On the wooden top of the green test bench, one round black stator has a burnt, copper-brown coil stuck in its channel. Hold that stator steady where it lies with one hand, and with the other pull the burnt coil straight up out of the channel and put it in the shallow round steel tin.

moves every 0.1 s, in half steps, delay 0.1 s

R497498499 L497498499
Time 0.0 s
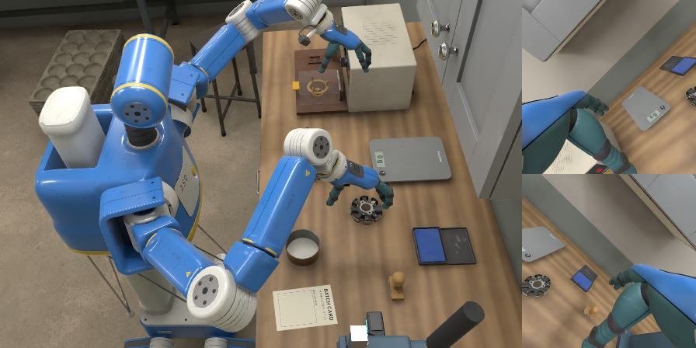C550 R530726413500600500600500496096t515488623i521606624m504606625e461706348 L534722521500600500400500504096t515512623i521394624m504394625e467717579

Rm500498500
Ri498500500m500481499
Ri496500500m500456485
Ri495500500m501445462
Rm502460457
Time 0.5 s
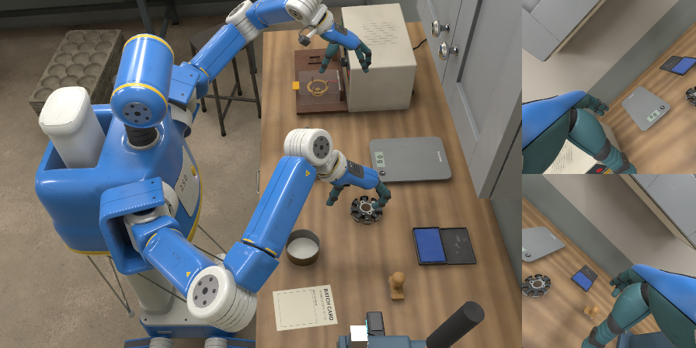C550 R530726413500600500600500496086t515488623i518605624m504572617e461706348 L534722521500600500400500504096t515512623i521394624m504394625e467717579

Ri498500500m502483469
Rm501496487
Rm500499493
hold
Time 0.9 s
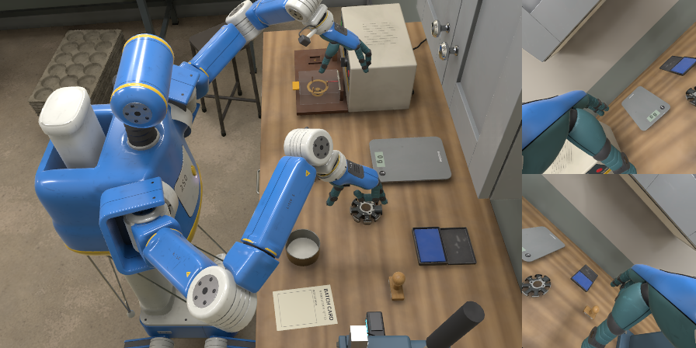C550 R530726413500600500600500496072t515488623i516605624m506544578e461706348 L534722521500600500400500504096t515512623i521394624m504394625e467717579

Rm500500497 Lm500502500
Li498500500m500519499
Li496500500m500544485
Li495500500m501555462
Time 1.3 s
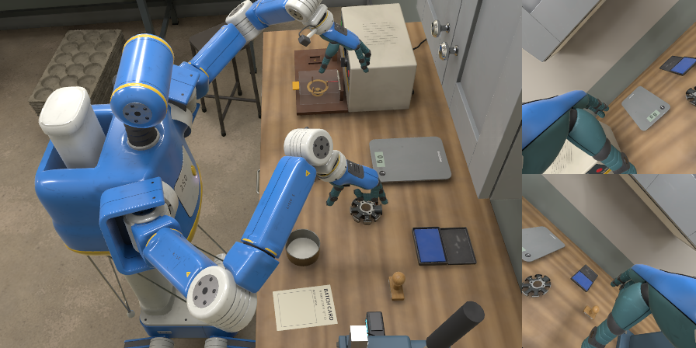C550 R530726413500600500600500496072t515488623i516605624m506544575e461706348 L534722521500600500400500504096t515512623i520394624m504407625e467717579

Lm502540457
Li498500500m502517469
Lm501504487
Lm500501493
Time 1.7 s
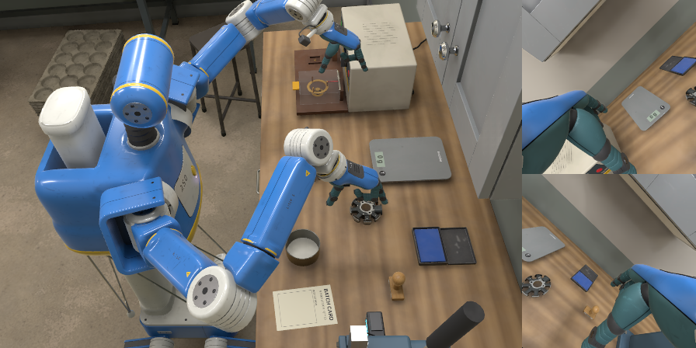C550 R530726413500600500600500496072t515488623i516605624m506544575e461706348 L534722521500600500400500504071t515512623i516395624m506456580e467717579

Lt500499500i500501500
R496502509499496498500 L498502496498504501500t500488501i500511501m500500497
R488508521496488497500 L498512492496512502500t500486501i500512501
R482520540495478494500 L499526485494520505500t500487499i500515495
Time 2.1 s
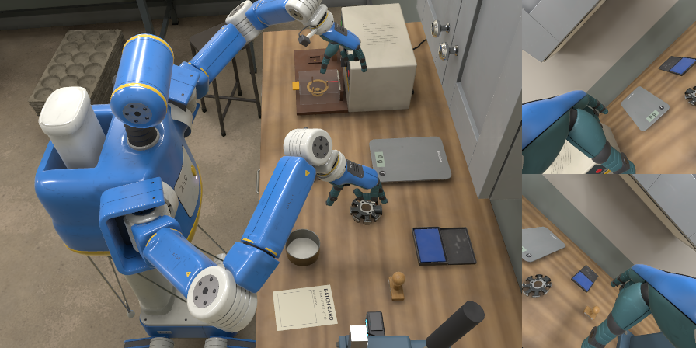C550 R530726414500600500600500498072t515488623i516605624m506544575e461706348 L534722521499600499400499506061t515505624i516402625m506456575e467717579

R477528556492470493500 L499538480493528508500t500489493i500514488
R473536567491466491500 L500546478491534509500t500487485i500513483
R470538573490462489500 L499552476489538510500t500490485i500508488
R470540573490460489500 L500554473489538510500t500496491i500503494
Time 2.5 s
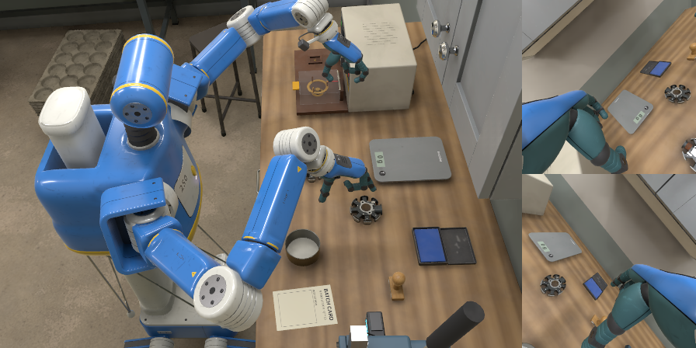C550 R526733425506600495598495518072t515488623i516605624m506544575e464708349 L534730517493600495403495526033t516487614i516422610m506456574e467722580

R470540573490460489500 L500552473489538510500t500499498i500499500
R470540573490460489500 L500552473490538512500t500495498i500503499m500500498
R470542573489462492500e531512527 L497552472490538512500t500499499i500501500m500500499
R471542572489462492500e533514530 L498552474489538510500t500497499i501504498
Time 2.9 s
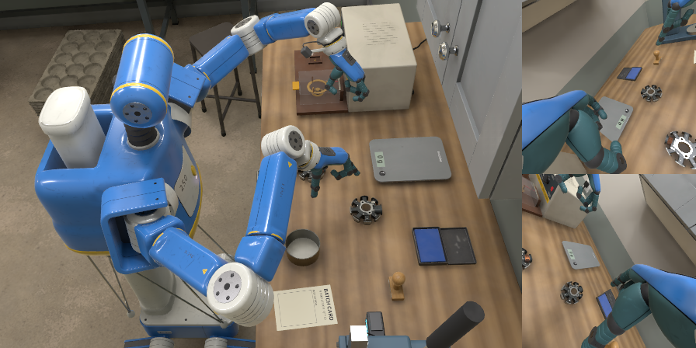C550 R521741440516598490589490545072t515488623i516605624m506544575e469712353 L534742511484598491414490551028t516483608i516424608m506456573e469730579

R472542574490460489500e533518530 L498552474489538510500t500501500i500499500m500500501
R472542574490460489500e535522534 L496552475489538510500t500499500i500503500m500501500
R473542572490460489500e535522538 L496552473491536509500t501500499i500498501m500500501
R473542572491462491500e535520543 L496554473492538511500
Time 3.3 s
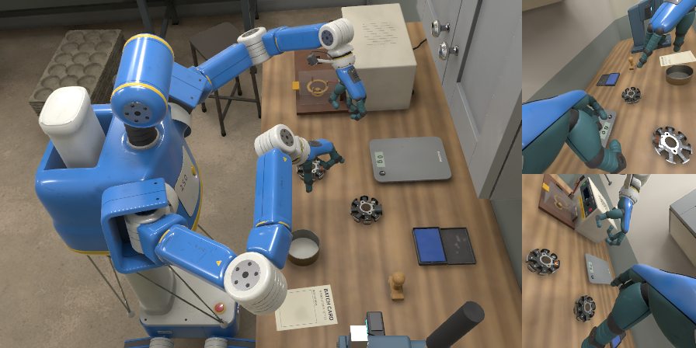C550 R516750454525596488573489568072t515488623i516605624m506544575e475715359 L534752506474596489431490572026t516482608i516426607m506457574e472738576

R475542571491462491500 L496554473492538511500t500500499
R475544571490460489500 L496554473489538510500
R477546570490460489500 L495554476489538510500
R479544571490460489500 L493554477489538510500
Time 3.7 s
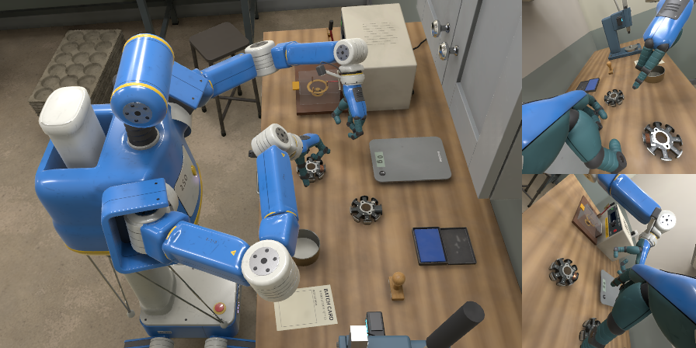C550 R512758467534594489554490583072t515488623i516606624m506544575e482719368 L533762502466594491450490586027t516482607i517424608m506456574e477746570

R481546570490460489500 L490554476490538512500
R483548569490462489500 L489554479492536511500
R485548568491462491500 L486554480491536509500
R491544563491464491500 L485550483491534509500
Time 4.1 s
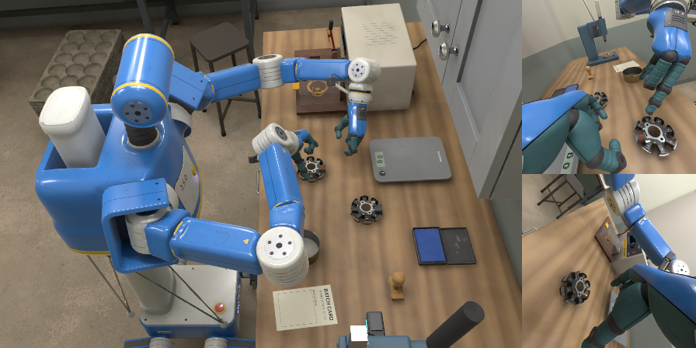C550 R509769483544590493526495596072t515488623i516606624m506544575e488724379 L531775497456590495478495597027t516482607i517424608m506456574e481753563

R496540555492468493500 L484544486491532509500
R501534542495474494500 L487534491495524507500
R503524528496480496500 L487524496496518504500
R500514513498488496500 L489512496499510503500
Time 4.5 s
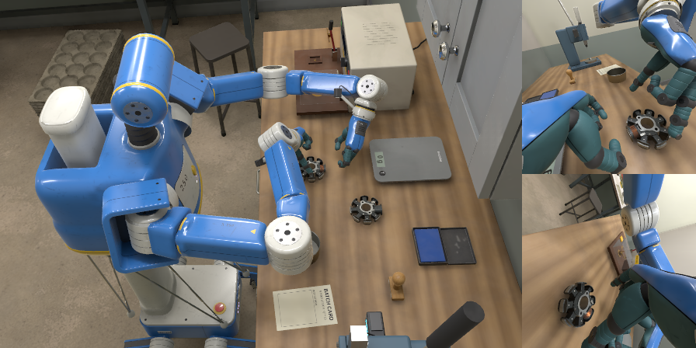C550 R509777494549587498505499600072t515488623i516606624m506544575e491728388 L529784495450587499498499600027t516482607i517424608m506456574e484758556

R498504505
L496496497500502500500
hold
hold
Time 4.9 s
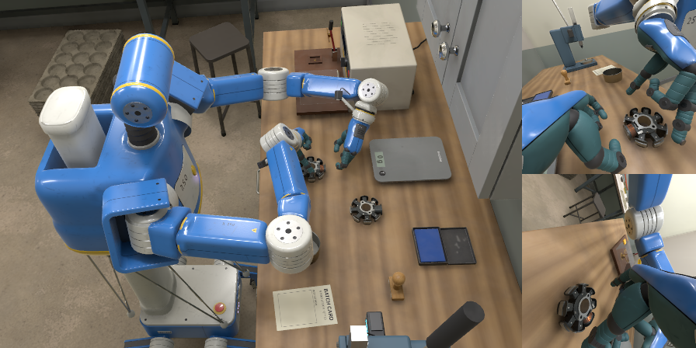C550 R509779496550587500501500600072t515488623i516606624m506544575e492729389 L528785495450586501502500600027t516482607i517424608m506456574e484759555

hold
hold
R496494497
R496492496 L496494497
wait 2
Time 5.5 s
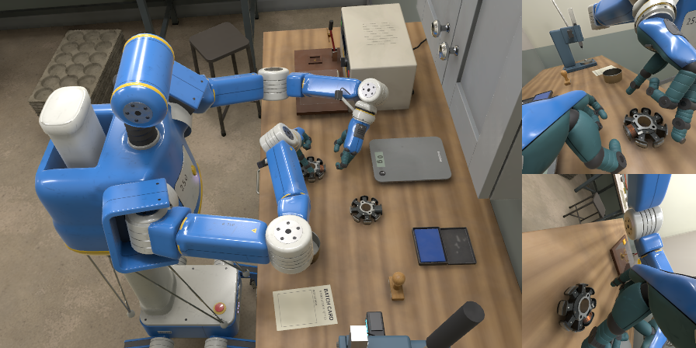C550 R509778495550587500502500600072t515488623i516606624m506544575e492729389 L528785495450586501502500600027t516482607i517424608m506456574e484759555

hold
R496512497 L492512497
R496526497e500510500 L487528496
R496538496e501520502 L484542495e488518508
R497542495499500498500 L484546495
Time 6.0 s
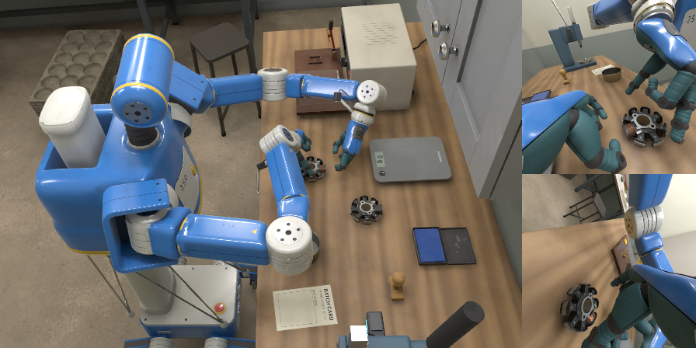C550 R509781495550587500502500600072t515488623i516606624m506544575e492730389 L526787495450586501502500600027t516482607i517424608m506456574e483761556

R496540497 L485542496
R496536497 L487538496
R497522499 L492526497501500497500
R496514497 L495516498
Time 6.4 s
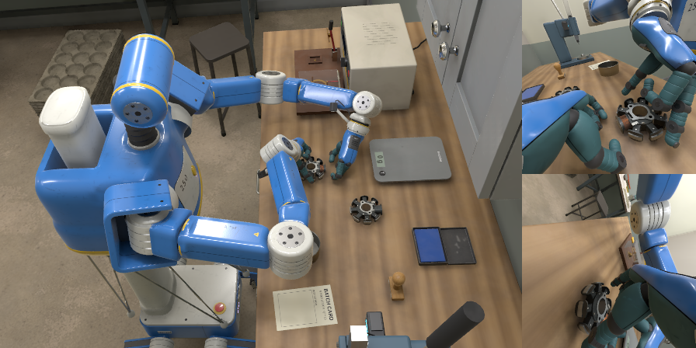C550 R509788495550586499502500600072t515488623i516606624m506544575e492735389 L524795494450586501502500600027t516482607i517424608m506456574e481764557

hold
R499500498 Li499500500
hold
Lt499501500
R499498498
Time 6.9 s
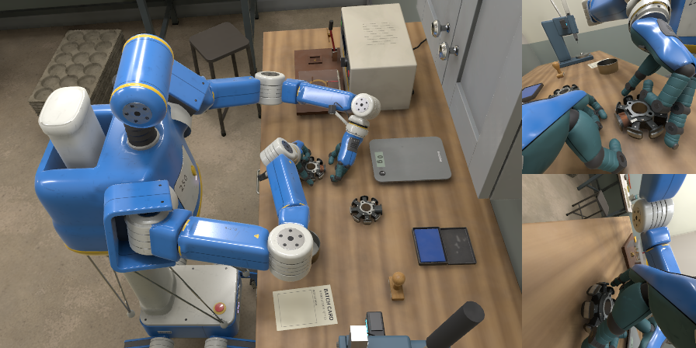C550 R508791495550586499502500600072t515488623i516606624m506544575e492737389 L524798494451587501502500600027t516482606i516424607m506456574e480765557

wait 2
R501500497
hold
Li499500501
hold
Lt499501501
Li499499501
R500496500t500505501i500496501
R500494500 L496506500
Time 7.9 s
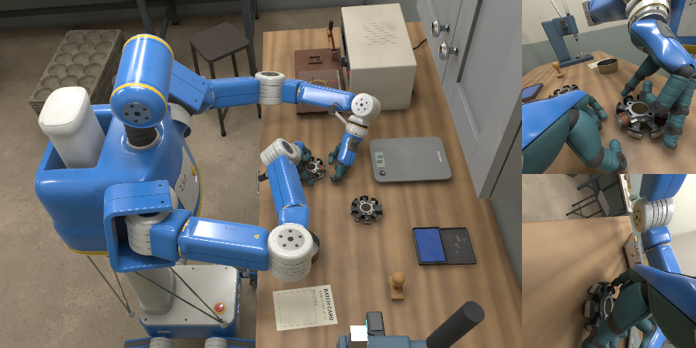C550 R508791494550586499502500600072t515488623i516605624m506544575e491737389 L524797494451587501502500600027t516483607i516424607m506456574e480765557

Rt500506501i500495501
Rt500507501i500493501 L494504501t499501500
Rt500506500i500493500
Rt500505500 L493502499
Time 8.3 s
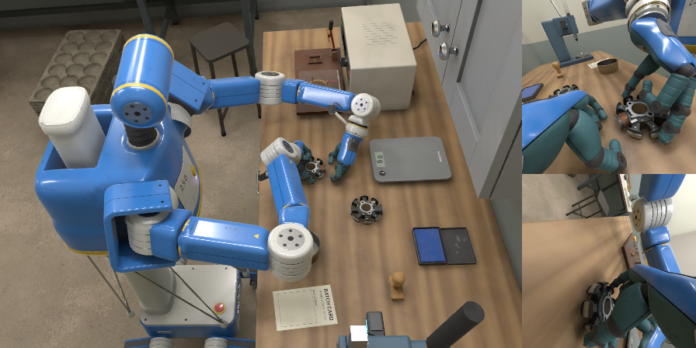C550 R509791494550586499502500600059t515496625i516597626m506544575e492737389 L524797494451587501502500600027t516482606i516424608m506456574e480765557

R497496499t500505501i500494501
Rt500520502i500480502m500500497 Li499498501
Rt501534500i501466500 L494500501
Rt502538498i502463498m500500497
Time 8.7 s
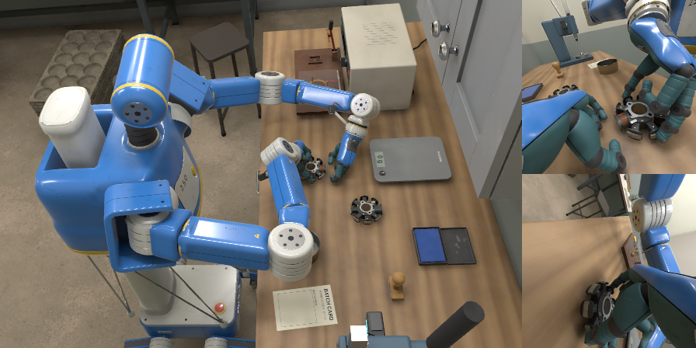C550 R509791495550586499502500600056t515498625i515595626m506544573e492737389 L523797494451587501502500600028t516483606i516424608m506456574e480765557

Rt502538497i503463497m500500497 L496498500
Rm500500497 L496498500
R499504498m500500497 L495496498
R497512499m500500497
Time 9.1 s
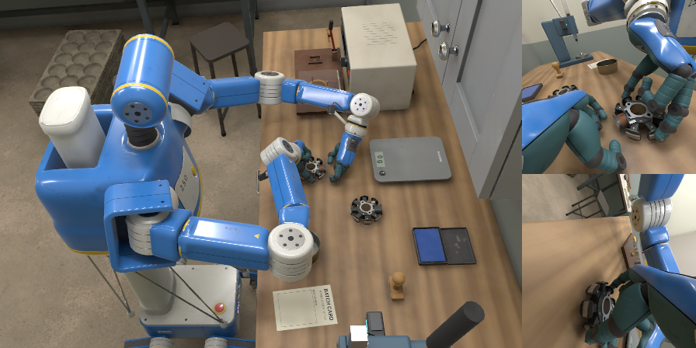C550 R509790495550586499502500600055t515499625i516594626m506544569e492737389 L523797494451587501502500600028t516483607i516423608m506456574e480765558

R497518499 L497496499t501499500
R499526498i502463497m500500497 L498496501i500501499
R499530498 L498496501
R501532497t505539498m500500497 L500496500
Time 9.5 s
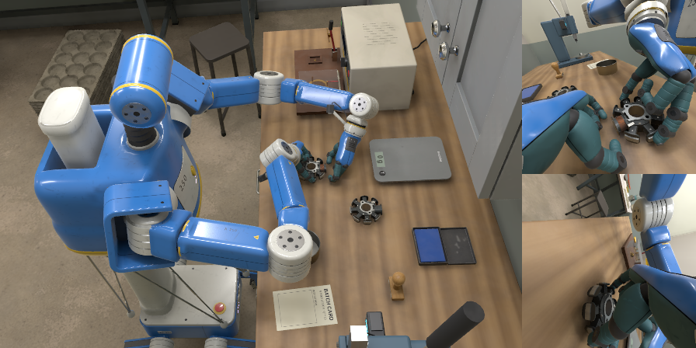C550 R508792495551586500501499600056t510498624i514594626m506544566e491738389 L522797494451587501502500600028t516483607i516423608m506456574e480765558

R503530496497502504500 L500496500
hold
Rm500501499
hold
hold
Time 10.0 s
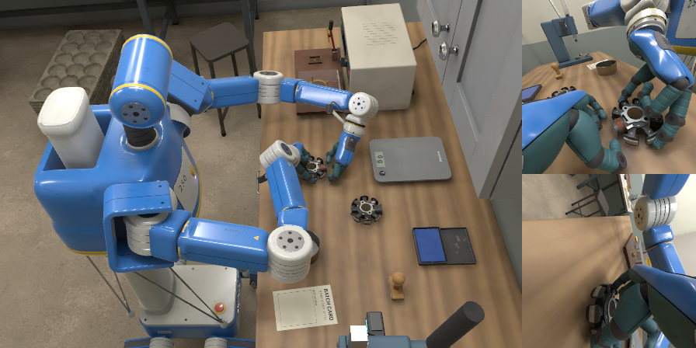C550 R508793495551586500502499600056t506498624i513594625m506545563e491739389 L522796494451587501502500600028t516482607i516423608m506456574e480765558

hold
L503500501
L504502500
L504502500
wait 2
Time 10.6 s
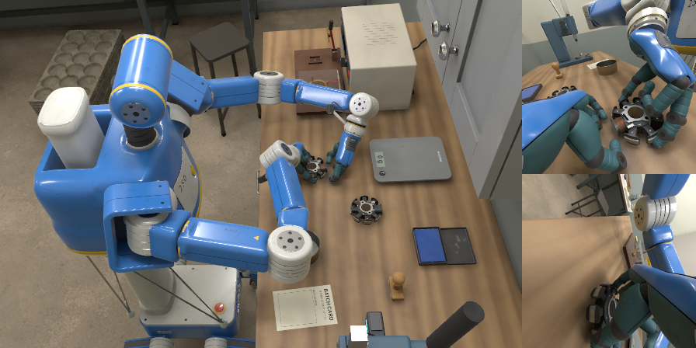C550 R508793495551586500502499600056t506498623i513594625m506545563e491739389 L522797494451587501502500600028t516482607i516423608m506456574e480765558

hold
L497500504501496502500
L494500505499492503500
L493500508498492501500
L492500506500492500500
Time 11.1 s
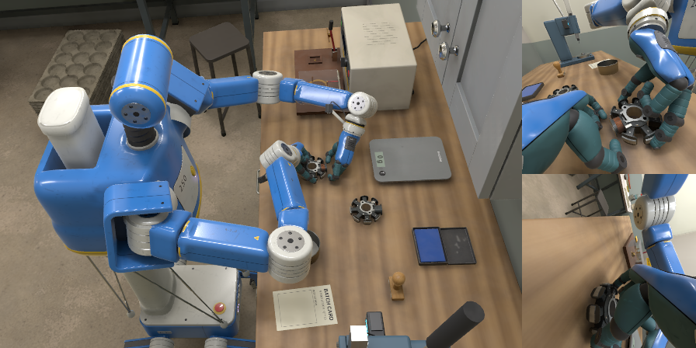C550 R508793495551586500502499600056t506498623i513594625m506545563e491739389 L521797495450587499498500600028t516482607i516423608m506456574e479765559

L495502503
hold
hold
Lt501495500i501506500
Lt501488500i501512500
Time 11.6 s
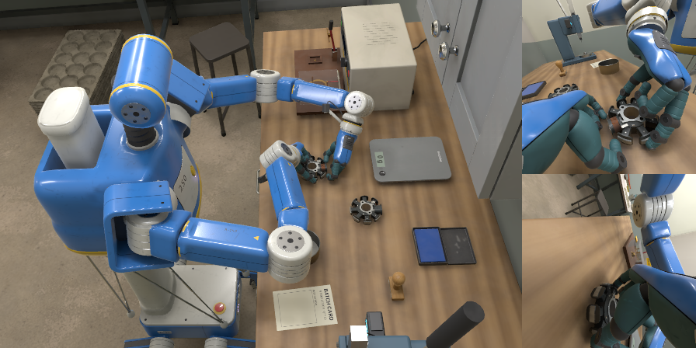C550 R508793495551586500502499600056t506498623i513594625m506545563e491739389 L521797495450587498496500600027t516482607i516424608m506456574e477766561

Lt500493500i501512500
R500520496 L500498500t500497499i500502499m500500499
Lt500494497i501506496m500500497
Lt502489495i502509494
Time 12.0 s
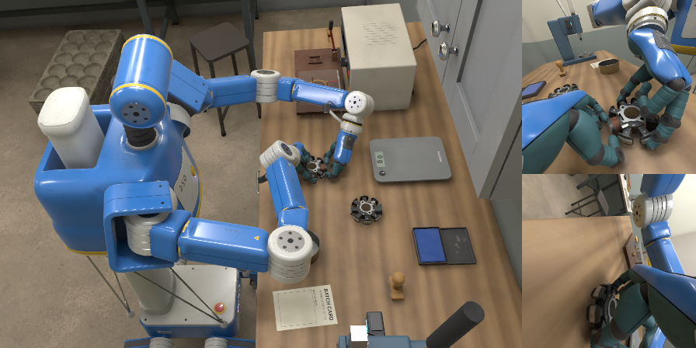C550 R508793495551586500502499600056t506498623i513594625m506545563e491739389 L521797495450587498496500600017t516476607i517432608m506456574e477766561

Lm500500497
Lt502490497i502510496m500500497
Lt501488496i502511495m500500497
Lt501487495i502513495m500500497
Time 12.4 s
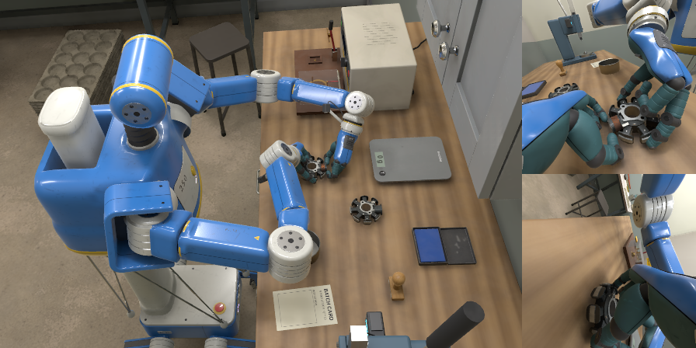C550 R508793495551586500502499600056t506498623i513594625m506545563e491739389 L521797495450587498496500600013t517473606i517433606m506456570e477766561

Lt502483493i503517493m500500497
Lt503483493m500500497
L497496499m500500497
L497492499m500500497
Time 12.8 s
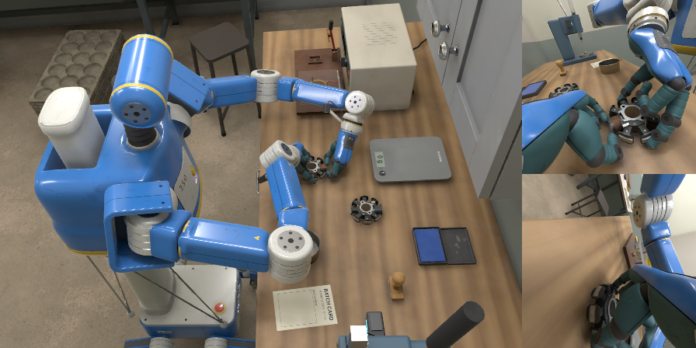C550 R508793495551586500502499600056t506498624i513594625m506545563e491739389 L521797495450587498495500600012t516472606i517433607m506456566e477766561

L497488499t503485493i503515493m500499498
L497484499m500499498
L497482499t503486494i503514494
L497480499t502487493i502513494
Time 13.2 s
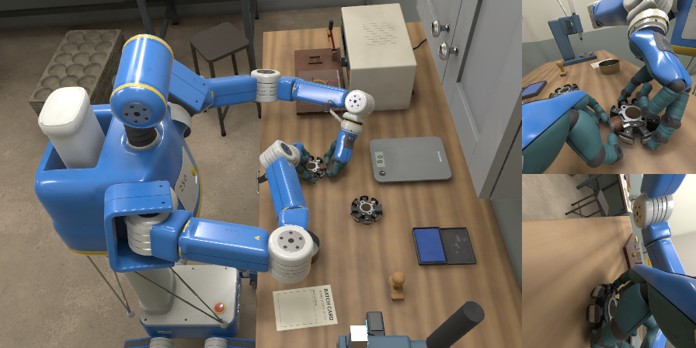C550 R508793495551586500502499600056t506498624i514594625m506545563e491739389 L521796495450586498495499600013t516472607i517434608m506455563e477766561

Lt502488493i502512494
L499484498t503488494i502511495
Lt502489495
Lt502490495i502510495
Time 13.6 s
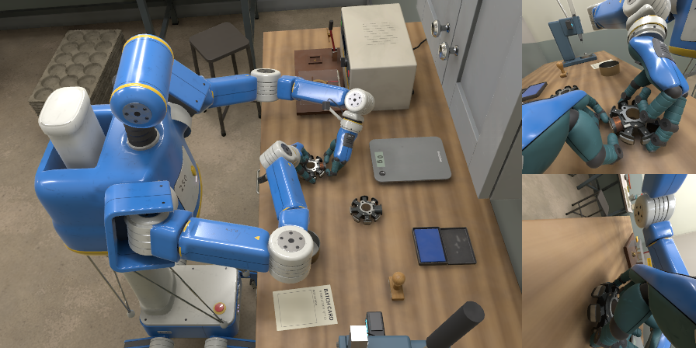C550 R508794495551586500502499600056t508499624i514594625m506545563e491740389 L521795496450586498496500600013t516472607i517434608m506455563e477765562

hold
Lt502491495i502509495
L500490500
L500488500i502509496
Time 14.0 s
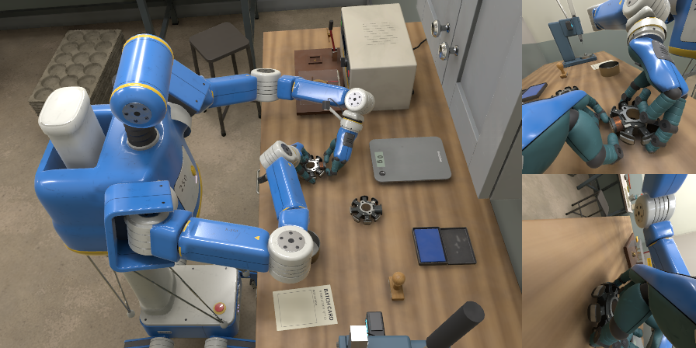C550 R508794495551586500502499600055t508499624i514593625m506545563e491740389 L521794495450587498496500600013t517472607i517434608m506455563e477765562

hold
hold
hold
R504510494496494502500t504528500i502473500
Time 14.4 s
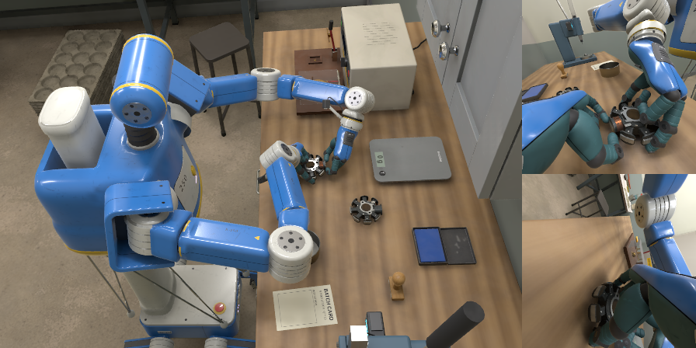C550 R508794495551586500502499600055t509499624i514593625m506545563e491740389 L521793496450587498496500600013t517472607i517434608m506455563e477765562

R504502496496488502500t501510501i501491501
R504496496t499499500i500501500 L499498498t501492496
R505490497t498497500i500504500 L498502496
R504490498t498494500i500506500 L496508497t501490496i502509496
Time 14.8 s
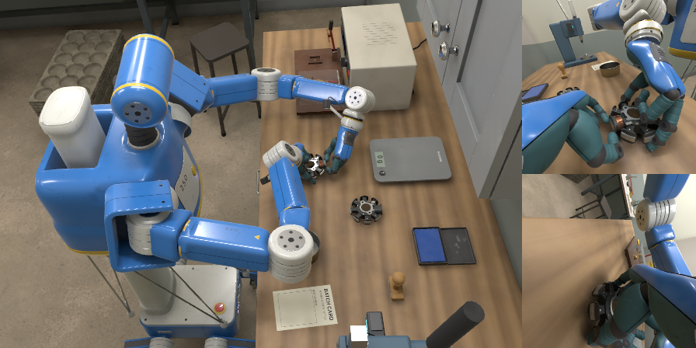C550 R509793495550587501496500600057t511498624i514594625m506545563e491738389 L521793496450587498496500600010t518470606i518437607m506455563e478764562

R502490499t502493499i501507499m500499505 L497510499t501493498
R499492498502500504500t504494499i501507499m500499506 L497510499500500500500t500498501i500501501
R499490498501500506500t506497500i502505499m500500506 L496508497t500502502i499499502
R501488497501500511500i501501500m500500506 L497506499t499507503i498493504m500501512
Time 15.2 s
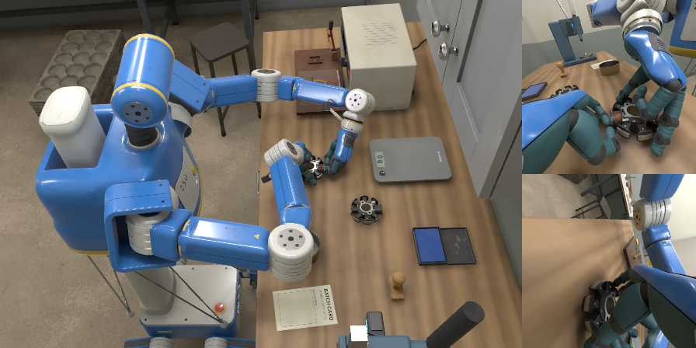C550 R509792495549587502497500600070t513489623i515604624m506544568e491737388 L521796495450586498496500600000t518463604i519443605m506455563e477765561

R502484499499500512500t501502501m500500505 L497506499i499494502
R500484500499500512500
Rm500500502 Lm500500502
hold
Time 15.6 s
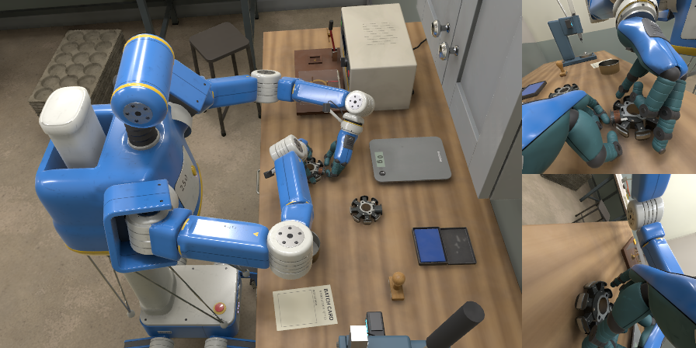C550 R509790495542591501497500600069t515490624i516604624m506544573e492734389 L521797495450586498496500600008t517469607i518437608m506456574e477766561

R498498496
R499496498t500501501i499498501 Lt500508500i499492500
R497492499500504504500 L501496497500504500500t498512501i498487500m500500501
R497488499500506509500t500510501i500488501 L503496496500506500500
R499484498502508513500t500512500i500488500 L505496493500510500500t499506500
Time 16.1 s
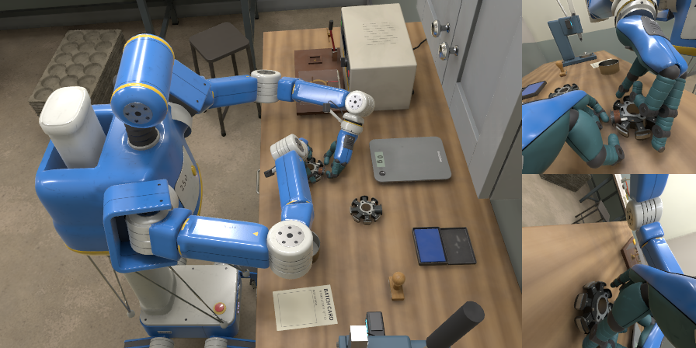C550 R509789495542591501497500600068t515491624i515603625m506544574e492733389 L521797495450586498496500600014t517474607i518432608m506457574e477766561

R501482497502510513500i500490499 L505496488500512500500t500503499
R501482497503510514500i500491500 L504496487500514500500
R499484498503510514500t500505499i500489500 L503496487502514499500
R498484496502510513500t500511500i500495500 L498496487501514497500
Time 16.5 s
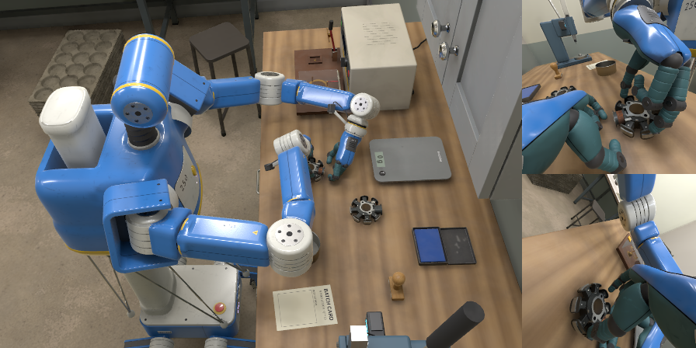C550 R509787495532595499504500600047t515503625i515587625m506544574e492732389 L522797494449586502504500600027t516482607i516424608m506457575e480765557

R498482496502510513500t500511500i500495500 L497496486499514498500
R498482496502510513500t500505500i500495500 L496496487500514500500
R497486495503510514500t500499500i500499500 L494496487500514500500
R496492493500510513500t500504500i500494500 L493498490500512500500
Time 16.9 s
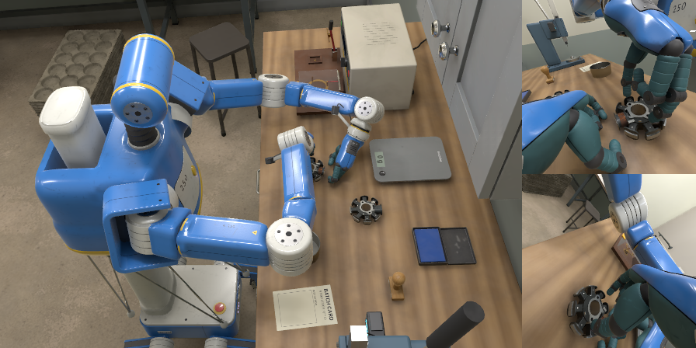C550 R509784495524597499511499599033t515513624i515579626m506544574e492731389 L522796492450587507514500599027t516483607i516424608m506457575e483764553

R495498494500510513500t501516498i502484497m500500497 L494498492500508500500
R496502497501510511500t500500499i500500499m500500501 L496498496500506500500
R497506499503508510500t500497500i500506500m500500501 L495496498
R499506498502506508500 L496496497502502499500
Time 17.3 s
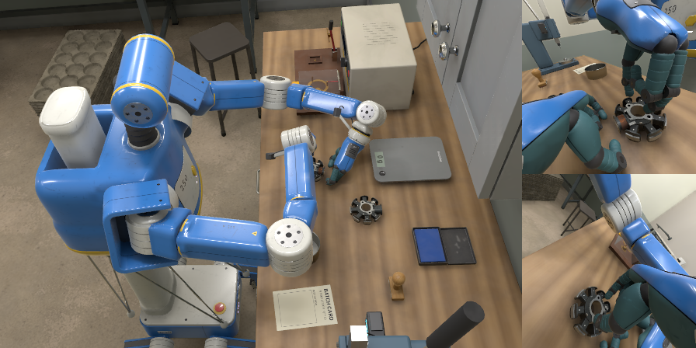C550 R508784494514599498518500598020t516522624i516568624m506544573e491731388 L522797491451587510521500598027t516483607i516424608m506457575e484764551

R499504498501504506500
R499502498500504504500 L497498499
hold
R497500499501502502500
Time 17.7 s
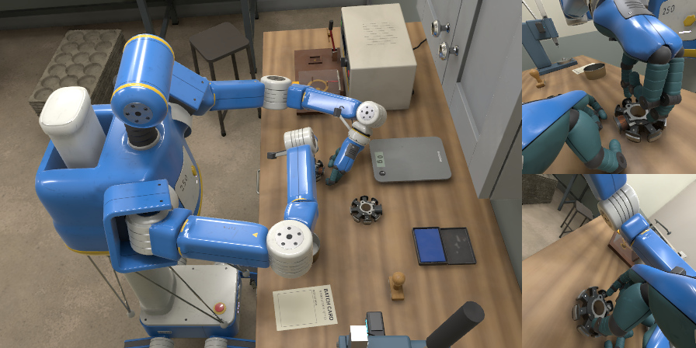C550 R508785494510600498521500598030t515515624i516577625m506544574e492733389 L521796491451587511521500598027t516483607i516424608m506457575e484764551

hold
hold
R498496496
hold
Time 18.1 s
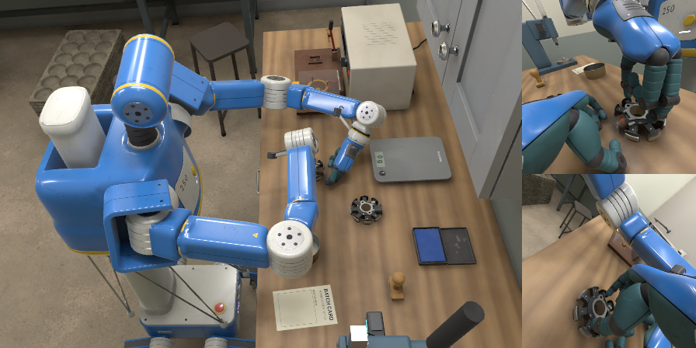C550 R508785494509600498522500598030t515515624i516578625m506544574e492733388 L521797491451587511521500598027t516483607i516424608m506457575e484764551

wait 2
R497496499 L496494497
hold
L496496497
hold
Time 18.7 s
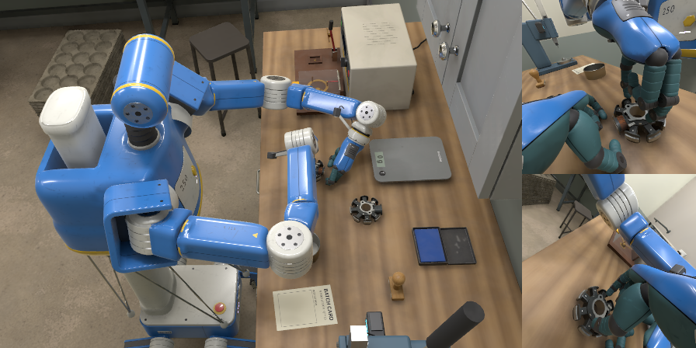C550 R508785494509600498522500598030t515515624i516578625m506544574e491733388 L521796491451587511521500598027t516483607i516424608m506457575e484764551

hold
R500504500
R501510502
R500516500
R500514500
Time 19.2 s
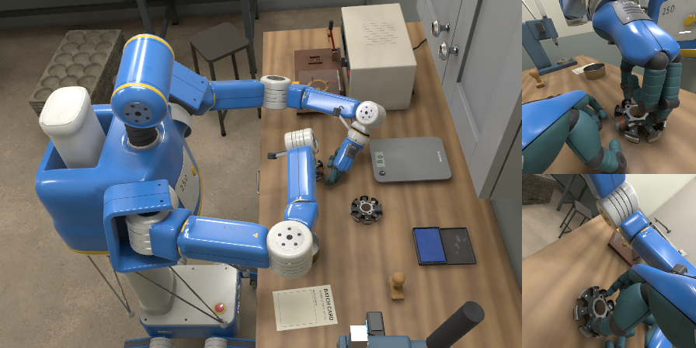C550 R508786494509600498522500598030t515515624i516578625m506544574e492734389 L521796491451587511521500598027t516483607i516424608m506457575e484764551

R499514498
R496512497t500502500
R496516496t500507500i500495500m500500499
R497522495t501512499i501490499m500500497
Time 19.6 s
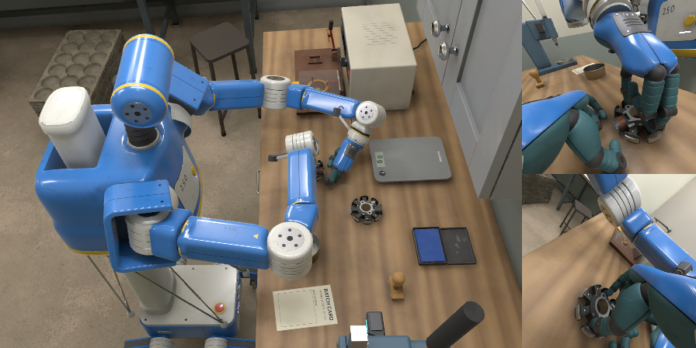C550 R509788494509600499522499598031t515515624i515578625m506544574e492735389 L521796491451587511521500598027t516483607i516424608m506457575e484764551

R499526494t502516498i501486498
R500530496m500500497
Rt502511499i501493499m500500497
Rt502505500i500496500m500500497
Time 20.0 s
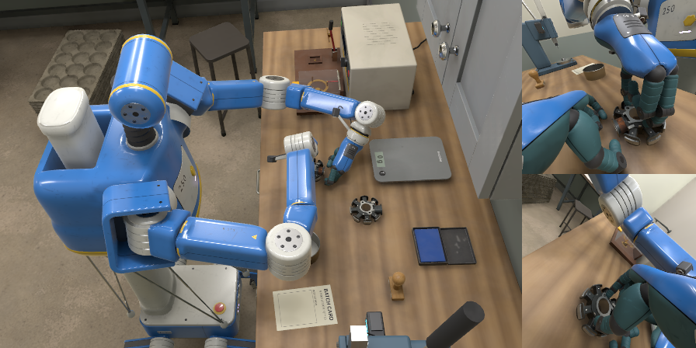C550 R508788494509600499522499598022t513521623i515572624m506544571e492735389 L521796490451587511521500598027t516483607i516424608m506457575e484764551

Rt502502500i500498500m500500497
Rt502501501i500500501m500500497
R502530495t502500501i500501501
Rt502499501i500502501m500500501 L499500503
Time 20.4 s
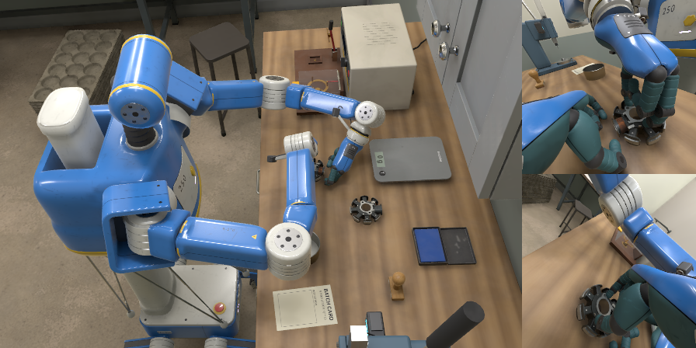C550 R508788494510600499522499598021t513521623i515572624m506544567e492735389 L521796490451587511521500598027t516483607i516424608m506457575e484764551

R502534495t502498501m500500503 L496502504498500501500
R502536495i500502501m500500504 L493504508
R502538495t502497501i500503501 L493504508
Rm500500502 L495504507
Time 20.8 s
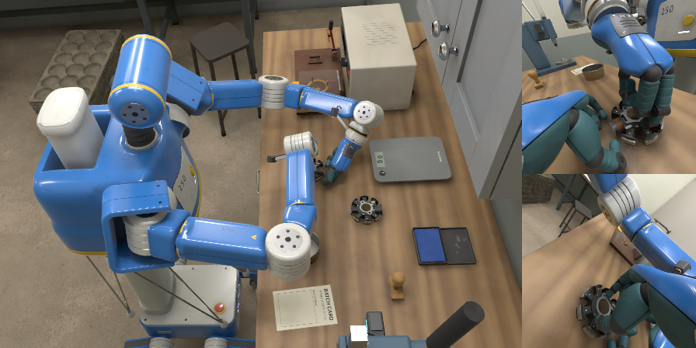C550 R508788494510600499522499598021t513521623i515572625m506544569e492736389 L519796491451587511521500598027t516483607i516424608m506457575e483765552

Rm500500502
hold
R501538493
Rm500500501 Li501512500
hold
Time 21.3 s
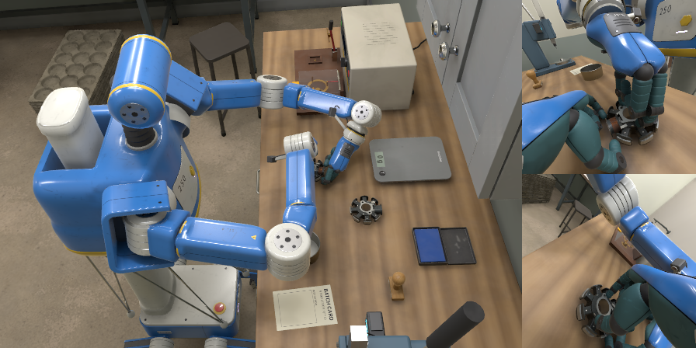C550 R508788494510600499522499598021t513521623i515572625m506544572e491736389 L518797492451587510521500598027t516483607i516424608m506457575e483765553

Lt500498500i500503500
Lt501491499i500502498m500500498
Lt502485496i502507495m500500497
Rm500500501 Lt502485496i502510495m500500497
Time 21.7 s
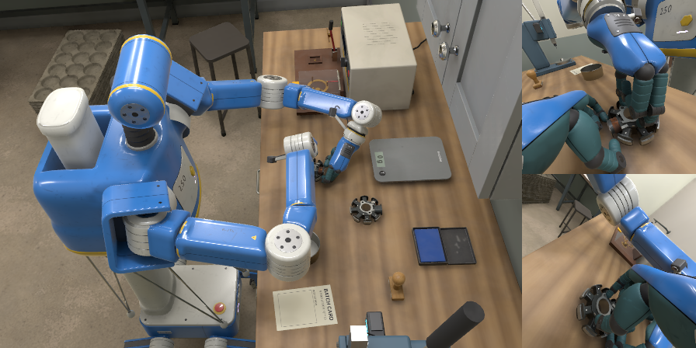C550 R508788494510600499522499598021t513522623i515572625m506543572e491736389 L518797492451587510521500598023t516482607i517431608m506457575e483765553

Lt501492498i501507497m500500497
Lt501491498i501509497m500500497
Lt502490497i502510496m500500497
Lt502488496i502512495m500500497
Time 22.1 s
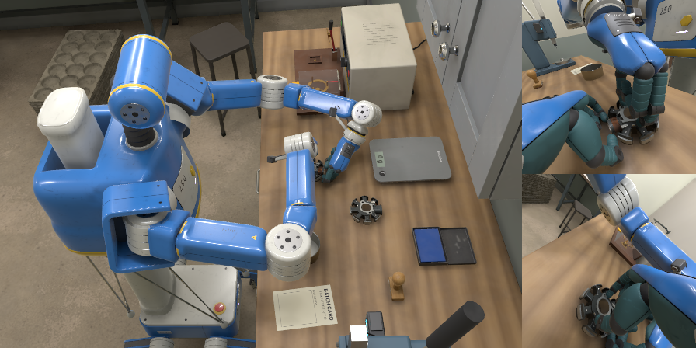C550 R508788494510600499522499598021t513522623i515572625m506543573e491736388 L519797492451587510521500598014t515474606i517433606m506457570e483765553

Lt503486494i503513494m500500497
Lm500500497
Lt503482493i503517493m500500497
Lm500500497
Lm500499498
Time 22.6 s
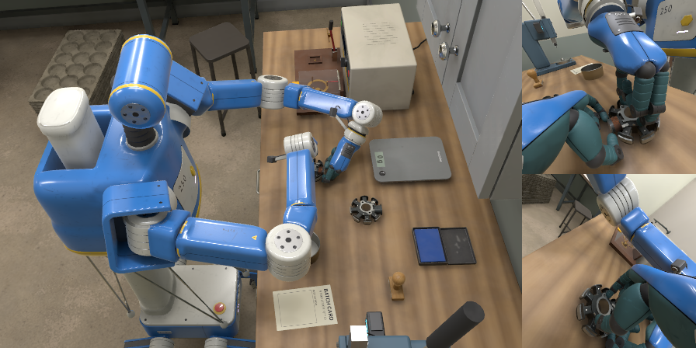C550 R508788494510600499522499598021t513522623i515572625m506543573e491736388 L519797492451587511521500598013t516473606i518433606m506457565e483765553

hold
Lt503484493i503515493m500499499
Lt503485493
L498496501i503514494
L498492501t502486494i502513494
L498488501
L499484503i502513494
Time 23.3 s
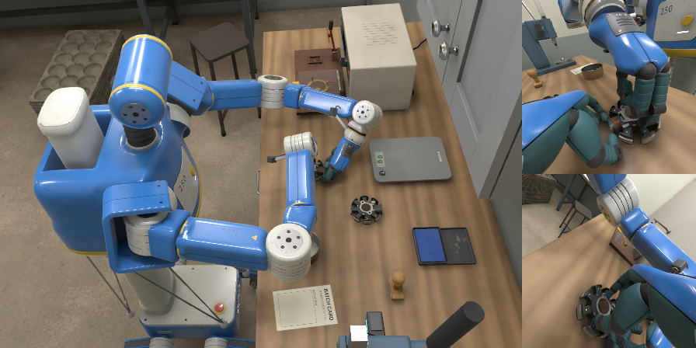C550 R508788494510600499522499598021t514522623i515572625m506543573e491736389 L519797492451587511521500598013t516473607i518434607m506455563e483765553

L499482503t503487494
L499482503i502512495
L498490501t503488494
L498496501
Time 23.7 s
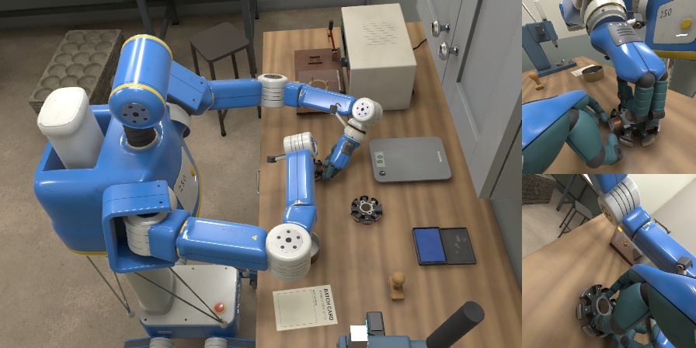C550 R508788494510600499522499598022t514521623i515573625m506543573e491736388 L519794492451587510521500598013t516473607i517434608m506455563e483764553

hold
hold
R504534494 L499500503t501494498i501506498
R502530495t501501501i500499500 L499504503t500501500i500501500
R503524496t501503500i500497500m500500498 L499508503t500502500i500498500
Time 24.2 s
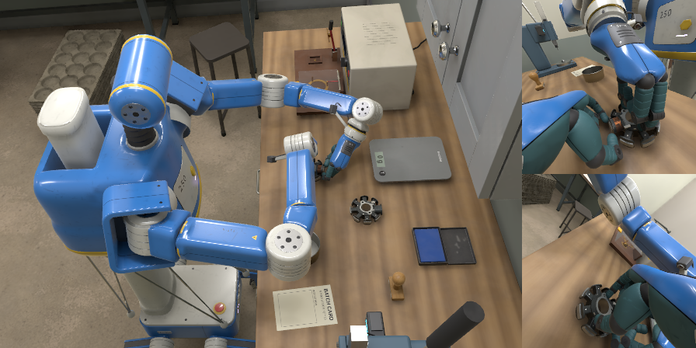C550 R508788494509600499521499598022t514521623i515573625m506543573e491736389 L519794492451587510521500598013t516473607i517434608m506455563e483764553

R503520496498500501500t501504500m500500497 L499510503t500505501i500496500
R501516497497500495500i500496500m500500497 L499510503t500507501i499494500m500501503
R499512498496500488500i500497500m500500497e501490502 L502508499t500505500i499494500m500501506
R497510499495500485500t501503500m500500497e503490505 L510500497t501502499m500500506e502502495
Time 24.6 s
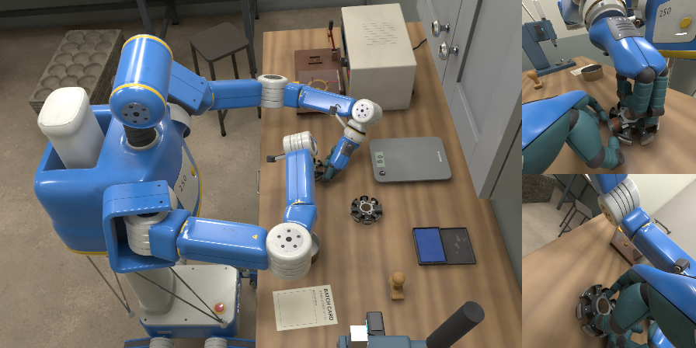C550 R508788494512599498521499598021t514522624i515572625m506543570e492735389 L518796492451587510521500598022t515479608i517428608m506456564e483765553

R496512497495500480500t501502500i500498500m500500499 L516490496i500499500m500500506e512488487
R495512498493500477500t501501500i500499500 L518478496m500500506
R495512498494500474500m500500502 L515472495502498499500t501495500i501505500
R492514497494500474500t501500500m500500502 L507478496506486499500i501505500
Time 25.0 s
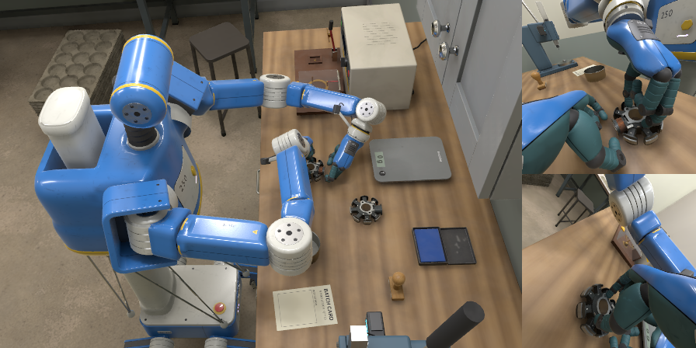C550 R508788494526597495521499598021t514522624i515572625m506543568e492732390 L521794491451587510521500598023t516480607i516426608m506456573e484763551

R492514497493500472500i501500500m500500502 L500484500512476496500t500498499i500502499
R492514497493502472500m500500502 L496488502515468495500t501494498i501506498m500500498
R493514499493502472500 L495490503517466494500t500501499i500502499m500500501
R493514499491500473500m500500502 L496492502518464496500t500497499i501506498m500500498
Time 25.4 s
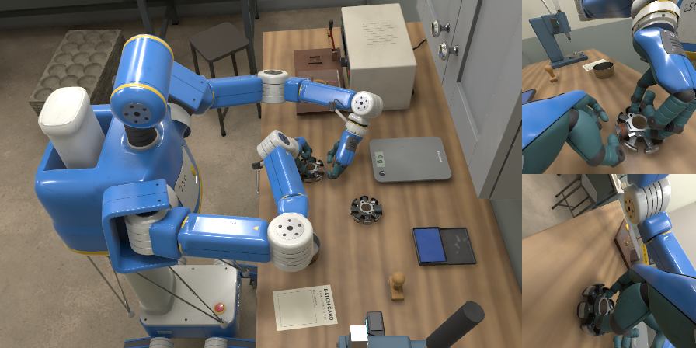C550 R507788494544590491522499598021t513522624i515573625m506543571e492732392 L522790491452587509505492600014t517474606i517432607m506456573e483761555

R493514499491500473500m500500501 L496490500518466496500t500502501i500501501m500500501
R492514497493500472500t502501500i501499500 L496490500518466496500t500497500i500504500m500500498
R492514497494500474500i501498500m500500499 L495490503517466494500t500501501i499497502m500500502
R493514499493500477500 L494492501517466494500
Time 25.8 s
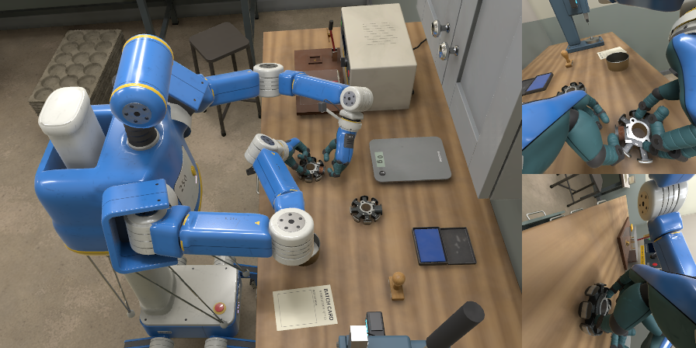C550 R507789494560579488521499598021t513522624i515573625m506543572e493734397 L521789492452588509481480596012t517473606i518436607m506456572e480760561

R495514498492500479500t502502500m500500498 L494492501517466494500
R495512498494500483500 L494492501518466496500
R496512497495500485500 L492492502518466496500e490480521
Rt502501500 L492494502518466496500e492476520
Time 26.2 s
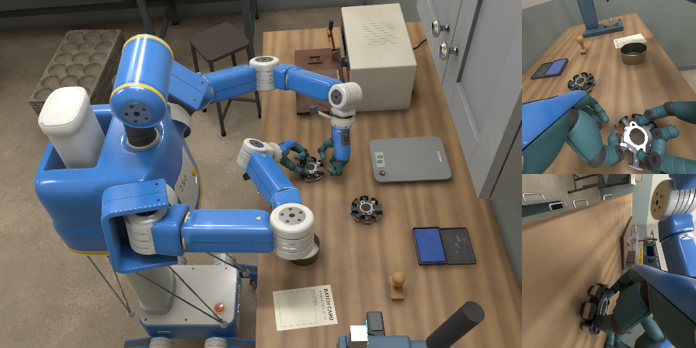C550 R506789495570570486521499598021t513522624i514572625m506543570e493735401 L520788492454588508461471587015t517474606i517432608m506456574e478757566

R498510496 L492494502515466495500
Ri501499500 L491496500517466494500
Rm500500501 L491498500517466494500
Rt503500501 L491502500518466496500
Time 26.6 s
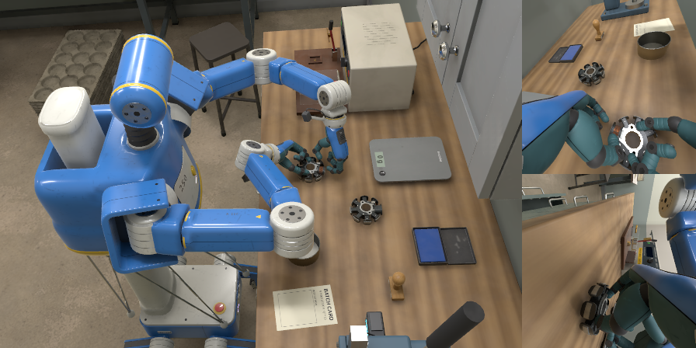C550 R506789495573566485521499598021t513521624i514572625m506543570e494735402 L518787493455589508440463571015t517474606i517432608m506456574e476753569

Rt503501501 L492504502518464496500
L494504501518464496500
Rt503501500 L494506501518466496500
L496506500518468496500
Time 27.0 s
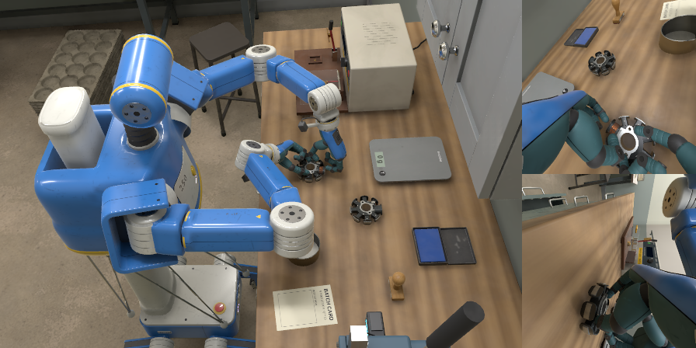C550 R506789495573566485521499598021t512522624i514572625m506543571e494735402 L517788493456589508422458547015t517474606i517432608m506456574e476750570

Rt503500500i501499501 L497508499517466494500
Ri501500501m500500501 L496508497515470495500
L499504498512476496500
L499502498508486498500
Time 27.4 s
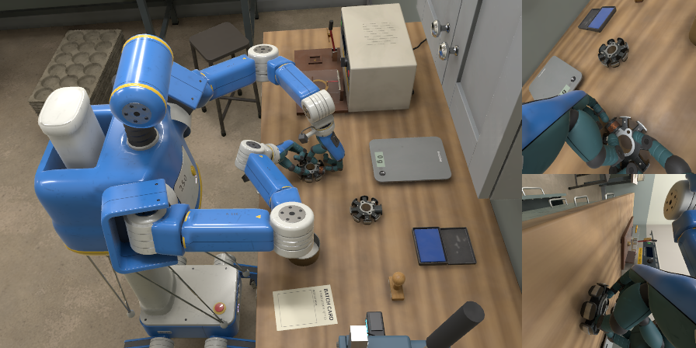C550 R506789495573566485521499598021t512521624i514573625m506543571e494735402 L516790493458590509413457524015t517474606i517432608m506456574e478749569

Rm500501501
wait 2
Rt503499500m500500501
hold
L502500499
hold
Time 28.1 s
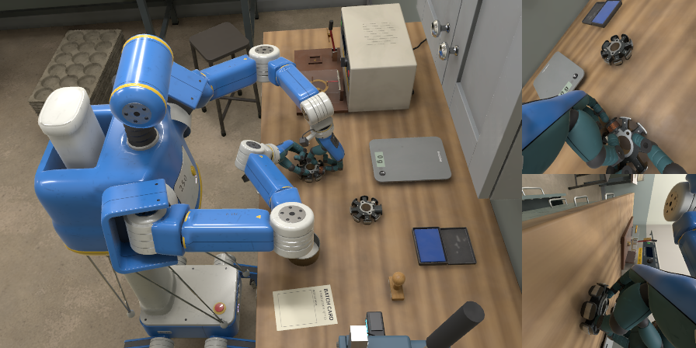C550 R506789495573566485521499598022t513521624i514573625m507543572e494735402 L516790493458590509412457519015t517474606i517432608m506456574e478749568

hold
hold
L500508500
L500514500
L500516500501498502500
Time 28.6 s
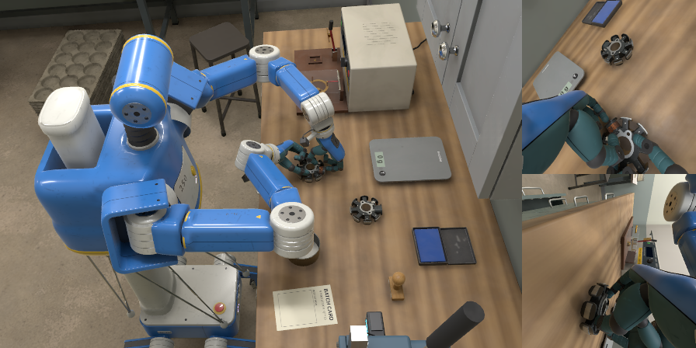C550 R506789495573566485521499598022t513521624i514573625m507543573e494735402 L516791493458590509412457519015t517474606i517432608m506456574e478749568

L502510499
hold
hold
L499500498t501495500i501505500
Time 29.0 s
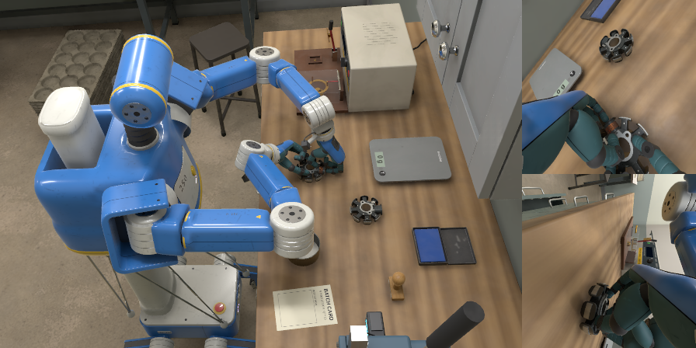C550 R506789495573566485521499598022t513521624i514573625m507543573e494735402 L516793493457590509412456519015t517474606i517432608m506456574e478750568

hold
Li501506500
Lt500498500i500500499
Lt499500499i500503498m500500499
Li501505497m500500498
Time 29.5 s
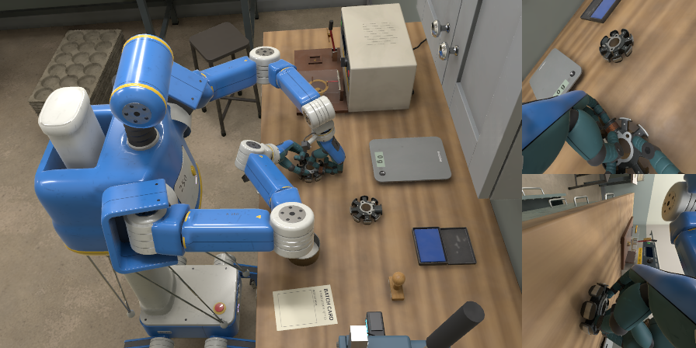C550 R506789495573567485521499598022t513521624i514573625m507543573e494735402 L517793493457590509412456519010t518471607i518435609m506456574e478750567

Lt500499499m500500497
Lm500500497
Li500504499
Lt500497499i500505499m500500498
Lt501497499m500500498
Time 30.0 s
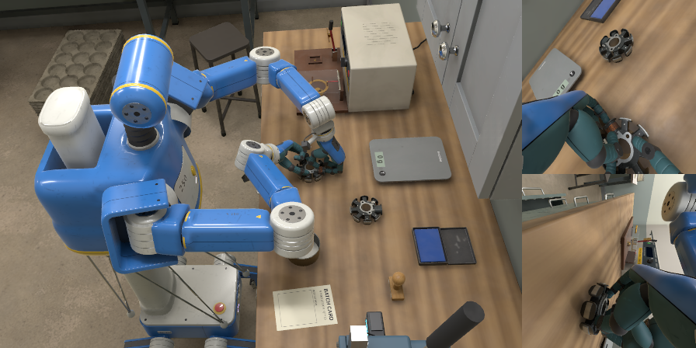C550 R506789495573567485521499598022t513521624i514573625m507543573e494735402 L516793493457590509412456519010t517471606i518436608m506456571e478750567

Lt501496498i501506498
L500496500
L500494500t501495497i501507497m500500498
L499488498
L499482498t501493497i502509497m500500498
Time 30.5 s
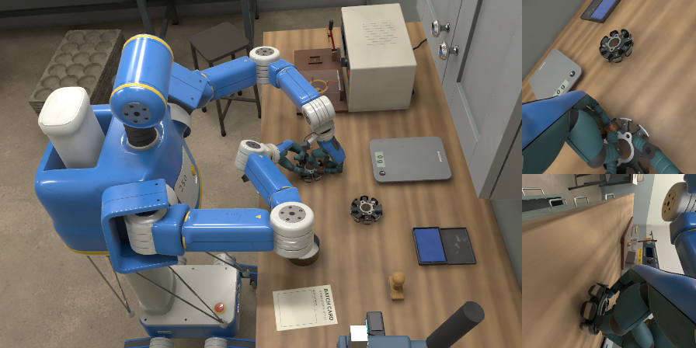C550 R506789495573567485521499598022t513521624i514573625m507543573e494735402 L517793493457590509412456519009t518471606i518436608m506456569e478750567

L497474499
L497468499t501491496i502510496m500499498
L497464499
L497462499
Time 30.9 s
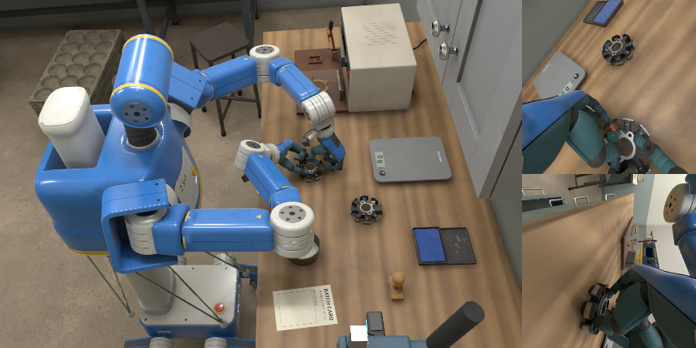C550 R506789495573567485521499598022t513521624i514573625m507543573e494735402 L517789493457590509412456519009t518470607i518437608m506456566e479748567

L500464500t500489495i501511495m500500499
L500468500t500489495i501511495m500500499
L502476499t501488494m500500498
Lt501487493i502512494
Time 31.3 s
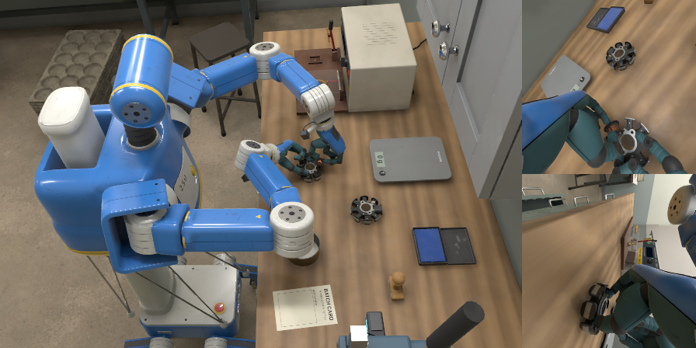C550 R506789495573566485521499598022t513521624i514573625m507543573e494735402 L516782493457590509412456519008t518470607i518438608m506455565e480745567

hold
hold
R498504496 L500496500500502500500
R498500496e499490507 L502492499
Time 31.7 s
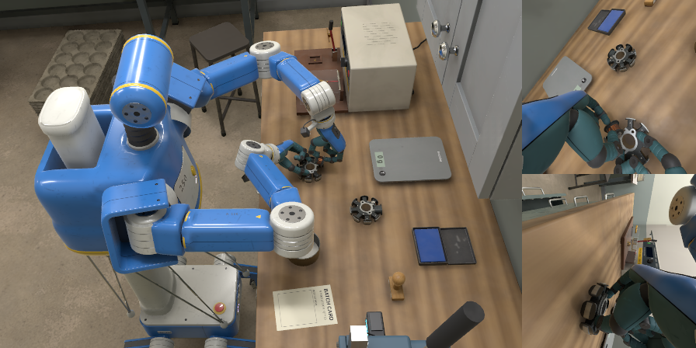C550 R506789495573566485521499598022t513521624i514573625m507543573e494735402 L516781493457590509412456519007t518469607i518438608m506455563e480744567

R497496499i501501500e501488502 L504486498499502498500
R497490499t502498501i501502500m500500501 L503482496499502498500
R496486497t501497501i500503500m500500502 L504480494498504496500
R496480497500502500500t500494500i500505500 L504478491498506496500
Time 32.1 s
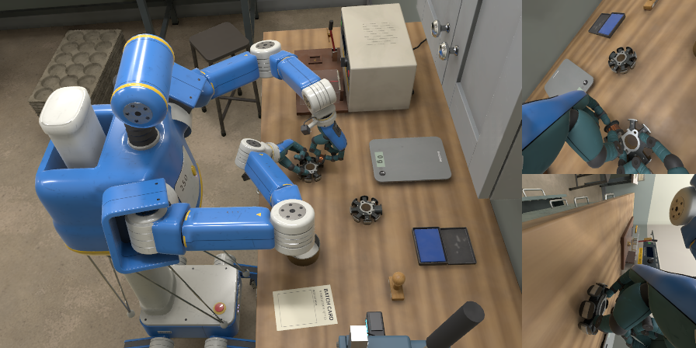C550 R506788495572567484521500598025t515519624i515575625m507543573e494733403 L517779493458590509412457520007t518469607i518438608m506455563e480744567

R494464496504506504500t500483500i500516500 L505474488498506496500
R493446495508512512500t501476500i501523500 L505472484498506496500
R490422480513520518500t501478499i501521499 L506472477498508496500
R488406463515524521500t500484498i500515498 L505472470497508495500
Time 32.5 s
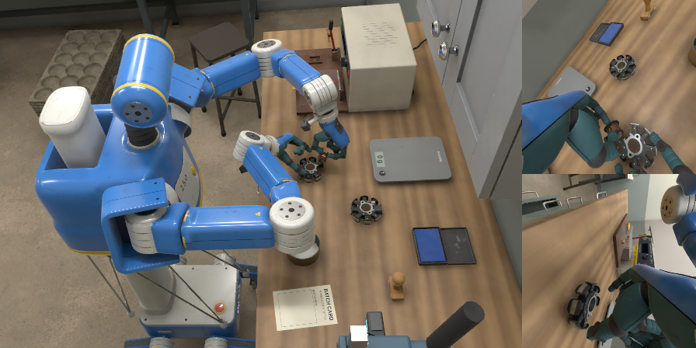C550 R505781494568571483527498596055t515499625i515595626m507543575e494731402 L519774491460591510412459525007t518469607i518438608m506455563e481742565

R489404438517526525500e488458437 L504474464497508495500
R494416416517526525500e480464416 L502476459497510495500
R499432395519528524500e470476394 L498478452497512495500
R501450386519528524500 L496480448496512493500
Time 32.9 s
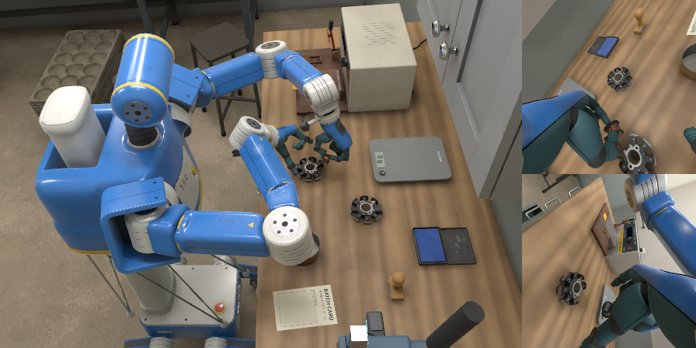C550 R503764481552584481544493589071t515488623i515605624m507543575e491723390 L520770484464593511413463531007t518469607i518438608m506455563e485740561

R503462380517528525500 L494484443496512493500
R504472377518528527500 L490486440496512493500
R507478371517530525500i497495501 L485492438496514493500
R509482366517534525500i492490503 L480498438494516492500t498490495i503515492
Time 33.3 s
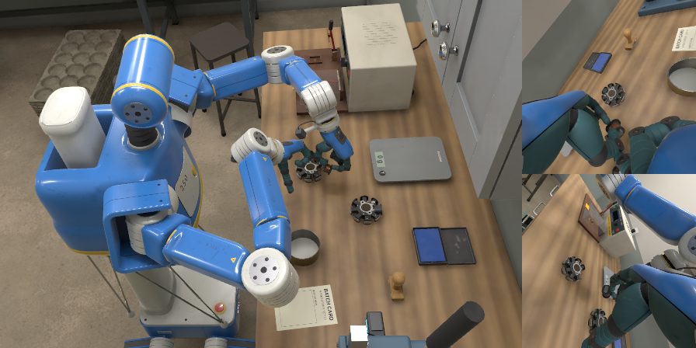C550 R502758459533593486559491580077t515488623i526615620m507543575e482722366 L520766472469595511414467539005t521466605i517435610m506455563e489739553

R508488369517534525500i491492502e390492387 L474498435493516490500
R501490377517530525500i497499500e381488401 L475498432493516490500
R496492377517528525500i499501500 L473500433493516490500
R494494376516526523500 L473504433493516490500
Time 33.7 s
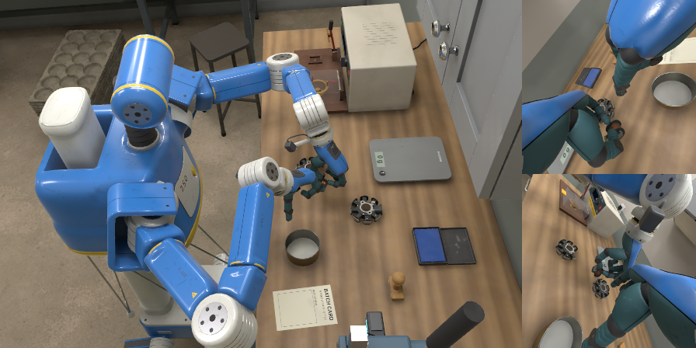C550 R503756436516598491574494567071t515488623i515604624m507543575e460722343 L517767461475596511417473548006t520468606i517437610m506455563e493740545

R492494377512522519500i501501500 L470504435496516491500
R491496379509516513500 L469506437496516491500t500488494i503513492
R487498379504508509500 L467508438494516492500e510500457
R485498380 L468512440494516492500
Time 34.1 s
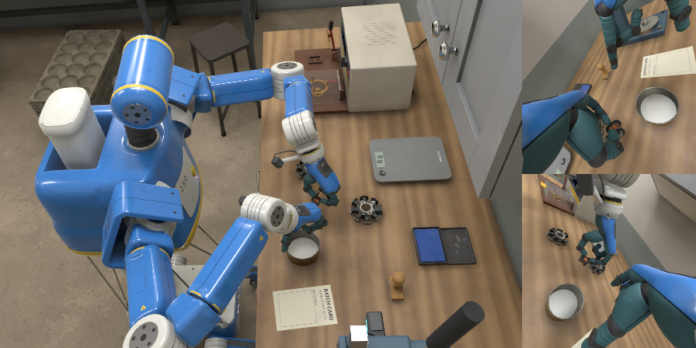C550 R501755409501600500584499554072t515488623i515606624m507543575e432716331 L511769445483598510422480559007t520468606i518437609m506455563e495741537

R486496382 L466514441494516492500
R487498384 L465516444494514492500
R487498394 L465518448494514492500
R489500407 L469520451494514492500
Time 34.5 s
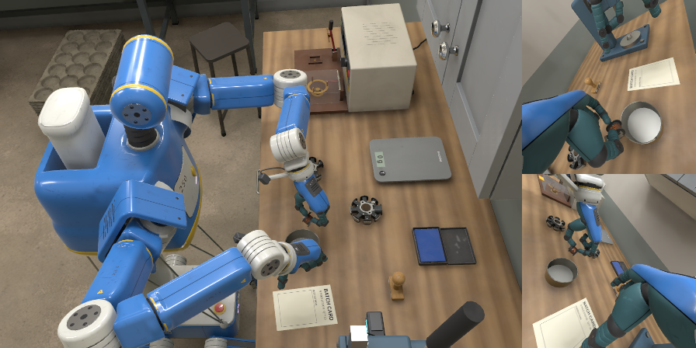C550 R499755385500600500585500553072t515488623i515606624m507543575e407704333 L505772433489599508428487568007t520468606i519437609m506455563e497742528

R492500430 L473522460496512493500
R495498453 L478520469497510495500t500488493i501512493
R496498478 L484518481496508497500
L490514489496506497500
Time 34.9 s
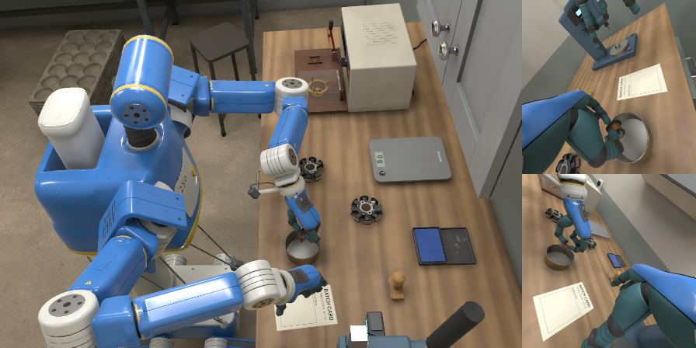C550 R497756372500600500585500553072t515488623i515606624m507543575e399699336 L500777425494600506433492574007t520468606i518437609m506455563e497745522

L494506496
hold
hold
hold
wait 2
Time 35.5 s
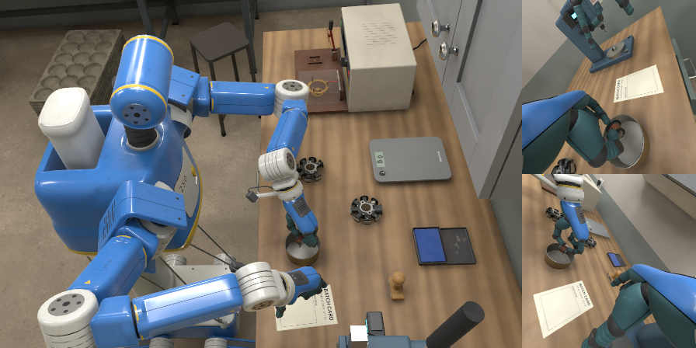C550 R497756371500600500585500553072t515488623i515606624m507543575e399699336 L499778424495600505434493575007t520468606i518437609m506455563e497747521

R498496505 L498496505
hold
R498496505
Lt500487493i502512495
hold
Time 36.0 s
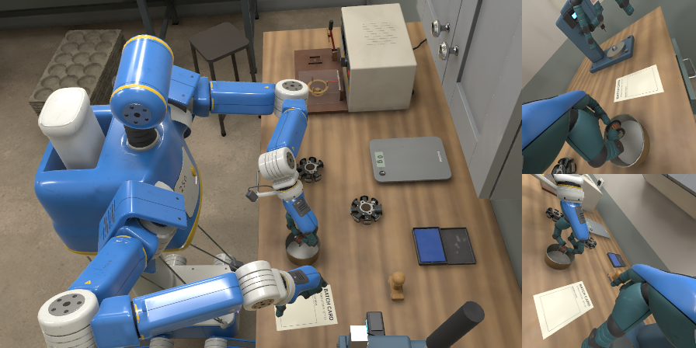C550 R497756372500600500585500553072t515488623i515606624m507543575e399699336 L499778424495600505434493575007t520468606i518437609m506455563e497747522

hold
L497508504
L496522506i503514492
L497534508
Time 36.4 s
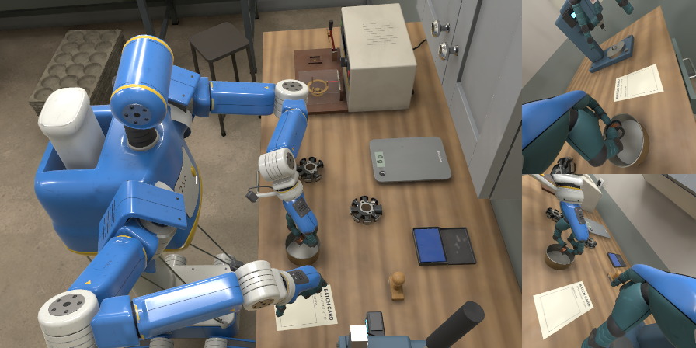C550 R497756372500600500585500553072t515488623i515606624m507543575e399699336 L499779424495600505434493575005t520466604i517436611m506455563e497747522

L496538506502498499500
L497534504
L496530502
L499520503t500491496
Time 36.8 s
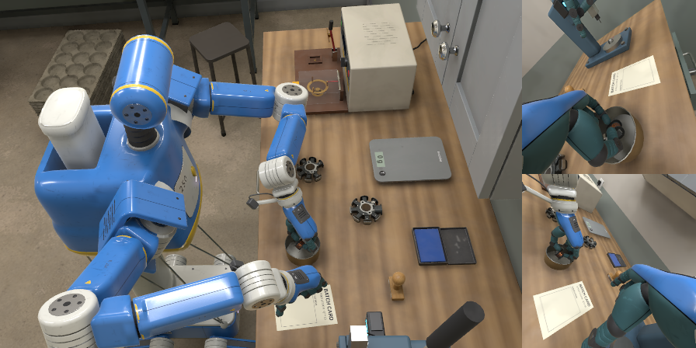C550 R497756372500600500585500553072t515488623i515606624m507543575e399699336 L499787425495600506434493574005t520465604i518436612m506455563e496751523

L497512504t500493497i502511494
L499504503t500498499i501504498
Lt500501500i500499500
Lt500503501i500496500
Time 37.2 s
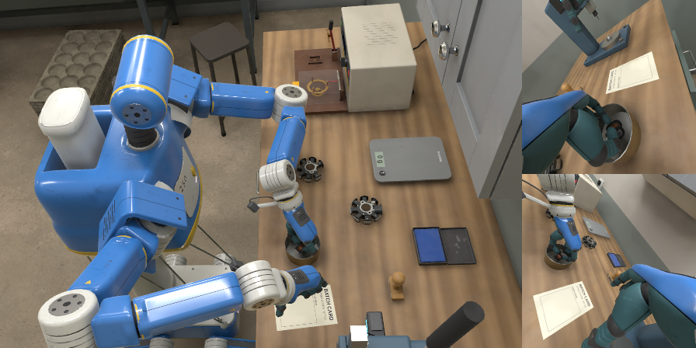C550 R497756372500600500585500553072t515488623i515606624m507543575e399699336 L499790425495600506434493574005t520466604i518436612m506455563e495753523

Lt499505500i499495499
Lt499504501i499495499m500500502
Li500499498m500501505
Lt499501501
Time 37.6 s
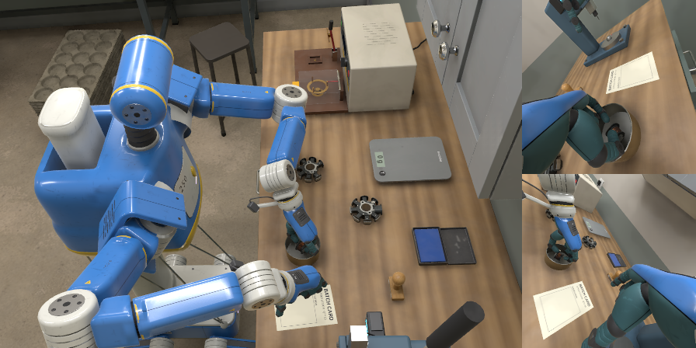C550 R497756372500600500585500553072t515488623i515606624m507543575e399699336 L499790425495600506434493574011t520470605i517431610m506455564e495753523

Li500500499
hold
hold
L497476504
L498452505
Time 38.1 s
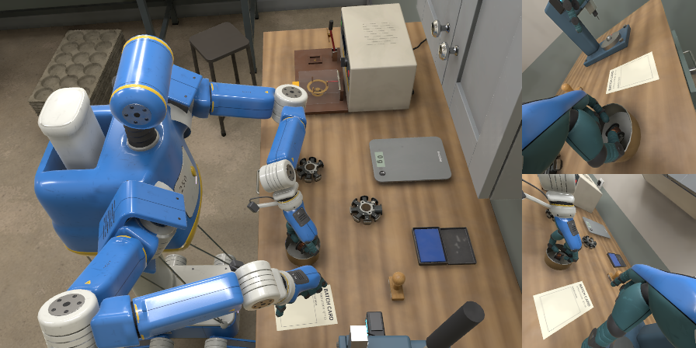C550 R497756372500600500585500553072t515488623i515606624m507543575e399699336 L499790425495600506434493574011t519470605i517432609m506456568e495753523

L499424512i500501500m500500502
L499408521t498507500i499495499m500500504
L499400534t497513502i498490499m500500504
L498402546i499491499m500500503e504448530
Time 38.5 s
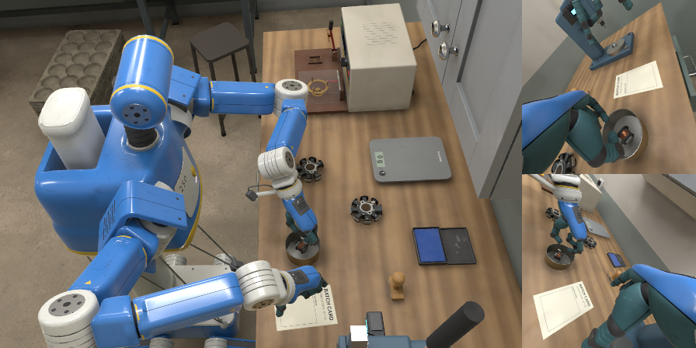C550 R497756372500600500585500553072t515488623i515606624m507543575e399699336 L499777427495600506433493574013t518472606i517431609m506456570e497747524

Re501506497 L500412558t498507501m500500502e499450543
L500424563
L501442555t500501500m500500501
L501460542
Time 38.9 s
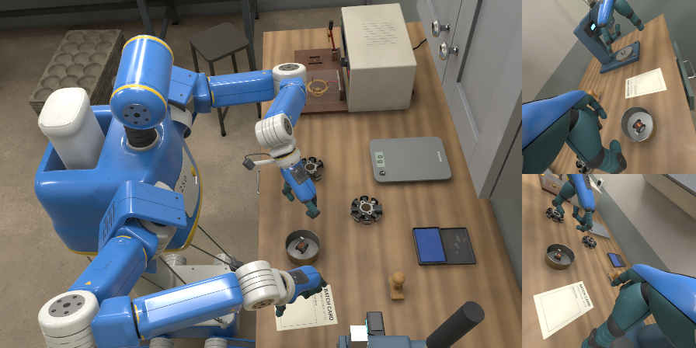C550 R497756372500600500585500553072t515488623i515606624m507543575e399700336 L499760437496600505433493574029t515484607i516422608m506456573e497737532

L499480525
R498498501 L498490510
hold
hold
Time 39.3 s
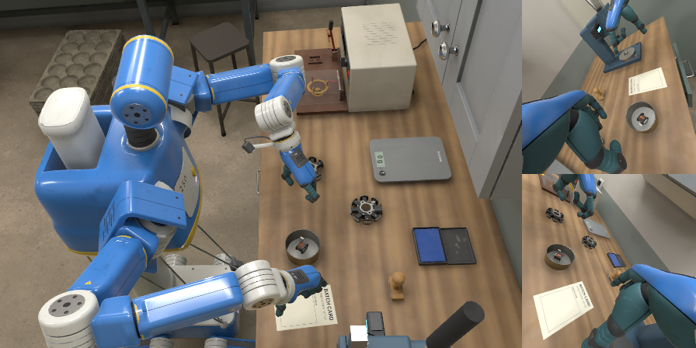C550 R497756372500600500585500553072t515488623i515606624m507543575e399700336 L499755443495600506434493574029t516484607i516422608m506457574e496735536

hold
hold
hold
hold
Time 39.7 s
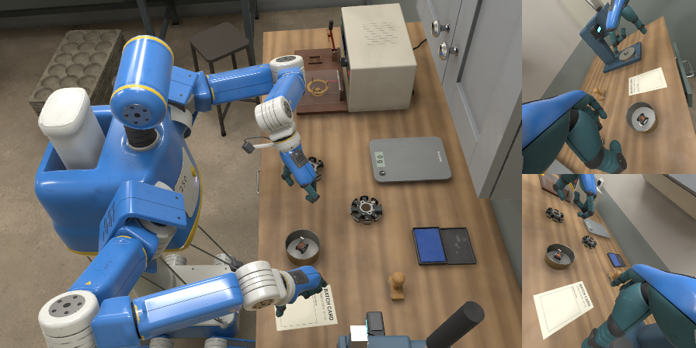C550 R497756372500600500585500553072t515488623i515606624m507543575e399700336 L499755443495600506434493574029t516484607i516422608m506457574e496735536

hold
hold
hold
hold
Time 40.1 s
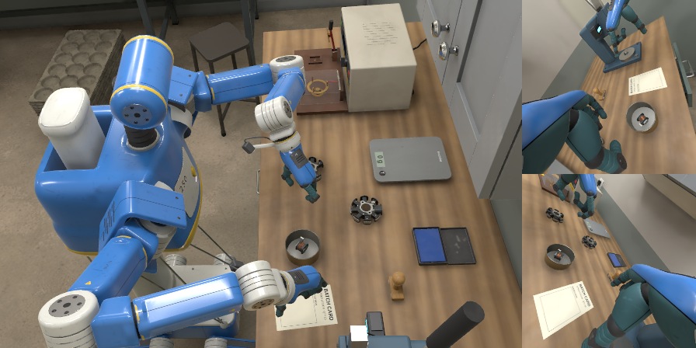C550 R497756372500600500585500553072t515488623i515606624m507543575e399700336 L499755443495600506434493574029t516484607i516422608m506457574e496735536

hold
hold
hold
hold
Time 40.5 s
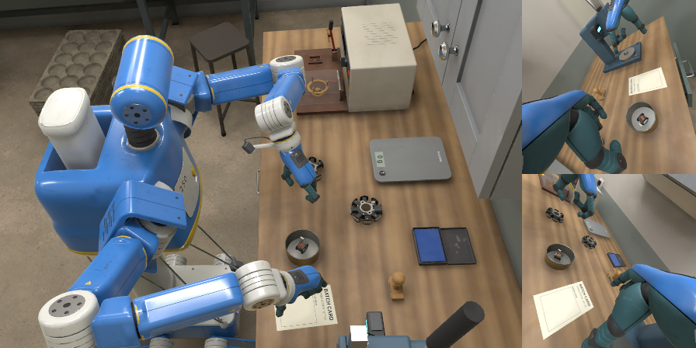C550 R497756372500600500585500553072t515488623i515606624m507543575e399700336 L499755443495600506434493574029t516484607i516422608m506457574e496735536

done
